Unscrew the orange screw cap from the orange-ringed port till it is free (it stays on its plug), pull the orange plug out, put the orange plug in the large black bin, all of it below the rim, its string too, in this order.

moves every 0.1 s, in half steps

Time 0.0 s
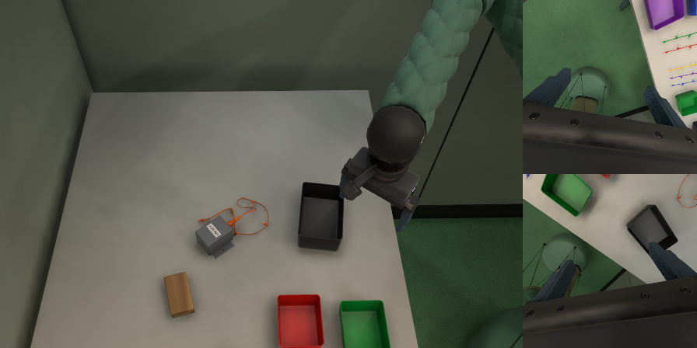C554 R552711382500600500420500561110e618653490 L613702247500600500420500560110e730666202

R502496501500500500470 L504498501
R497498503
R488502508
R471510515500504500500 L502496499
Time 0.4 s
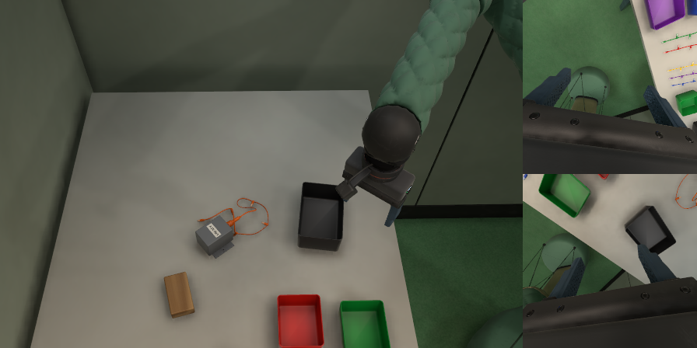C554 R549711383500600500421500561080e618653490 L613702247500600500420500560110e730666202

R451516524500506500500
R432520532500506500500
R423524535501506502500
R415528539501506502500
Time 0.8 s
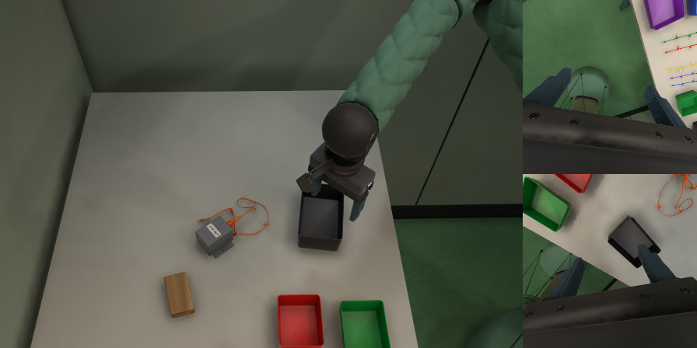C554 R533717390501600500424501565080e614656489 L613702247500600500420500560110e730666202

R417528538501508502500e460518482
R415530539501508502500e457520479
R419530538501508502500e455526480
R419536538501506502500e451532481
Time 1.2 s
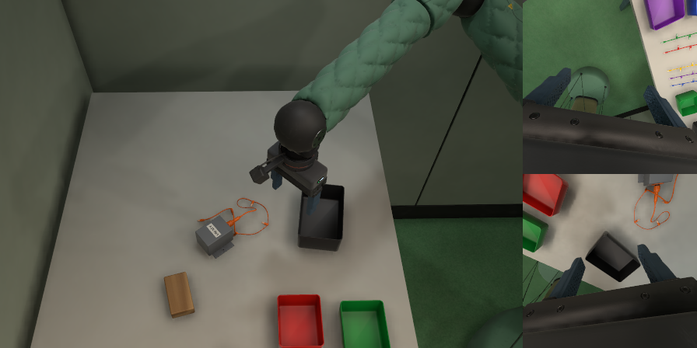C554 R514725398501600500428501569080e607660487 L613702247500600500420500560110e730666202

R421540537501506502500
R421544537501508502500
R421546537501508502500
R421548535501506502500
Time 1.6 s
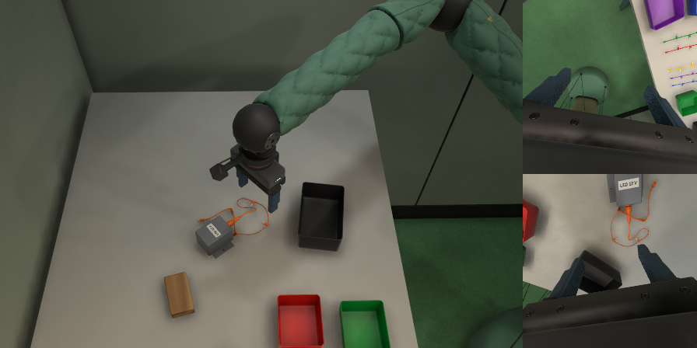C554 R496735406501600500431501573080e598667484 L613702247500600500420500560110e730666202

R424544534501506502500
R428542533501506502500
R438538530501506502500
R452528522e460540476
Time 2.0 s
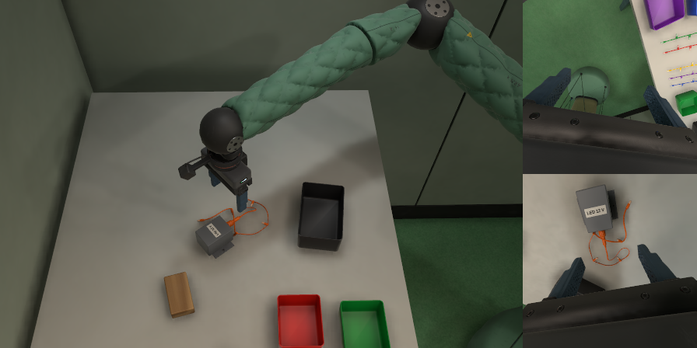C554 R481745413501600500435501576080e590676480 L613702247500600500420500560110e730666202

R471516515501502502500
R486506508501502502500
R497498503
hold
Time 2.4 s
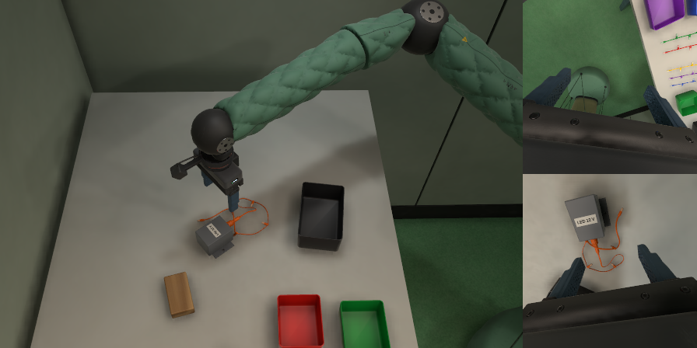C554 R477747414500600500435500576080e587678478 L613702247500600500420500560110e730666202

hold
hold
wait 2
R506492500
R506490500
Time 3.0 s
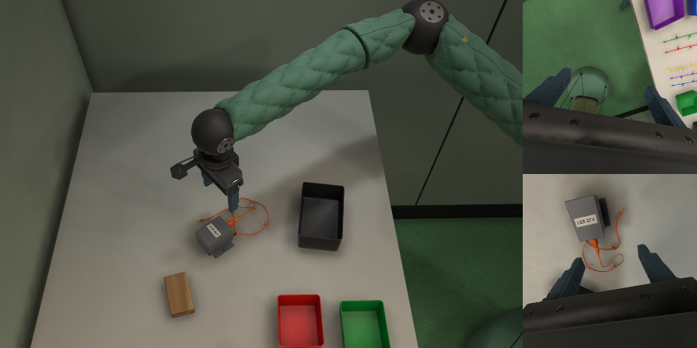C554 R478747414500600500435500576080e588678478 L613702247500600500420500560110e730666202

hold
hold
R502496501
R502496501500500500495
R503500503
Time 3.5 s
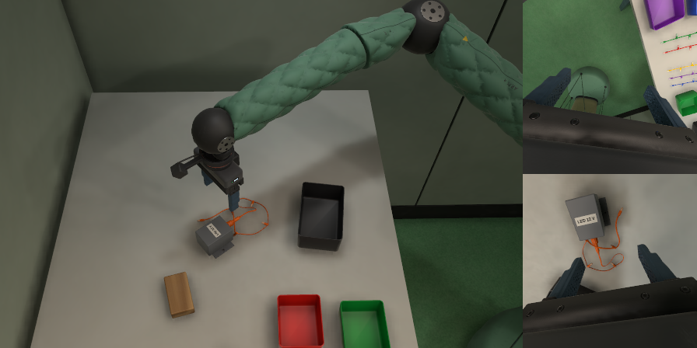C554 R478747414500600500435500576075e588678478 L613702247500600500420500560110e730666202

R502504506500500500495
R496512509500502500500
R494522514500504500495
R494534516
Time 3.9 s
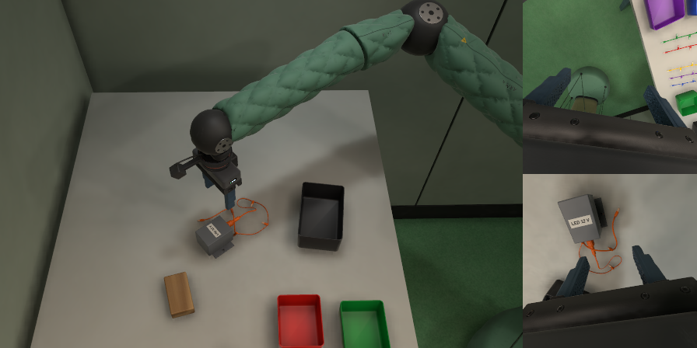C554 R477749416500600500436500577065e587679478 L613702247500600500420500560110e730666202

R493542512500502500495
R496550507
R499552502501500502495
R501548502
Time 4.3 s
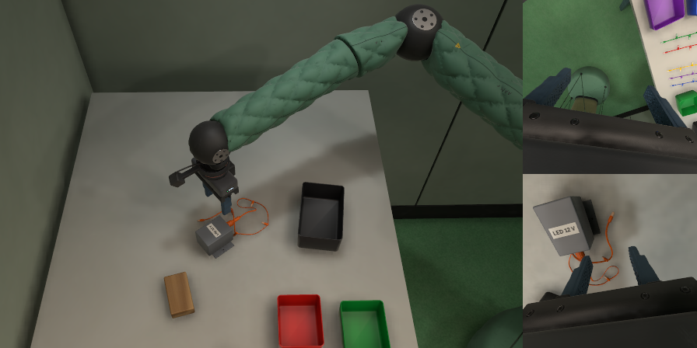C554 R475762418500600500437500578055e585683478 L613702247500600500420500560110e730666202

R504544501500500500495
R504536499
R504528499500500500495
R502516499
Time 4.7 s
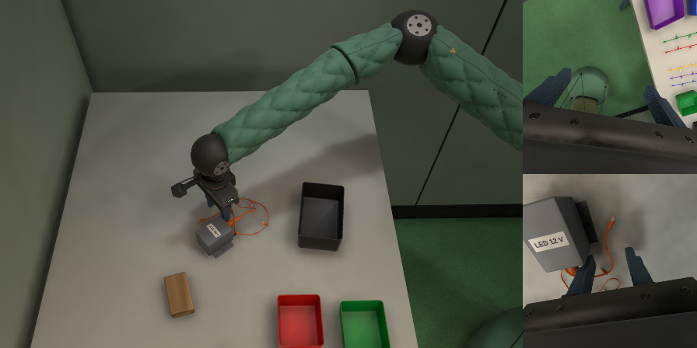C554 R475771418501600500437500578045e584685478 L613702247500600500420500560110e730666202

R502508501501500502495
R504502501
R504498501500500500495
hold
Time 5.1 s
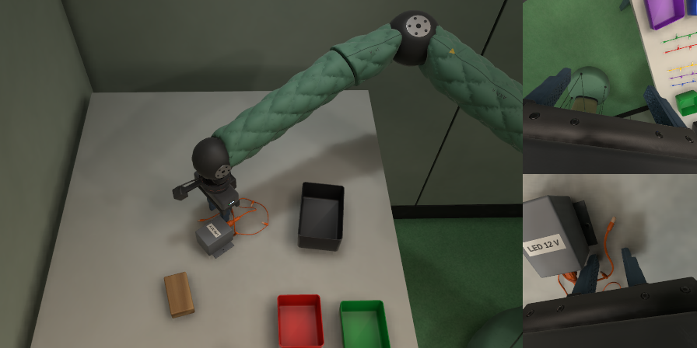C554 R475772418500600500437500578035e584686478 L613702247500600500420500560110e730666202

R502496501500500500495
hold
R502494499500500500495
hold
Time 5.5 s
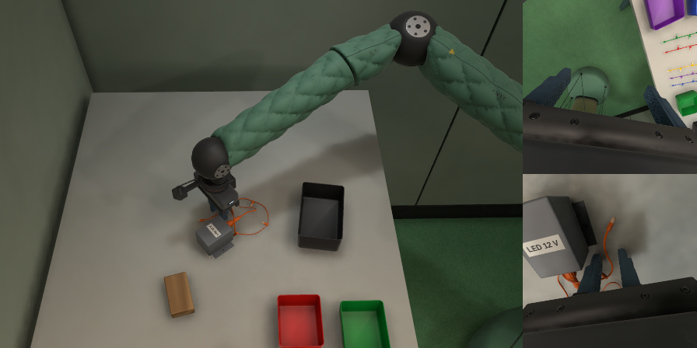C554 R475772418500600500437500578025e584686477 L613702247500600500420500560110e730666202

R502496501500500500495
hold
R504496501499500502495
hold
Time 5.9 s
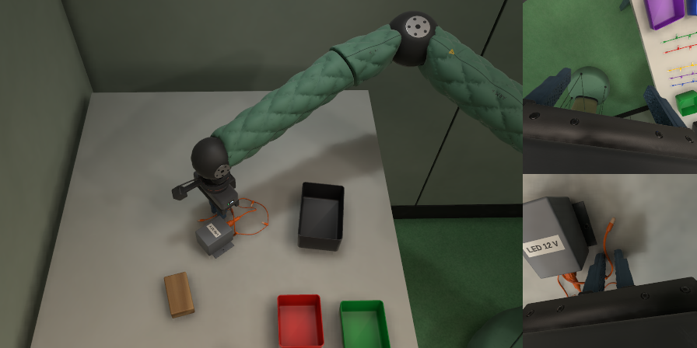C554 R475773418500600500437500578015e584686478 L613702247500600500420500560110e730666202

R502494499500500500495
hold
R502496499500500500497
hold
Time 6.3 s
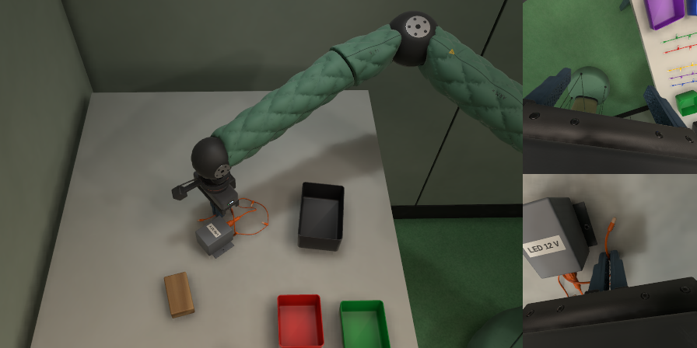C554 R475772418500600500437500578004e584686477 L613702247500600500420500560110e730666202

R504494501500500500497
hold
hold
hold
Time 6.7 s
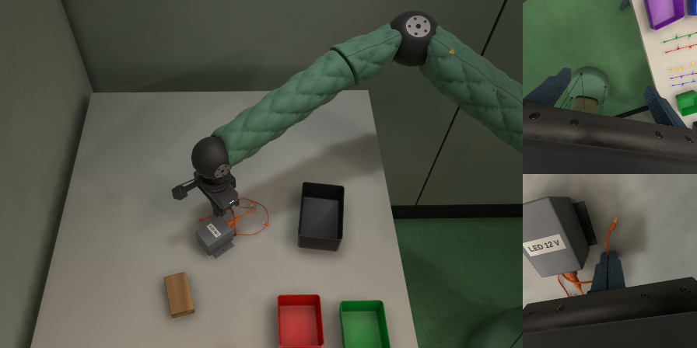C554 R475772418500600500437500578000e584686478 L613702247500600500420500560110e730666202

R504490501
R504478501
R507460502
R509448502
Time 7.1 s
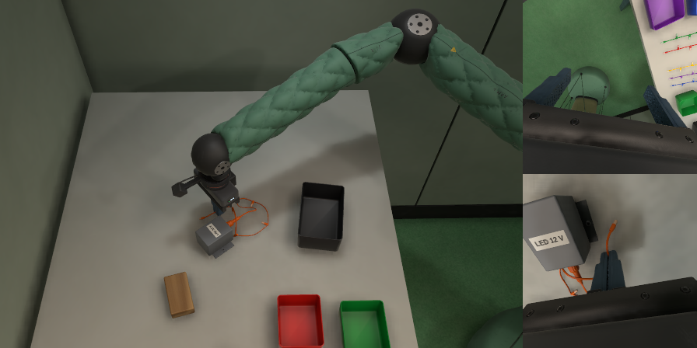C554 R475768418500600500437500578000e585684478 L613702247500600500420500560110e730666202

R512436499
R513432496e501488496
R522436490
R533450478
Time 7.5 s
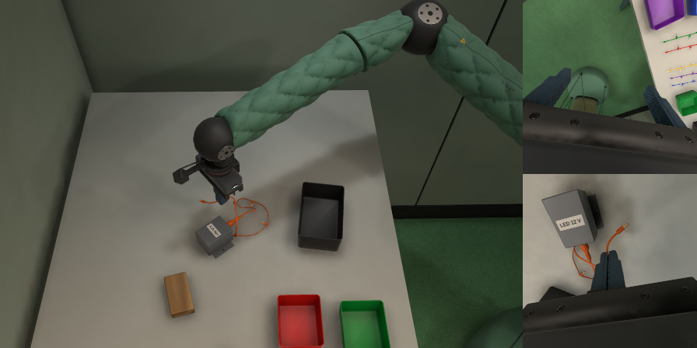C554 R478755417500600500437500578000e588678479 L613702247500600500420500560110e730666202

R544466465
R551480452
R556492442
R556502440
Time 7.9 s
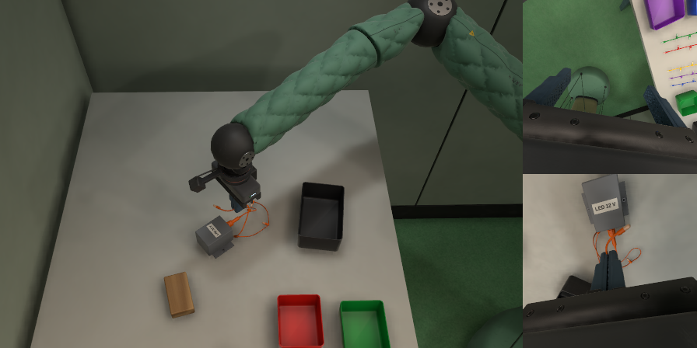C554 R488751407500600500437500578000e591674480 L613702247500600500420500560110e730666202

R555510438
R553516437
R547524441
R541530449
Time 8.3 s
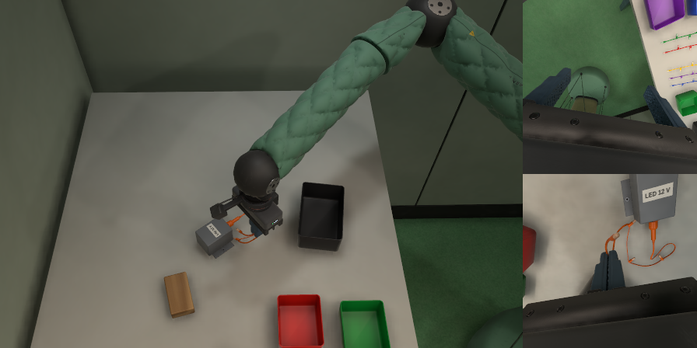C554 R499755394500600500437500578000e590675479 L613702247500600500420500560110e730666202

R535538457e475522484
R529542463
R523542471
R518540476
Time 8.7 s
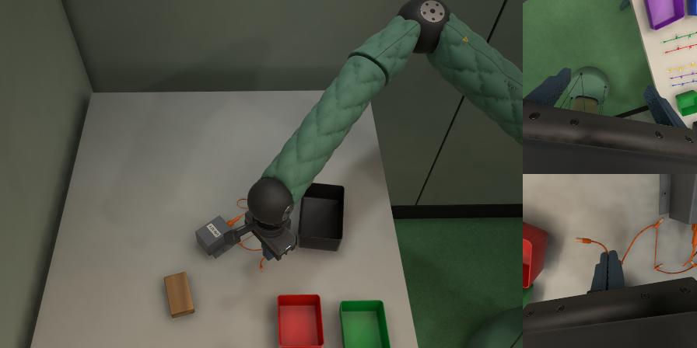C554 R505765385500600500437500578000e587678478 L613702247500600500420500560110e730666202

R511526487
R508514491500500500526
R507504496
hold
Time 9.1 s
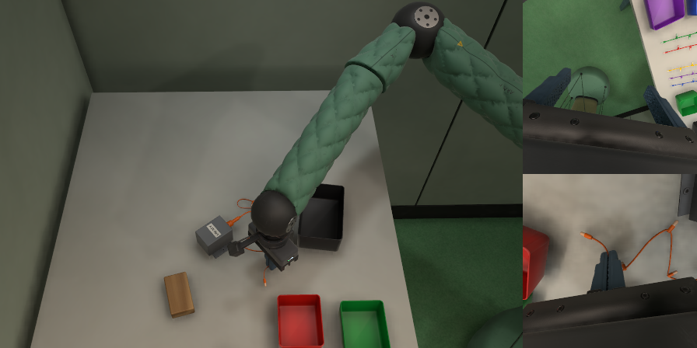C554 R506770383500600500437500578003e585680477 L613702247500600500420500560110e730666202

hold
hold
hold
hold
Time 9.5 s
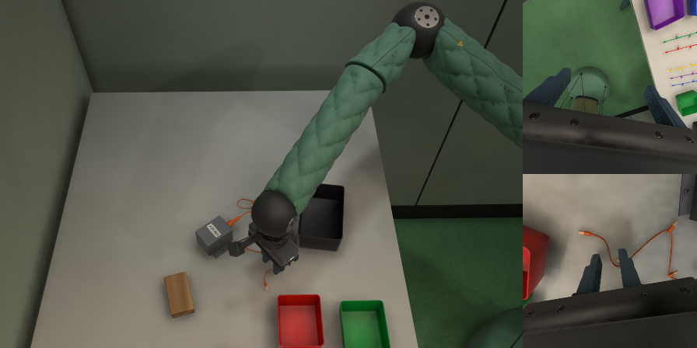C554 R506770383500600500437500578026e585680477 L613702247500600500420500560110e730666202

hold
R502486501498500501500
R501474502495500497500
R499456504492500494500
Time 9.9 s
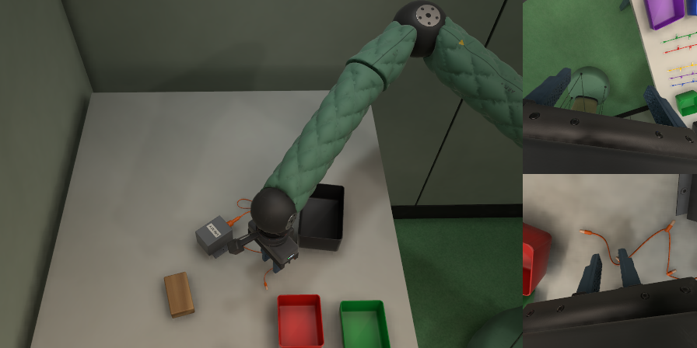C554 R506768383501600498437502578026e586679477 L613702247500600500420500560110e730666202

R496444509489500491540
R489438520484500488540
R480442531482500487540
R465458545481500485540
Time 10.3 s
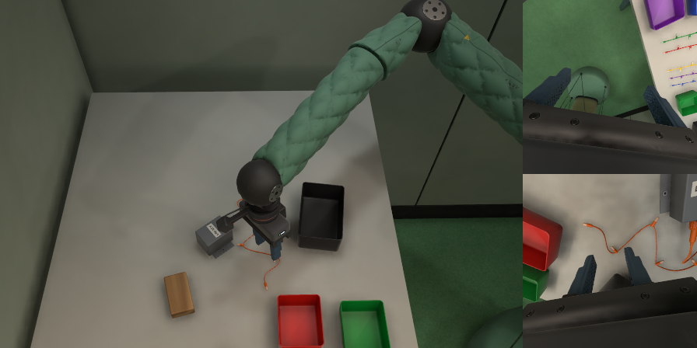C554 R503756387510599487438516577054e589678480 L613702247500600500420500560110e730666202

R454472559480500483526
R449482569479500483500
R446486572479500483500
R446488572479500483500
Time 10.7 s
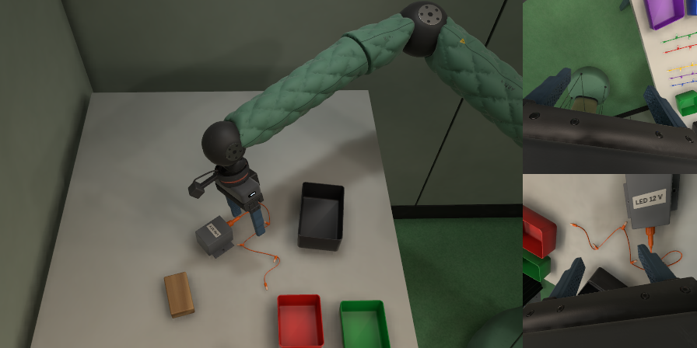C554 R493752399521594474441534573080e588684482 L613702247500600500420500560110e730666202

R444486572480500483500
R452488564484500486500
R462490555484500488500
R474490539490500493500
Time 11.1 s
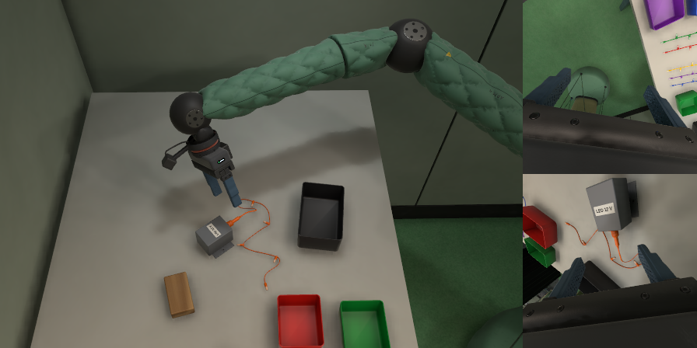C554 R480750415533585459447553566080e583693479 L613702247500600500420500560110e730666202

R484492525495500495500
hold
hold
R504496501
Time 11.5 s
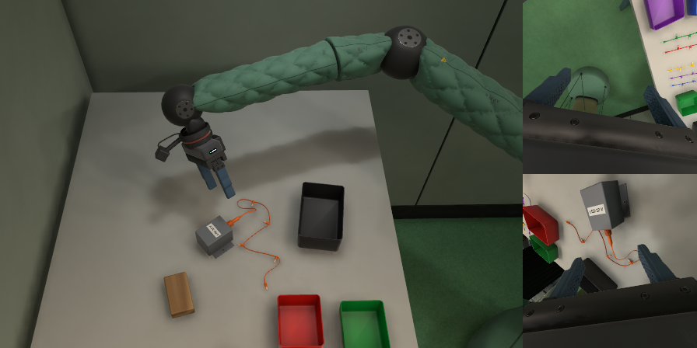C554 R478749419535583456448556565080e581696478 L613702247500600500420500560110e730666202

hold
hold
hold
hold
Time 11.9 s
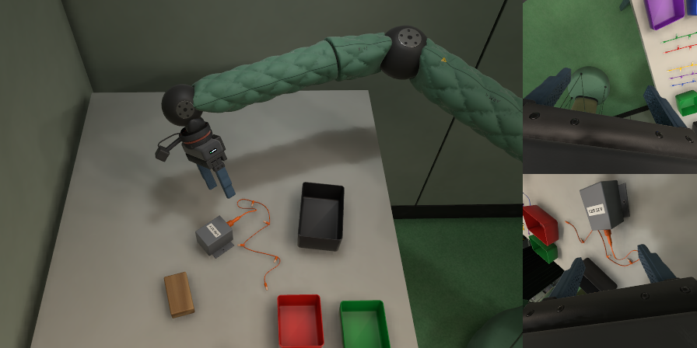C554 R478749419535583457448556565080e581696478 L613702247500600500420500560110e730666202

hold
hold
hold
hold
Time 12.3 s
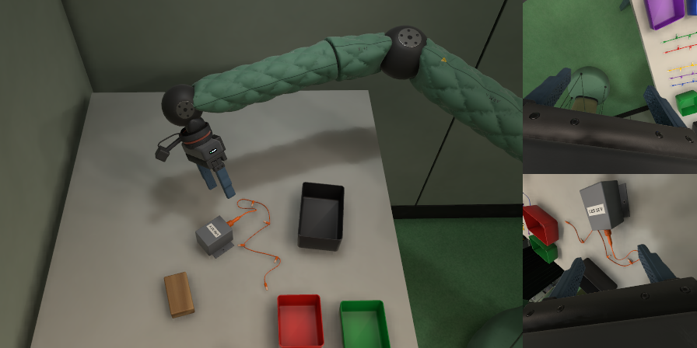C554 R478749419535583457448556565080e581696478 L613702247500600500420500560110e730666202

hold
hold
hold
hold
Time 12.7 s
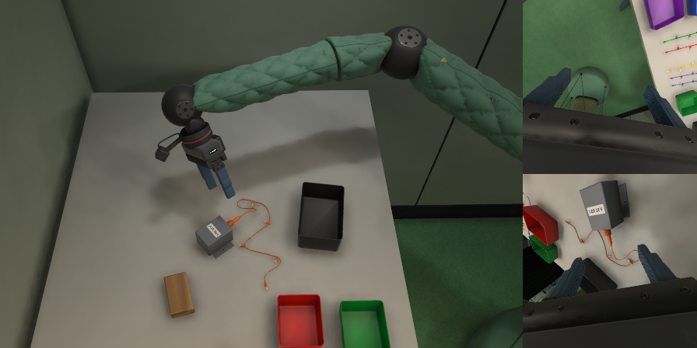C554 R478749419535583457448556565080e581696478 L613702247500600500420500560110e730666202

hold
hold
hold
hold
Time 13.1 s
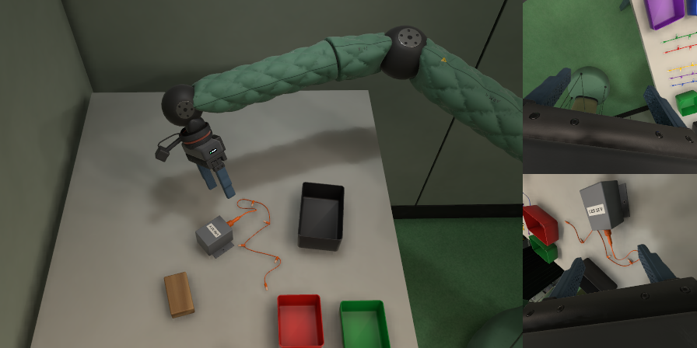C554 R478749419535583457448556565080e581696478 L613702247500600500420500560110e730666202

hold
hold
hold
hold
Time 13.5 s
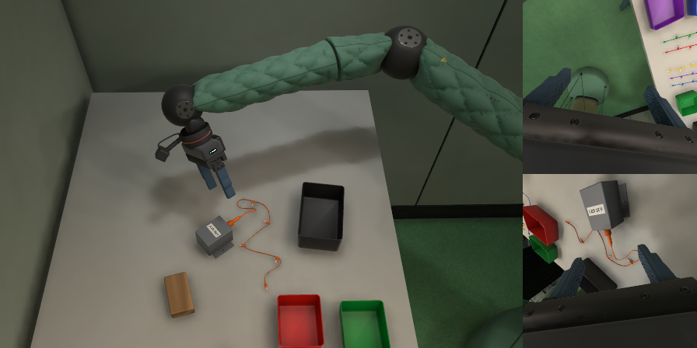C554 R478749419535583457448556565080e581696478 L613702247500600500420500560110e730666202

hold
hold
hold
hold
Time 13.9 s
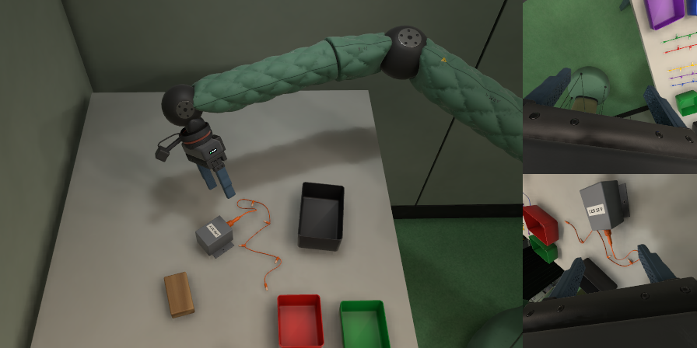C554 R478749419535583457448556565080e581696478 L613702247500600500420500560110e730666202

hold
hold
hold
hold
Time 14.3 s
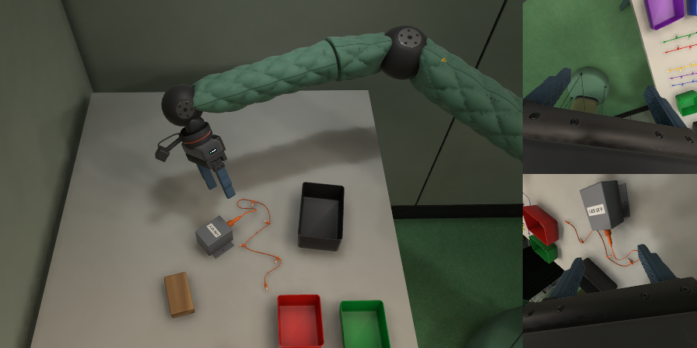C554 R478749419535583457448556565080e581696478 L613702247500600500420500560110e730666202

hold
R504496499500500500460
R505502496500500500460
R506508492500500500460
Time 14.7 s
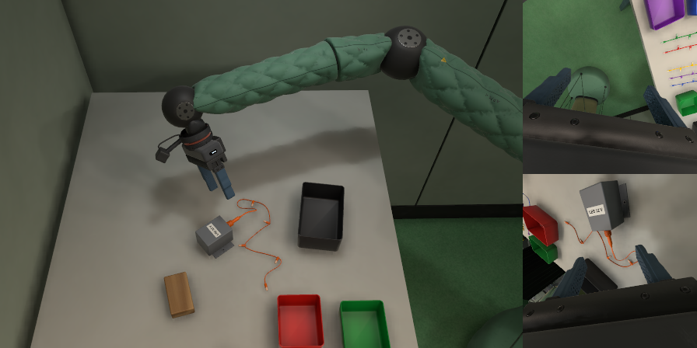C554 R478750418535583457448556565063e581696478 L613702247500600500420500560110e730666202

R510520485500500500460
R515530479500500500476
R518538474
R519540474
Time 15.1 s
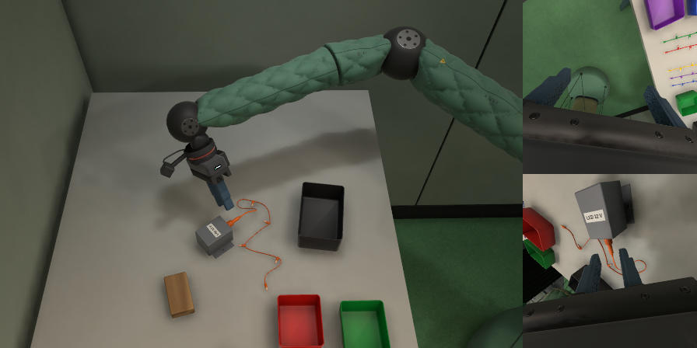C554 R480757414535583457448556565028e581696478 L613702247500600500420500560110e730666202

R518536474498502501500
R517532479
R514526484
R511520487
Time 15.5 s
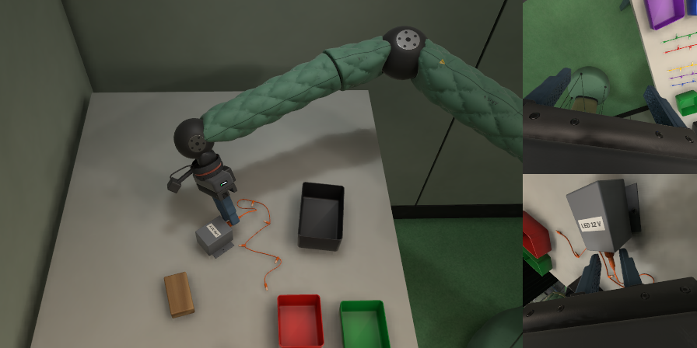C554 R483765409535583456449556565028e581696478 L613702247500600500420500560110e730666202

R510512491
R507506494
R504500499501500502500
R504496499
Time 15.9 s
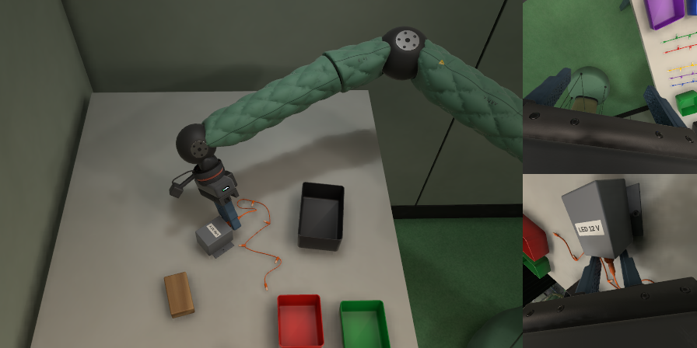C554 R484768407535583456449556565028e581697478 L613702247500600500420500560110e730666202

hold
R502496501500500500472
R502496501
hold
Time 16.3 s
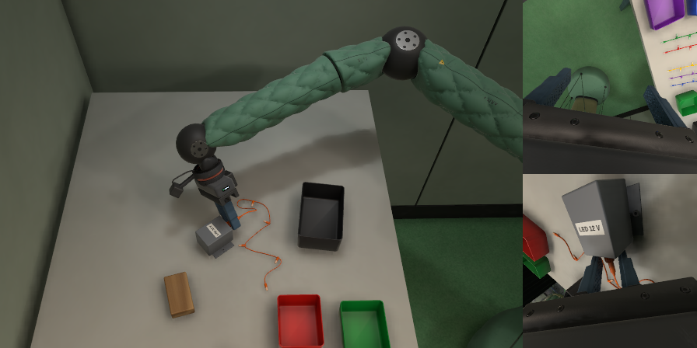C554 R484768407535583456449556565015e581697478 L613702247500600500420500560110e730666202

hold
hold
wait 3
R502496501513500511500
R502496501527500521500
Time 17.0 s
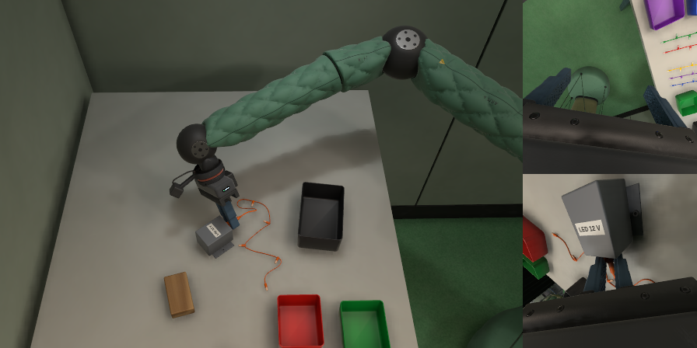C554 R484768407532586459447552567013e582695479 L613702247500600500420500560110e730666202

R501498502530500525500
R501496502529500523500e500478492
R501496502529500523500
R502496501529500523500
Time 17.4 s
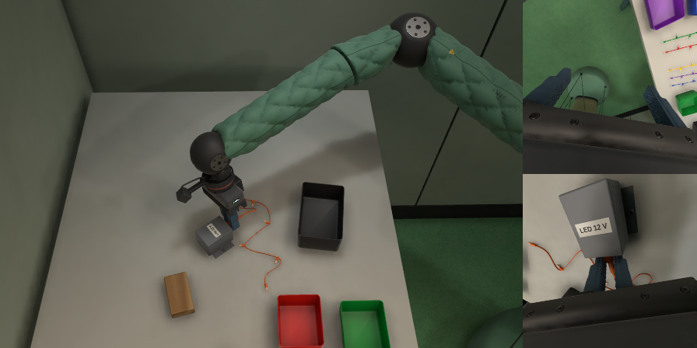C554 R483768408515597481440524576013e584687479 L613702247500600500420500560110e730666202

R501496502530500525500
R502496501527500523510
R502496501516500514507
hold
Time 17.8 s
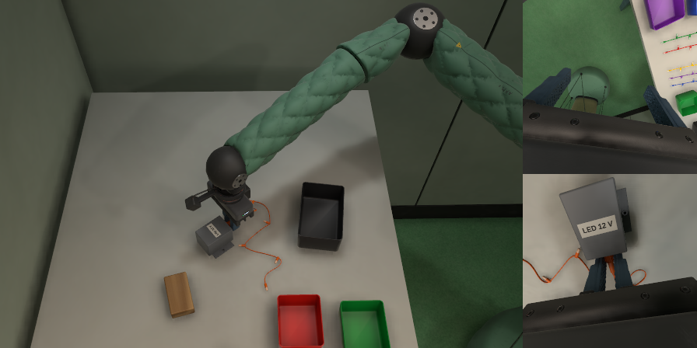C554 R483768408500600500438499579019e586681478 L613702247500600500420500560110e730666202

hold
R502494501
R500490506
R496488509
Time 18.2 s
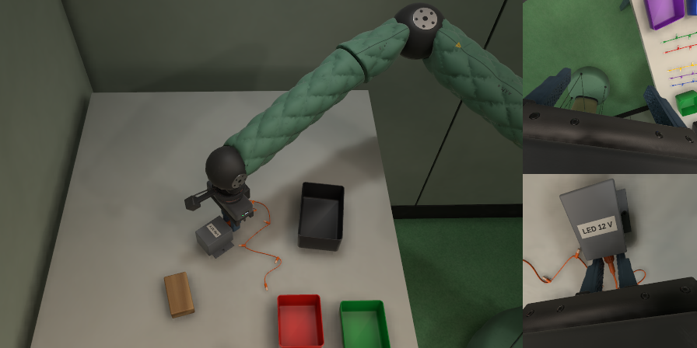C554 R483768409500600500438500579020e586681478 L613702247500600500420500560110e730666202

R498498509
R500510506
R499520504
R502520501
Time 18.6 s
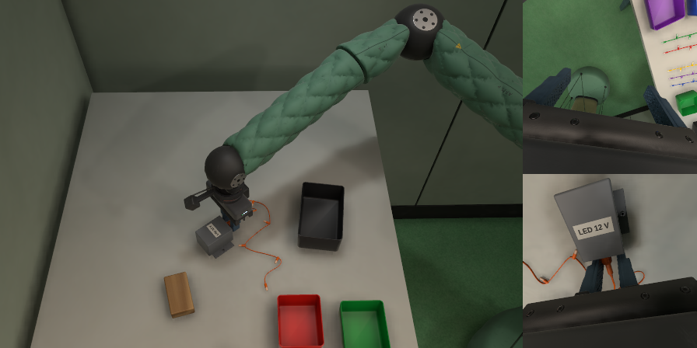C554 R483770409500600500438501578021e585682478 L613702247500600500420500560110e730666202

R509512493
R516500485
R515486487
R509476495
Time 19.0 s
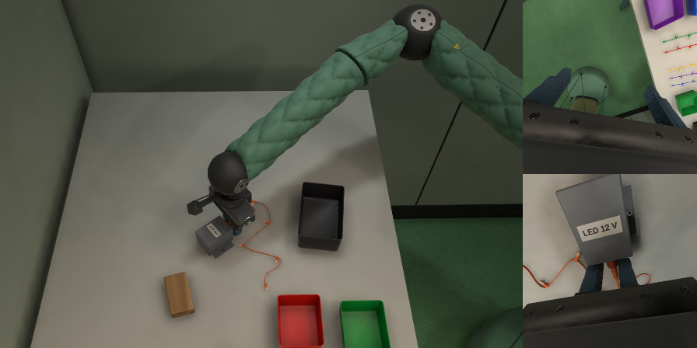C554 R484771408500600500438500579021e586682478 L612702247500600500420500561110e730666202

R510472497
R508470498 L506496500
R498480507
R490492515
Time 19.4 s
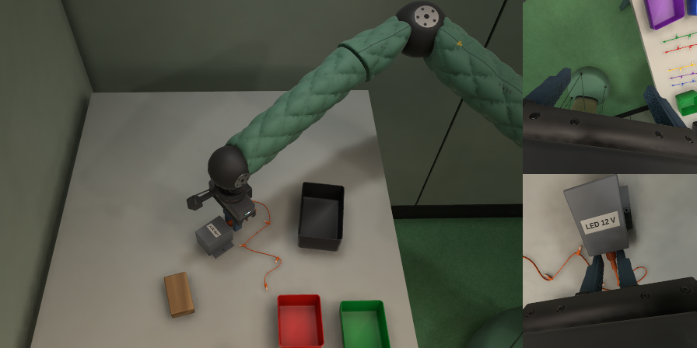C554 R484767408500600500438500579021e586680478 L613701247500600500420500560110e730666202

R493506512
R500516506
R499520504 L501498502
R501520504
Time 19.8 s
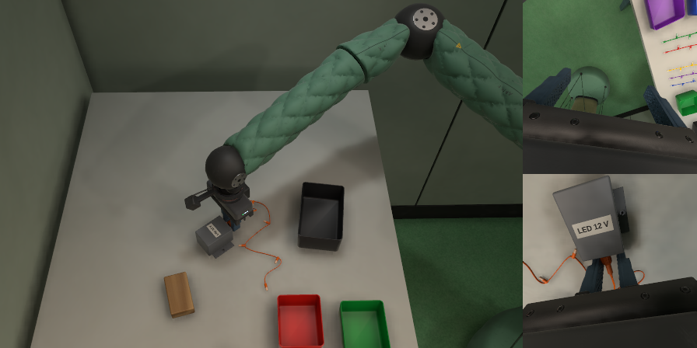C554 R483770409500600500438501578021e586682478 L613702247500600500420500560110e730666202

R510512493
R516500485
R515486487
R509476495
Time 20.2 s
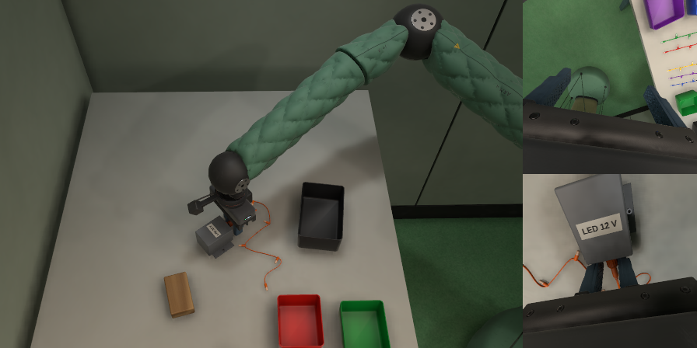C554 R484771408500600500438500579022e586682478 L612702247500600500420500561110e730666202

R509470495
R508470498 L506496498
R498478507
R492492515 L502498501
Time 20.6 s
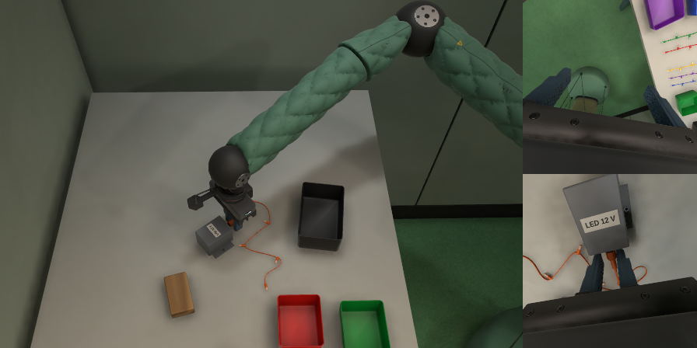C554 R484767409500600500438500579020e587680479 L613701247500600500420500560110e730666202

R494506514
R498516507
R499520504 L502498501
R501520504
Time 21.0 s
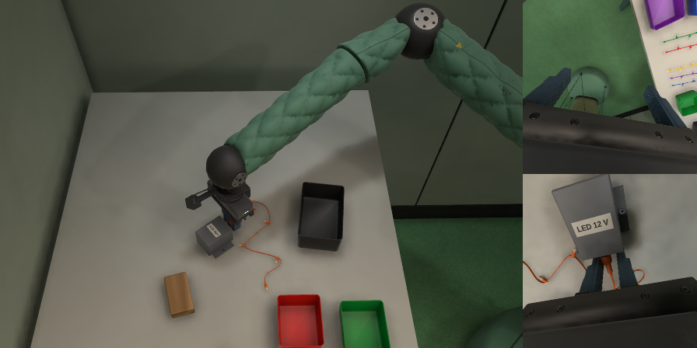C554 R483770410500600500438501578021e586682478 L613702247500600500420500560110e730666202

R509510493
R516500485
R515486487
R509476495
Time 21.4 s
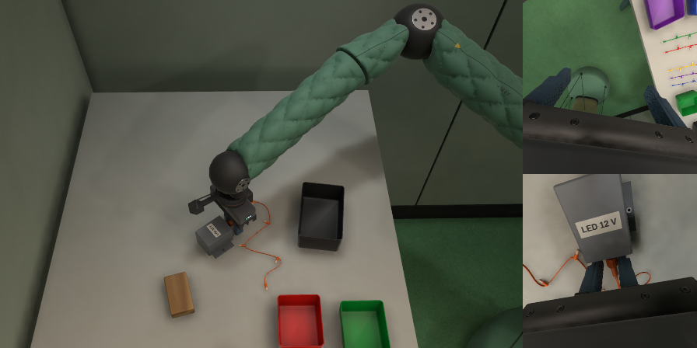C554 R485772408500600500438500579022e586682478 L613702247500600500420500561110e730666202

R510470497 L506496500
R508472498
R500480506 L504496499
R492490515
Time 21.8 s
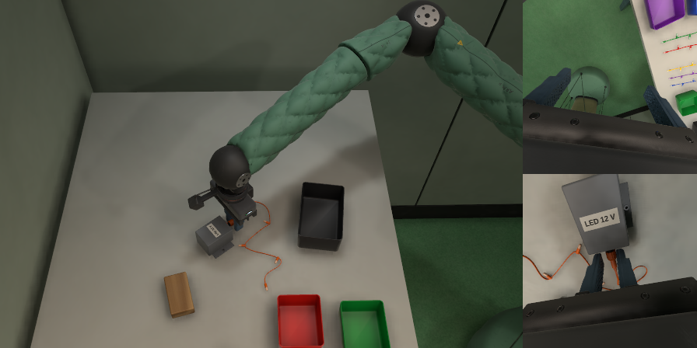C554 R485767409500600500438500579021e587680479 L613702247500600500420500560110e730666202

R492504515
R498516507
R499520504 L501498502
R501520502
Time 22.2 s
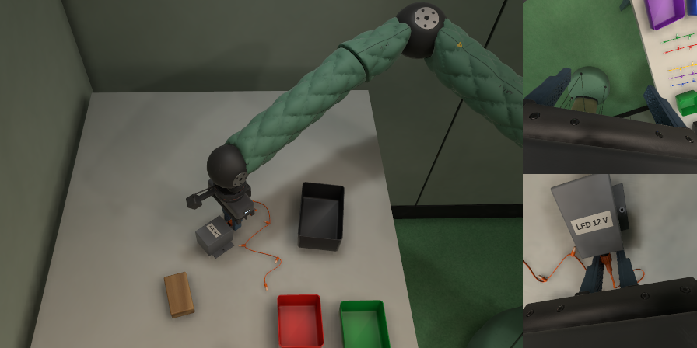C554 R484770410500600500438501578021e586682478 L613702247500600500420500560110e730666202

R509512493
R516500485
R515486487
R509476495
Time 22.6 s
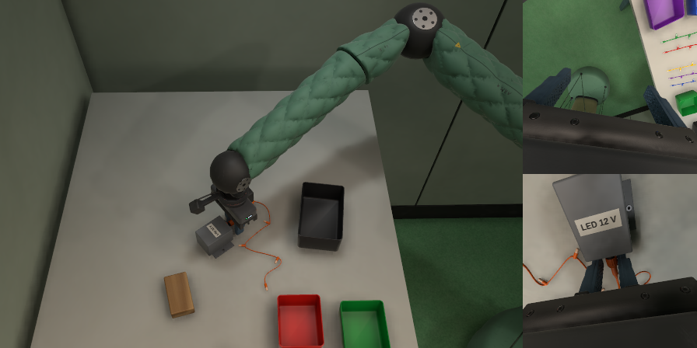C554 R485772409500600500438500579022e586681479 L612702247500600500420500561110e730666202

R509470495
R508472498 L506496500
R502486501 L502498501
R497498505
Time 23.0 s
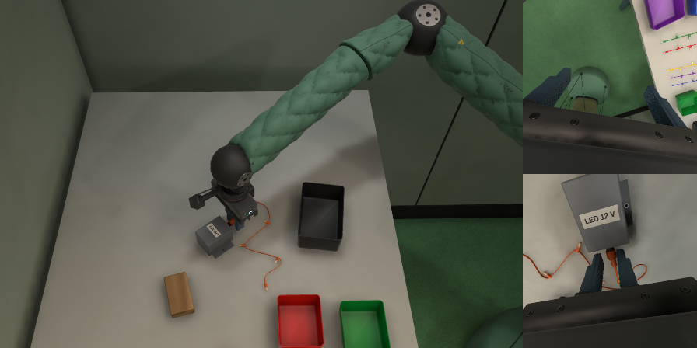C554 R485767409500600500438500579021e587680479 L613701247500600500420500560110e730667202

R497500505
hold
R502496501 L504496501
L504496501
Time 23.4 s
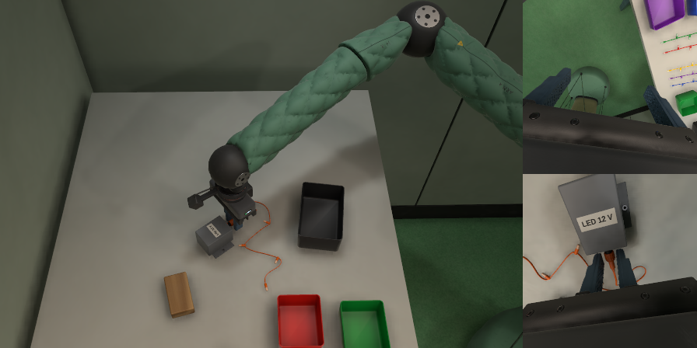C554 R484768409500600500438500579020e587681479 L613702247500600500420500560110e730667202

R505496503
R513498509
R521498515
R516496512
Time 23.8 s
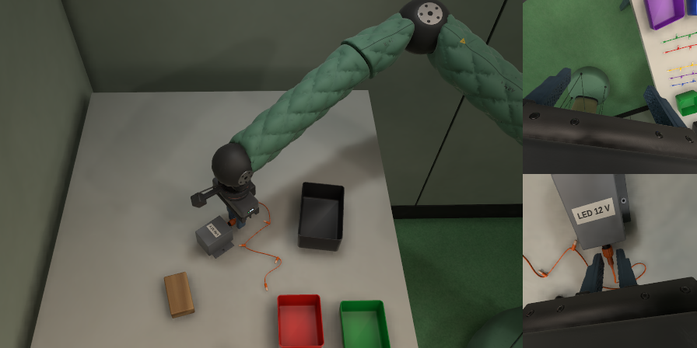C554 R487768411500600500438500579020e589679480 L613702247500600500420500560110e730667202

hold
hold
R502498499500500500492
hold
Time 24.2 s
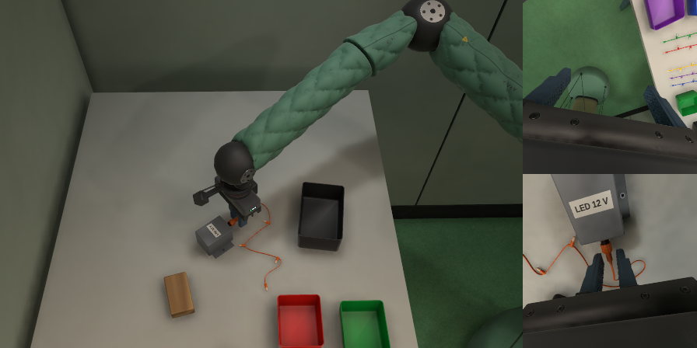C554 R487768411500600500438500579020e589678480 L613702247500600500420500560110e730667202

hold
R502494501500500500495 L504496501
hold
R502496501500500500497
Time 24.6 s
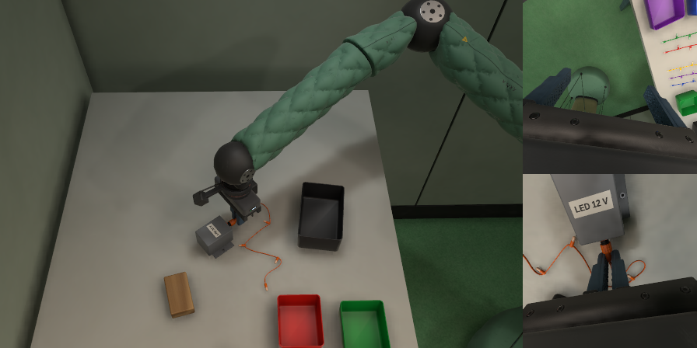C554 R487768412500600500438500579007e589678480 L613702247500600500420500560110e730667202

hold
hold
hold
R505496503
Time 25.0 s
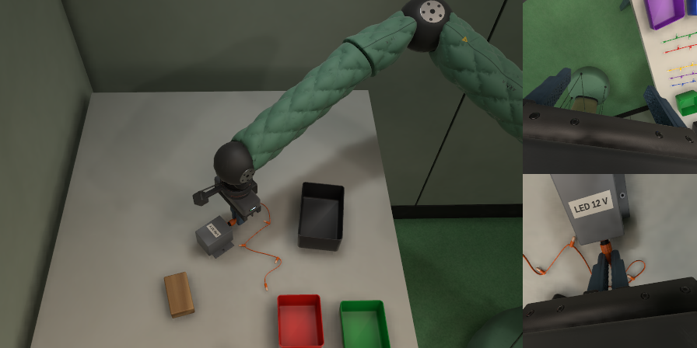C554 R487768412500600500438500579007e589678480 L613702247500600500420500560110e730667202

R510496505
R515496510
R521496515
R523496516
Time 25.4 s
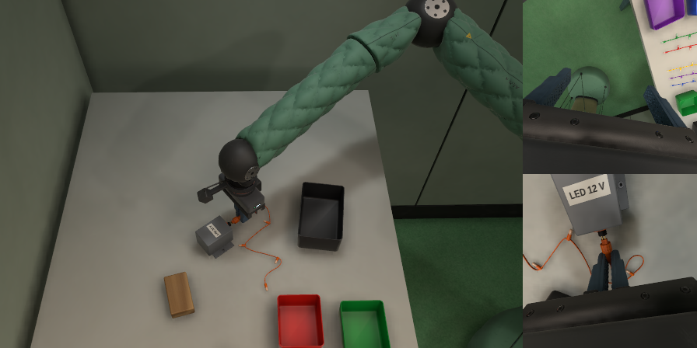C554 R490768414500600500438500579007e591676481 L613702247500600500420500560110e730667202

R521496517
R513496509
hold
R502496499
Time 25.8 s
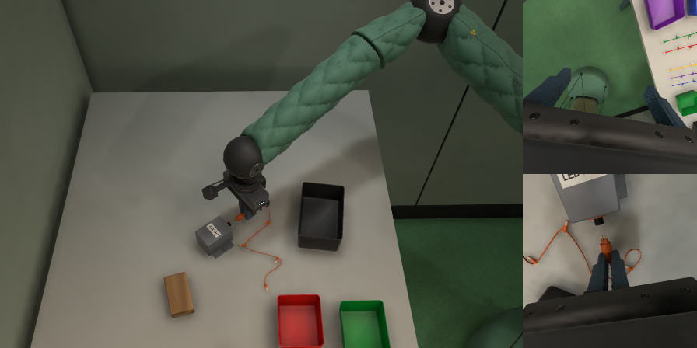C554 R492768415500600500438500579007e593674482 L613702247500600500420500560110e730667202

hold
R504492501
R505482503501498502500e491502492
R505470503501496502500e494498493
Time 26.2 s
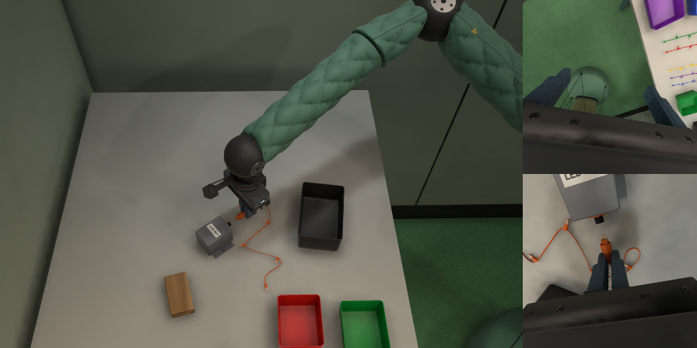C554 R492766416500600500437500578007e594673482 L613702247500600500420500560110e730667202

R507450502500494500500e499494496
R509430502500492500500e504492499
R516412499500490500500
R528404496500488500500
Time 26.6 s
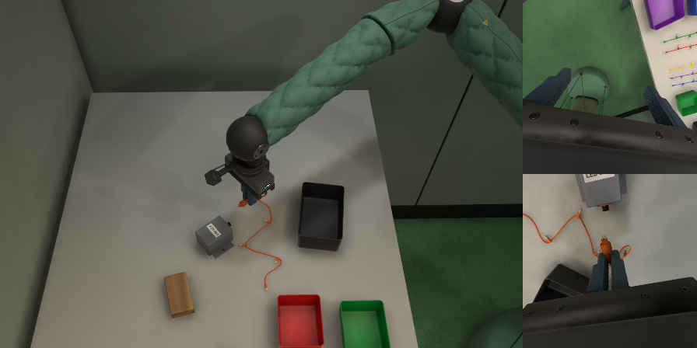C554 R494751415500600500432500574007e598668483 L613702247500600500420500560110e730667202

R540400487500486500500
R548400480500484500500
R555404474500482500500
R559408473499480498500e520476503
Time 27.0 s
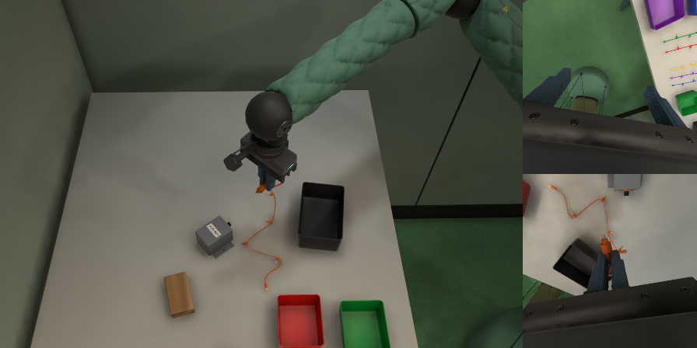C554 R505730411500600500424499564007e606661486 L613702247500600500420500560110e730667202

R563406472499480498500e521474500
R563404472500482500500
R561408472500482500500
R560406470499482498500
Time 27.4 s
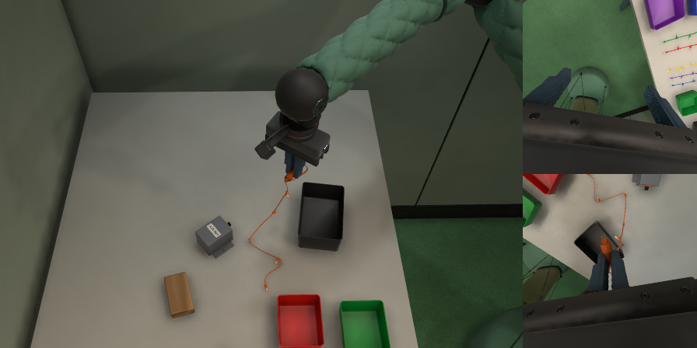C554 R518710404500600500415500553007e613655488 L613702247500600500420500560110e730667202

R558404471499482498500e509480495
R553404474500482500500e508478491
R546398479500482500500e503480489
R534398486499482498500e498482484
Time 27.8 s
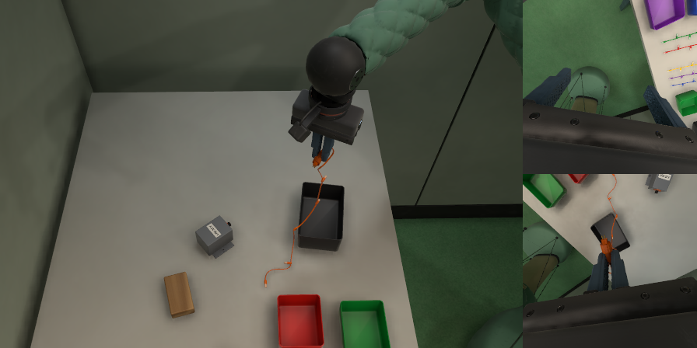C554 R528689399500600500409499541007e618650488 L613702247500600500420500560110e730667202

R521390492498482499500e492478479
R512392497498484501500e488476474
R508388500500484500500e487472468
R508386500500484500500e486468465
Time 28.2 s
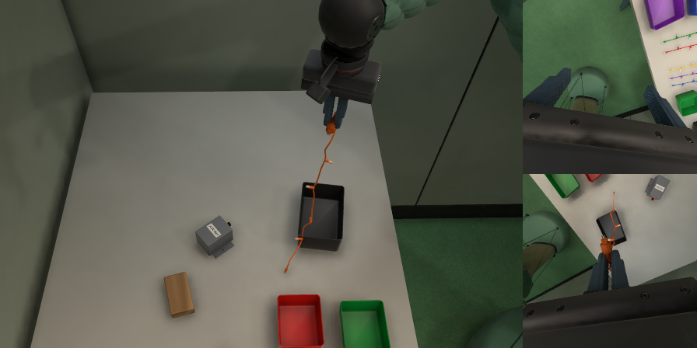C554 R530668399500600500405500530007e619644484 L613702247500600500420500560110e730667202

R508388498500486500500e487464460
R508392498500486500500e488462458
R506400500500486500500e488466458
R506414500500488500500e489468462
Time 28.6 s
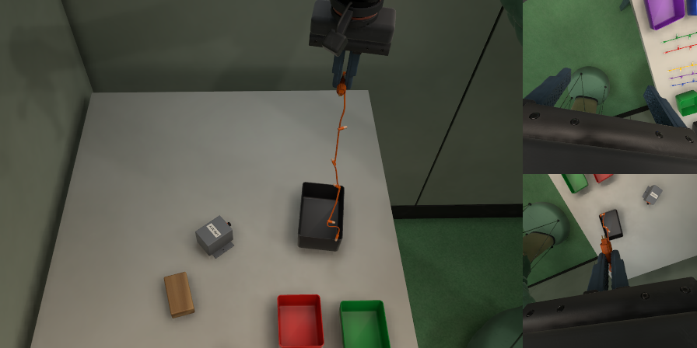C554 R531643398500600500402500518007e619636477 L613702247500600500420500560110e730667202

R504438501500492500500
R502462501500494500500
R504480501
R504492501
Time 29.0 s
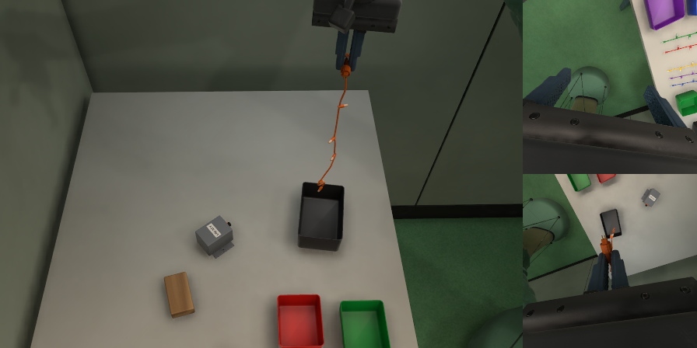C554 R531636398500600500401501514007e619633474 L613702247500600500420500560110e730667202

hold
hold
hold
hold
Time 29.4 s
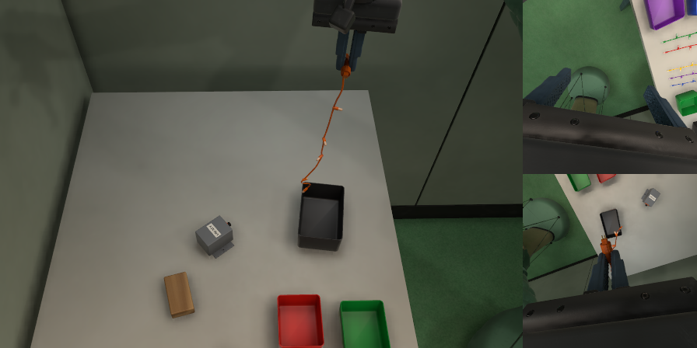C554 R531636398500600500401500514007e619633474 L613702247500600500420500560110e730667202

hold
hold
hold
hold
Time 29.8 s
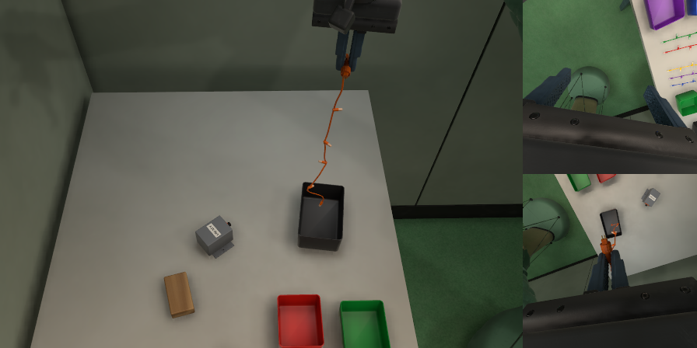C554 R531636398500600500401500514007e619633474 L613702247500600500420500560110e730667202

hold
hold
hold
hold
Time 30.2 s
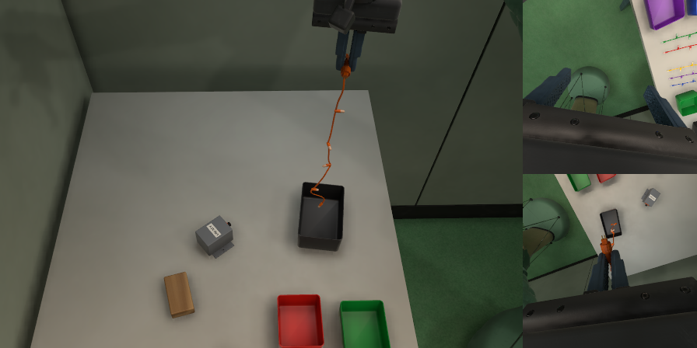C554 R531636398500600500401500514007e619633474 L613702247500600500420500560110e730667202

hold
hold
hold
hold
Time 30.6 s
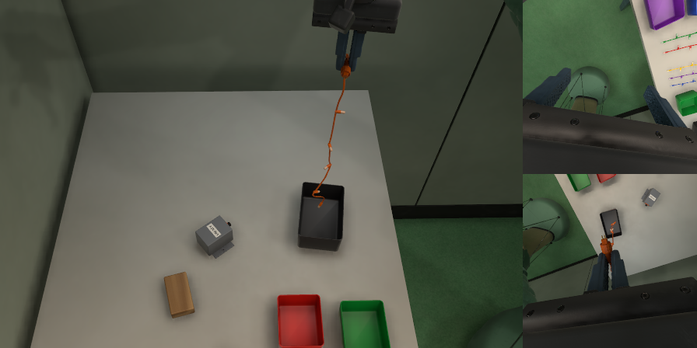C554 R531636398500600500401500514007e619633474 L613702247500600500420500560110e730667202

hold
hold
hold
hold
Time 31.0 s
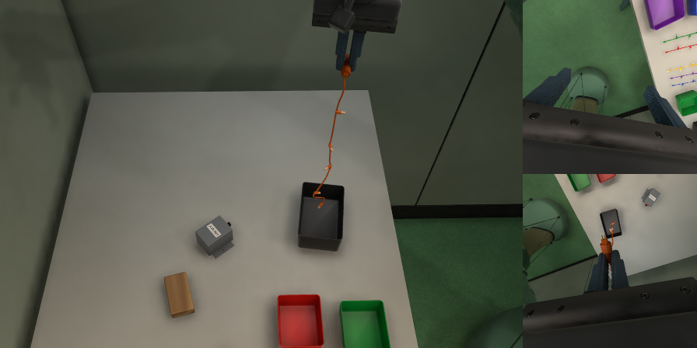C554 R531636398500600500401500514007e619633474 L613702247500600500420500560110e730667202

hold
hold
hold
hold
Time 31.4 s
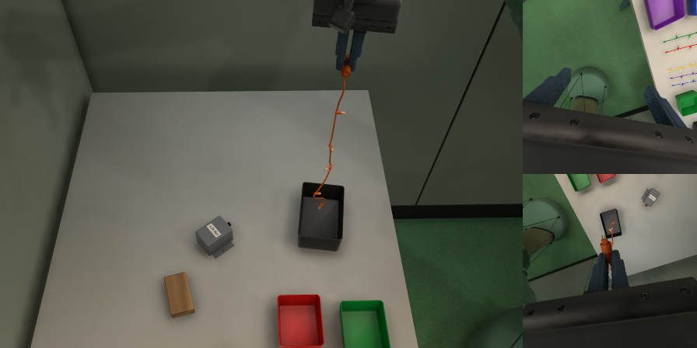C554 R531636398500600500401500514007e619633474 L613702247500600500420500560110e730667202

R505504503
R507512504
R506524507
R507534510
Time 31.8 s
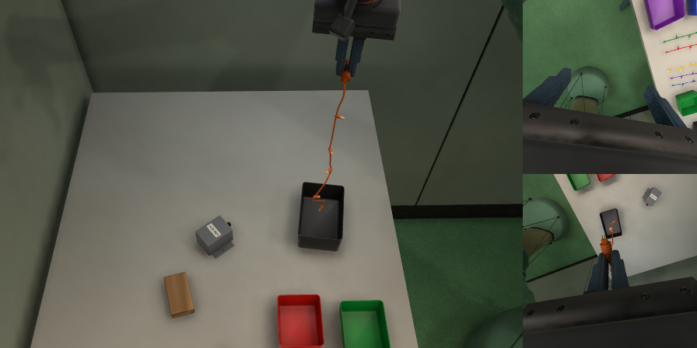C554 R532641399500600500401500514007e619635476 L613702247500600500420500560110e730667202

R508544512e501512512
R508550512e523490506
R510552512e517496508
R510548507e499514513
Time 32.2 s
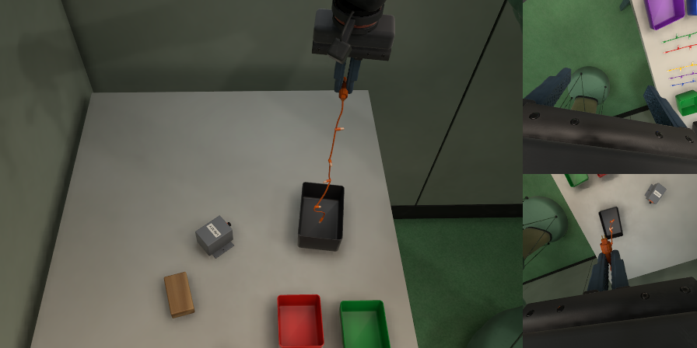C554 R533652401500600500401500514007e624636480 L613701247500600500420500560110e730667202

R505550503
R501548498
R501544489
R503540480
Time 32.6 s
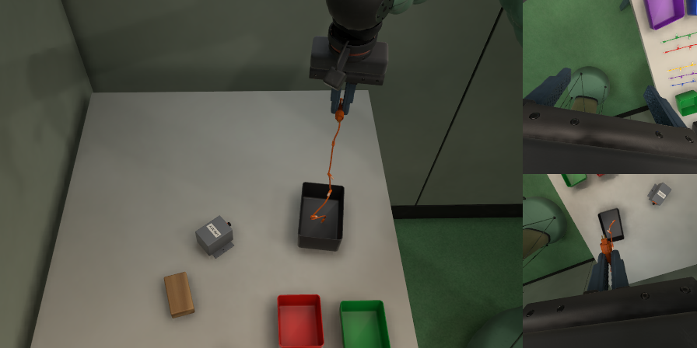C554 R532662401500600500401501514007e622641484 L613702247500600500420500560110e729667202

R505536480e481506493
R505538480
R503538480
R501540481
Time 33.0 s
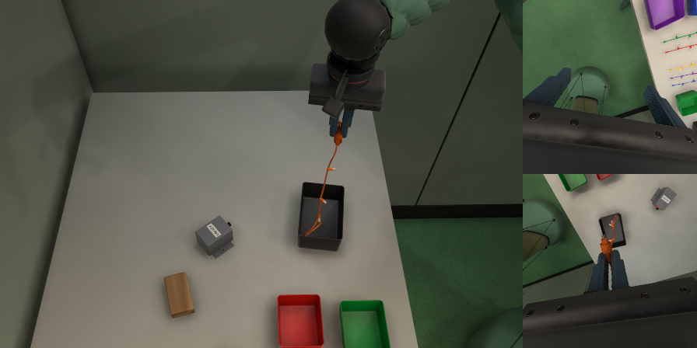C554 R532673395500600500401500514007e620643484 L613702247500600500420500560110e730667202

R501540481
R502538479
R503538480e476506488
R503538482
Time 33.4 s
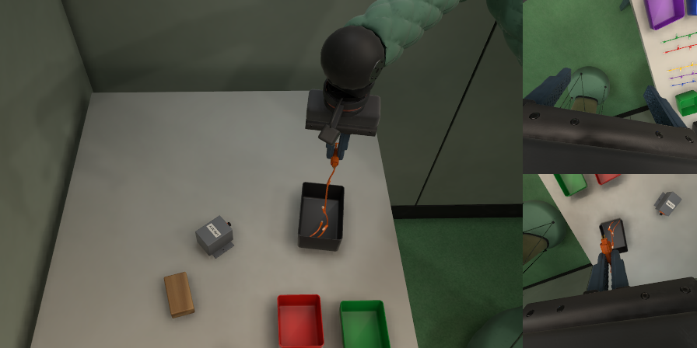C554 R532681391501600500401501514007e617645484 L613702247500600500420500560110e730667202

R504538486
R503538495
R504538507
R507536517
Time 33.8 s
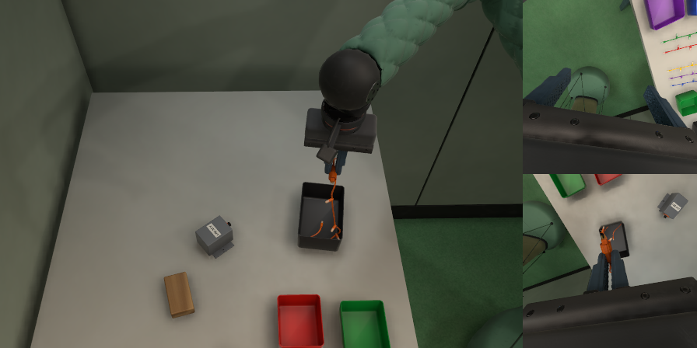C554 R532691391501600500401501514007e616648485 L613702247500600500420500560110e730667202

R509534523
R507534525e503512510
R508536527
R510534526
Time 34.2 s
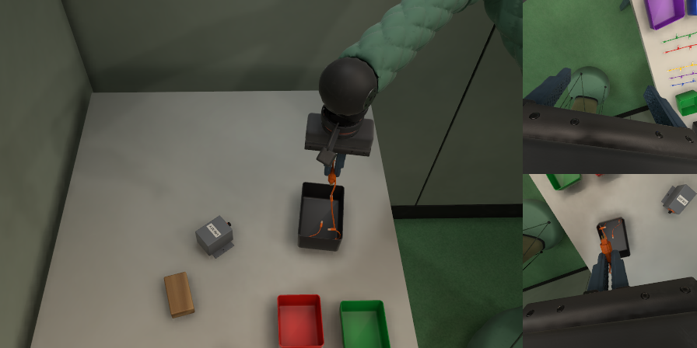C554 R533699395500600499401500514007e619651489 L613702247500600500420500560110e730667202

R508534529
R506536529e495532518
R508536527e492534517
R508536527
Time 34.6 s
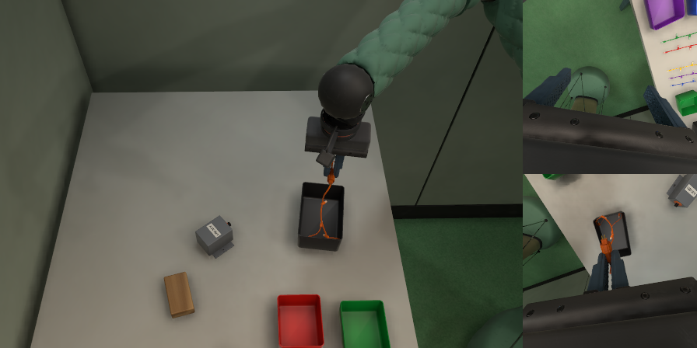C554 R534709402500600499401500514007e621656494 L613702247500600500420500560110e730667202

R508534529
R510532526
R508534527
R506534527
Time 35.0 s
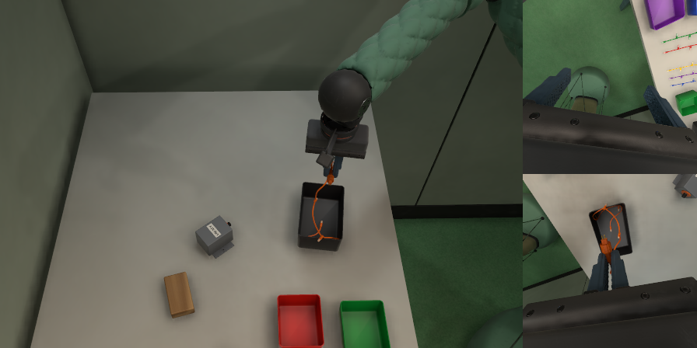C554 R535717408500600500401500514007e625658497 L613702247500600500420500560110e730667202

R507530525
R506526521
R507518517
R505508511
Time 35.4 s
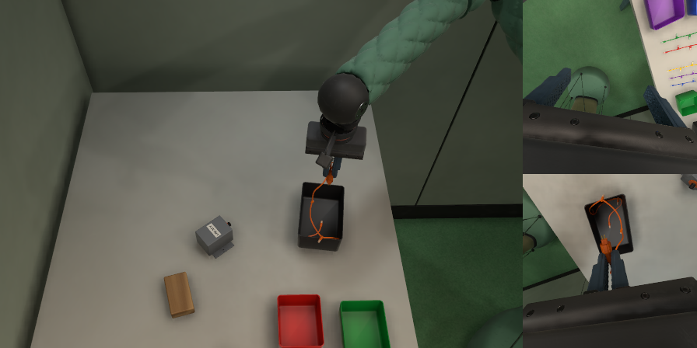C554 R536723412500600499401501514007e628660499 L613702247500600500420500560110e730667202

R504502505
hold
hold
hold
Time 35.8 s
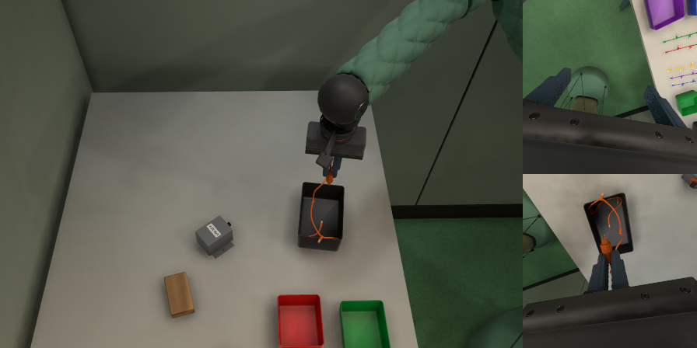C554 R536723413500600500401500514007e628660500 L613702247500600500420500560110e730667202

hold
hold
R505494505
R507492509
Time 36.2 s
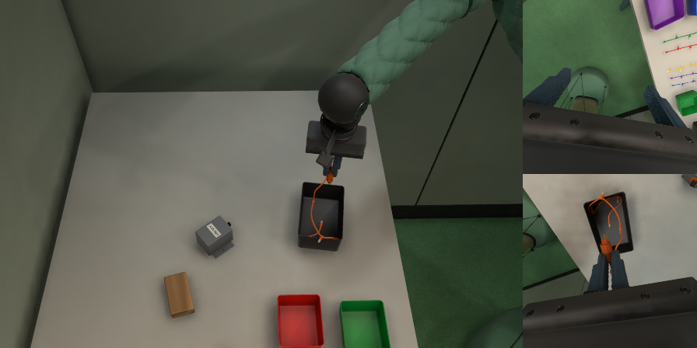C554 R536723413500600500401500514007e629660500 L613702247500600500420500560110e730667202

R507488517
R510484526
R513486532
R514490535
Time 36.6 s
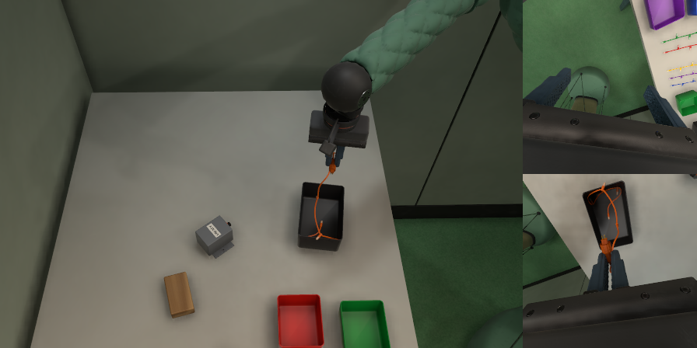C554 R538721419500600500401500514007e633659502 L613702247500600500420500560110e730667202

R514502535
R513512530
R511520524
R508526514
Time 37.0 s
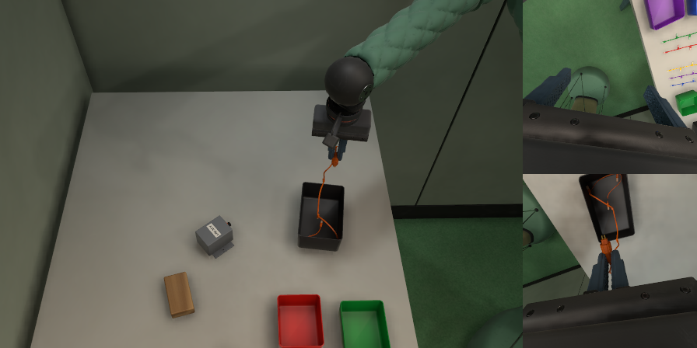C554 R540725425500600499401500514007e638660504 L613702247500600500420500560110e730667202

R507532504
R505536496
R505534495
R503528495
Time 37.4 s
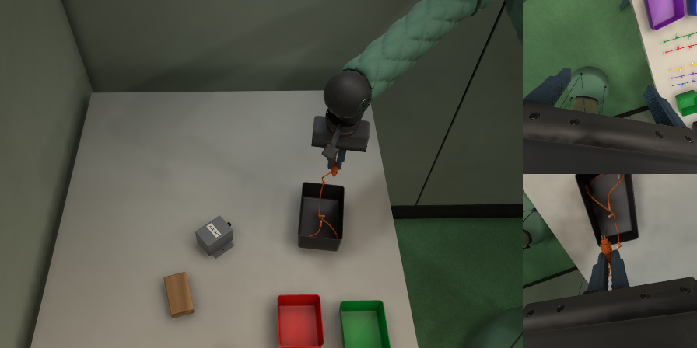C554 R540732424501600500401501514007e638661505 L613702247500600500420500560110e730667202

R503518495
R503510497
hold
hold
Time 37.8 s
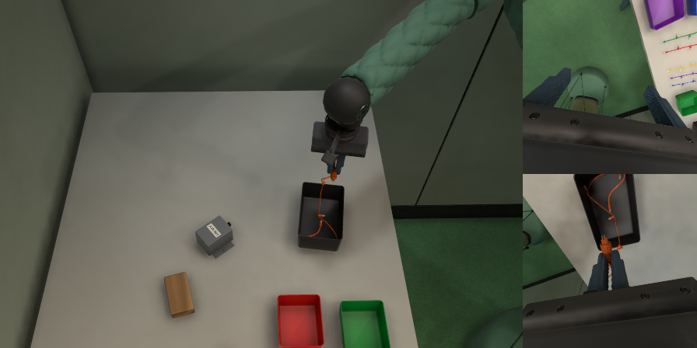C554 R540736424500600500401500514007e637662505 L613702247500600500420500560110e730667202

hold
hold
hold
hold
R502496499
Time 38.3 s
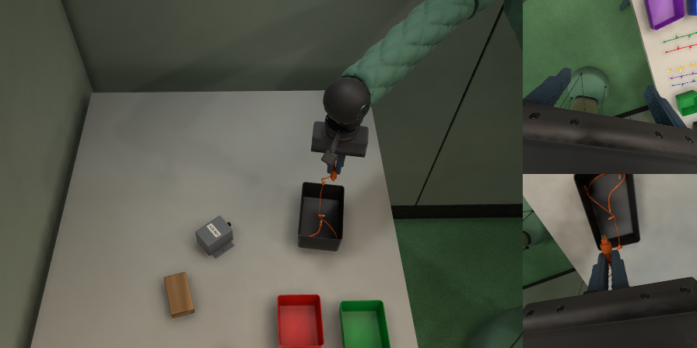C554 R540735424500600500401500514007e637662505 L613702247500600500420500560110e730667202

hold
hold
R502496501
hold
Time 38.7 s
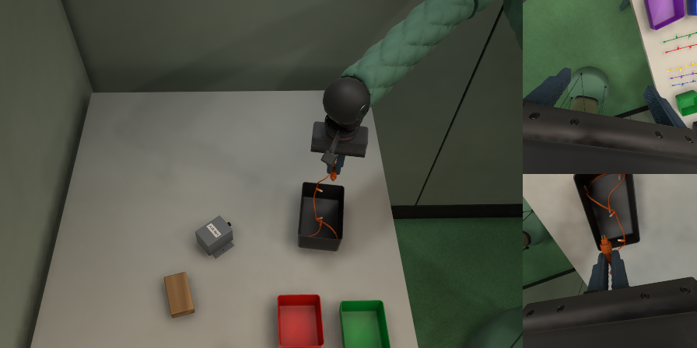C554 R540735424500600500401500514007e636662505 L613702247500600500420500560110e730667202

hold
hold
hold
hold
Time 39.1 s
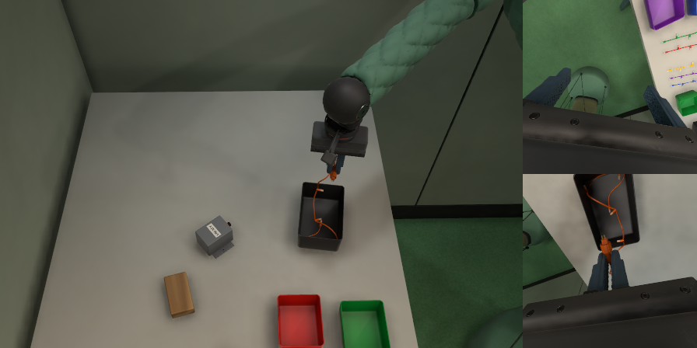C554 R540735424500600500401500514007e636662505 L613702247500600500420500560110e730667202

hold
R503498495
R501502489
R497508482
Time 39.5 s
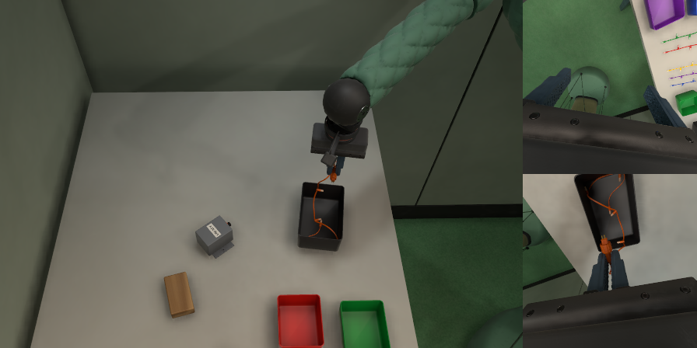C554 R540736423500600500401500514007e636662504 L613702247500600500420500560110e730667202

R495514474
R495518468
R494522464
R493524467
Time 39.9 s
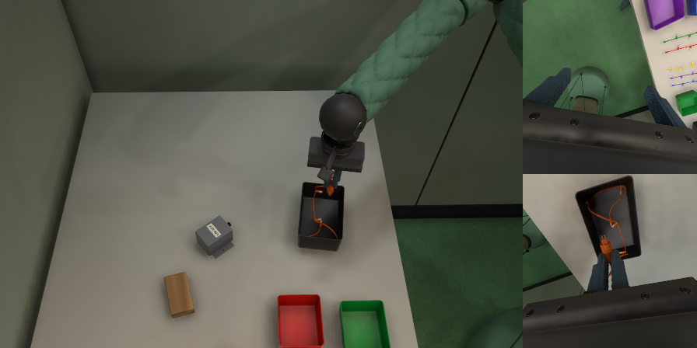C554 R538740416500600500401500514007e629664502 L613702247500600500420500560110e730667202

R494528471
R496532478
R495536483
R497538488
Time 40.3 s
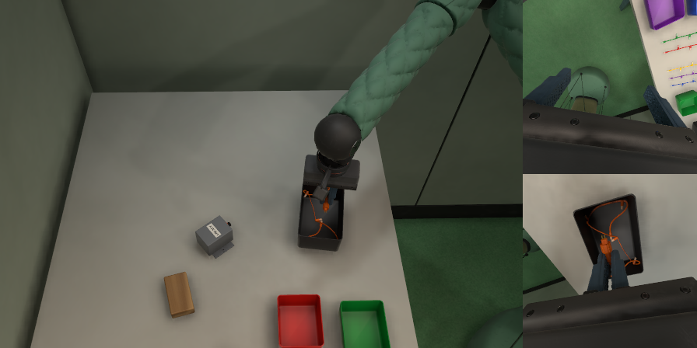C554 R536748411500600500401501514007e623666500 L613702247500600500420500560110e730667202

R497542490
R498542494
R500544500
R502544501
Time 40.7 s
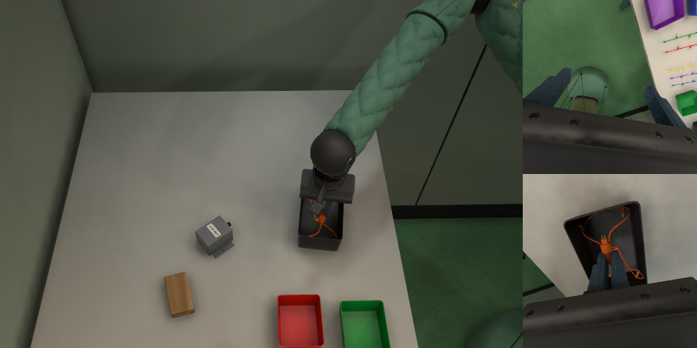C554 R535758409501600500401501514007e619668499 L613702247500600500420500560110e730667202

R503542503
R503538503
R503534503
R502524501501500502500
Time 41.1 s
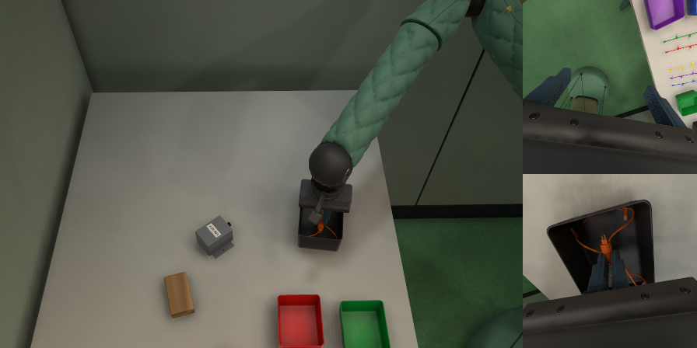C554 R535768410501600500401501514007e616670498 L613702247500600500420500560110e730667202

R502512501501500502520
R502502501
hold
hold
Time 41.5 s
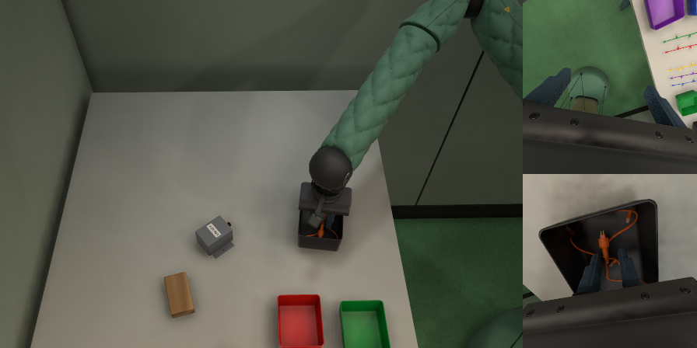C554 R535770410500600500401500514026e616670498 L613702247500600500420500560110e730667202

hold
hold
hold
R502488499
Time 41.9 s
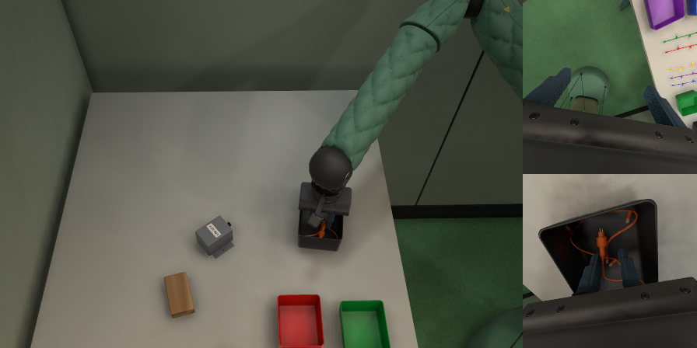C554 R535770410500600500401500514027e616670498 L613702247500600500420500560110e730667202

R502476501
R502458501
R504444501
R505428503
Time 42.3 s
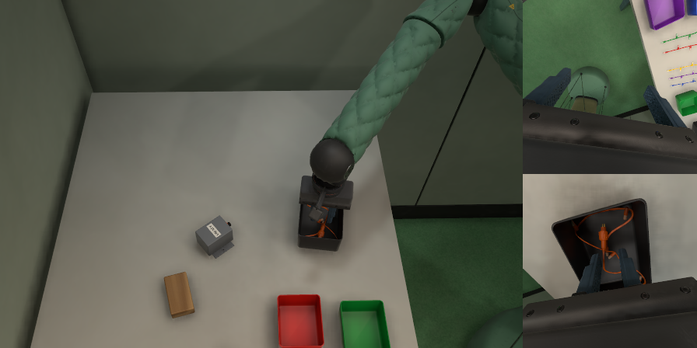C554 R535762410500600500401500514027e618668499 L613702247500600500420500560110e730667202

R504420507500500500540
R504416513500500500540
R504416522500500500540
R505422526500500500540
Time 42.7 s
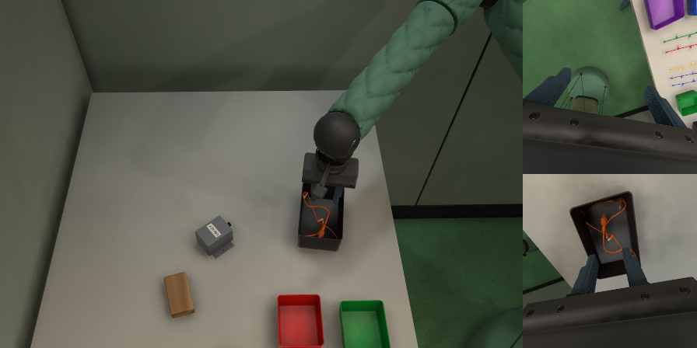C554 R535745413500600500401500514048e625664500 L613702247500600500420500560110e730667202

R507432525500500500532
R506448519
R504470513
R504484505
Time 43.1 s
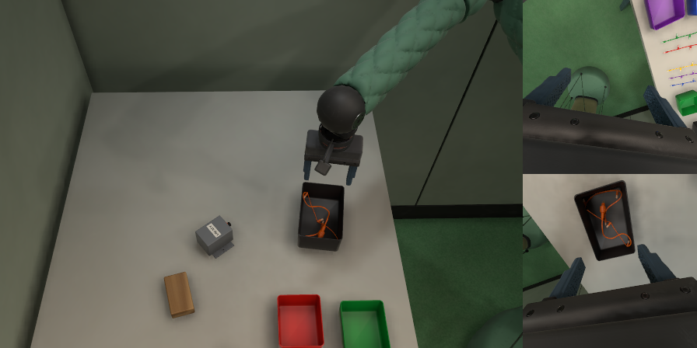C554 R536734417500600500401500514080e630662502 L613702247500600500420500560110e730667202

hold
hold
hold
R502496501
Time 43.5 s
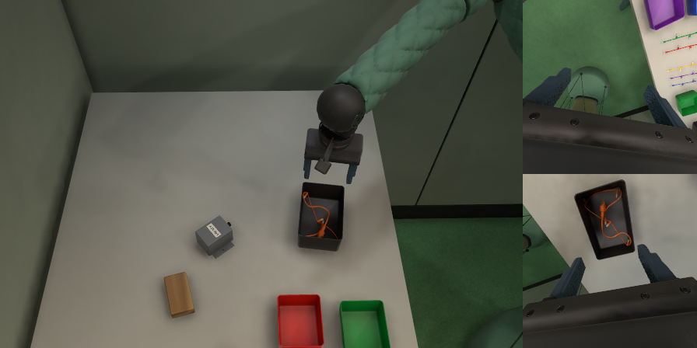C554 R536733417500600500401500514080e630662502 L613702247500600500420500560110e730667202

hold
hold
hold
hold
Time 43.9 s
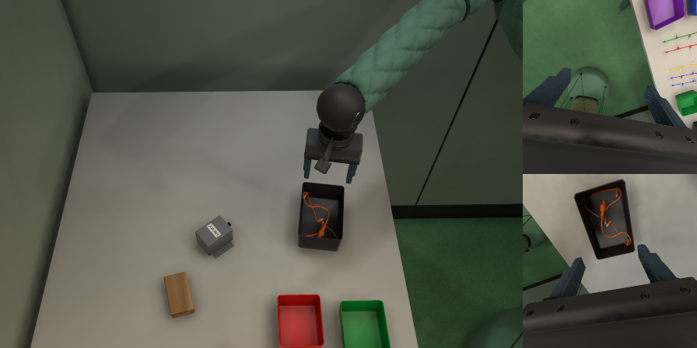C554 R536733417500600500401500514080e630662502 L613702247500600500420500560110e730667202

hold
hold
hold
hold
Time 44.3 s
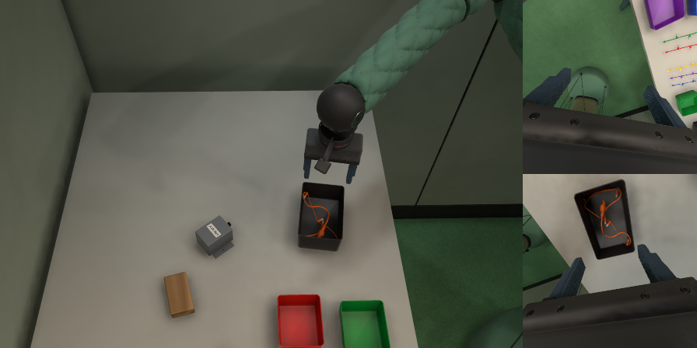C554 R536733417500600500401500514080e630662502 L613702247500600500420500560110e730667202

hold
hold
hold
hold
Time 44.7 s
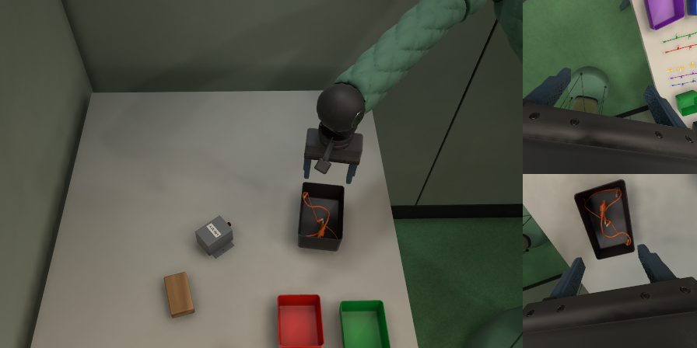C554 R536733417500600500401500514080e630662502 L613702247500600500420500560110e730667202

hold
hold
hold
hold
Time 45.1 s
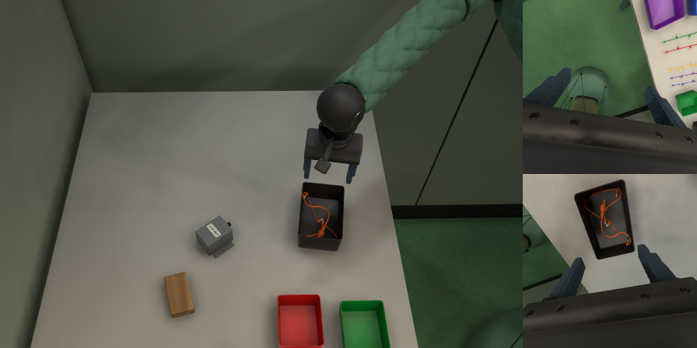C554 R536733417500600500401500514080e630662502 L613702247500600500420500560110e730667202

hold
hold
hold
hold
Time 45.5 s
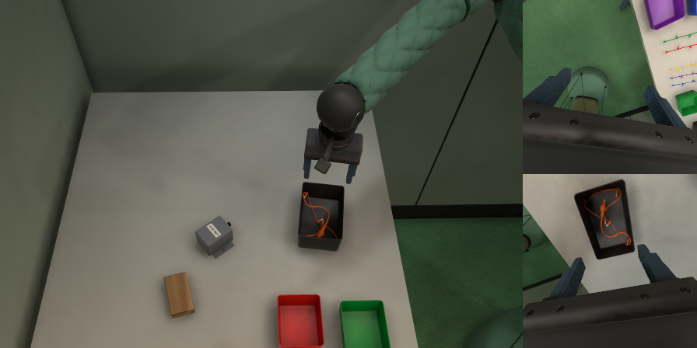C554 R536733417500600500401500514080e630662502 L613702247500600500420500560110e730667202

done
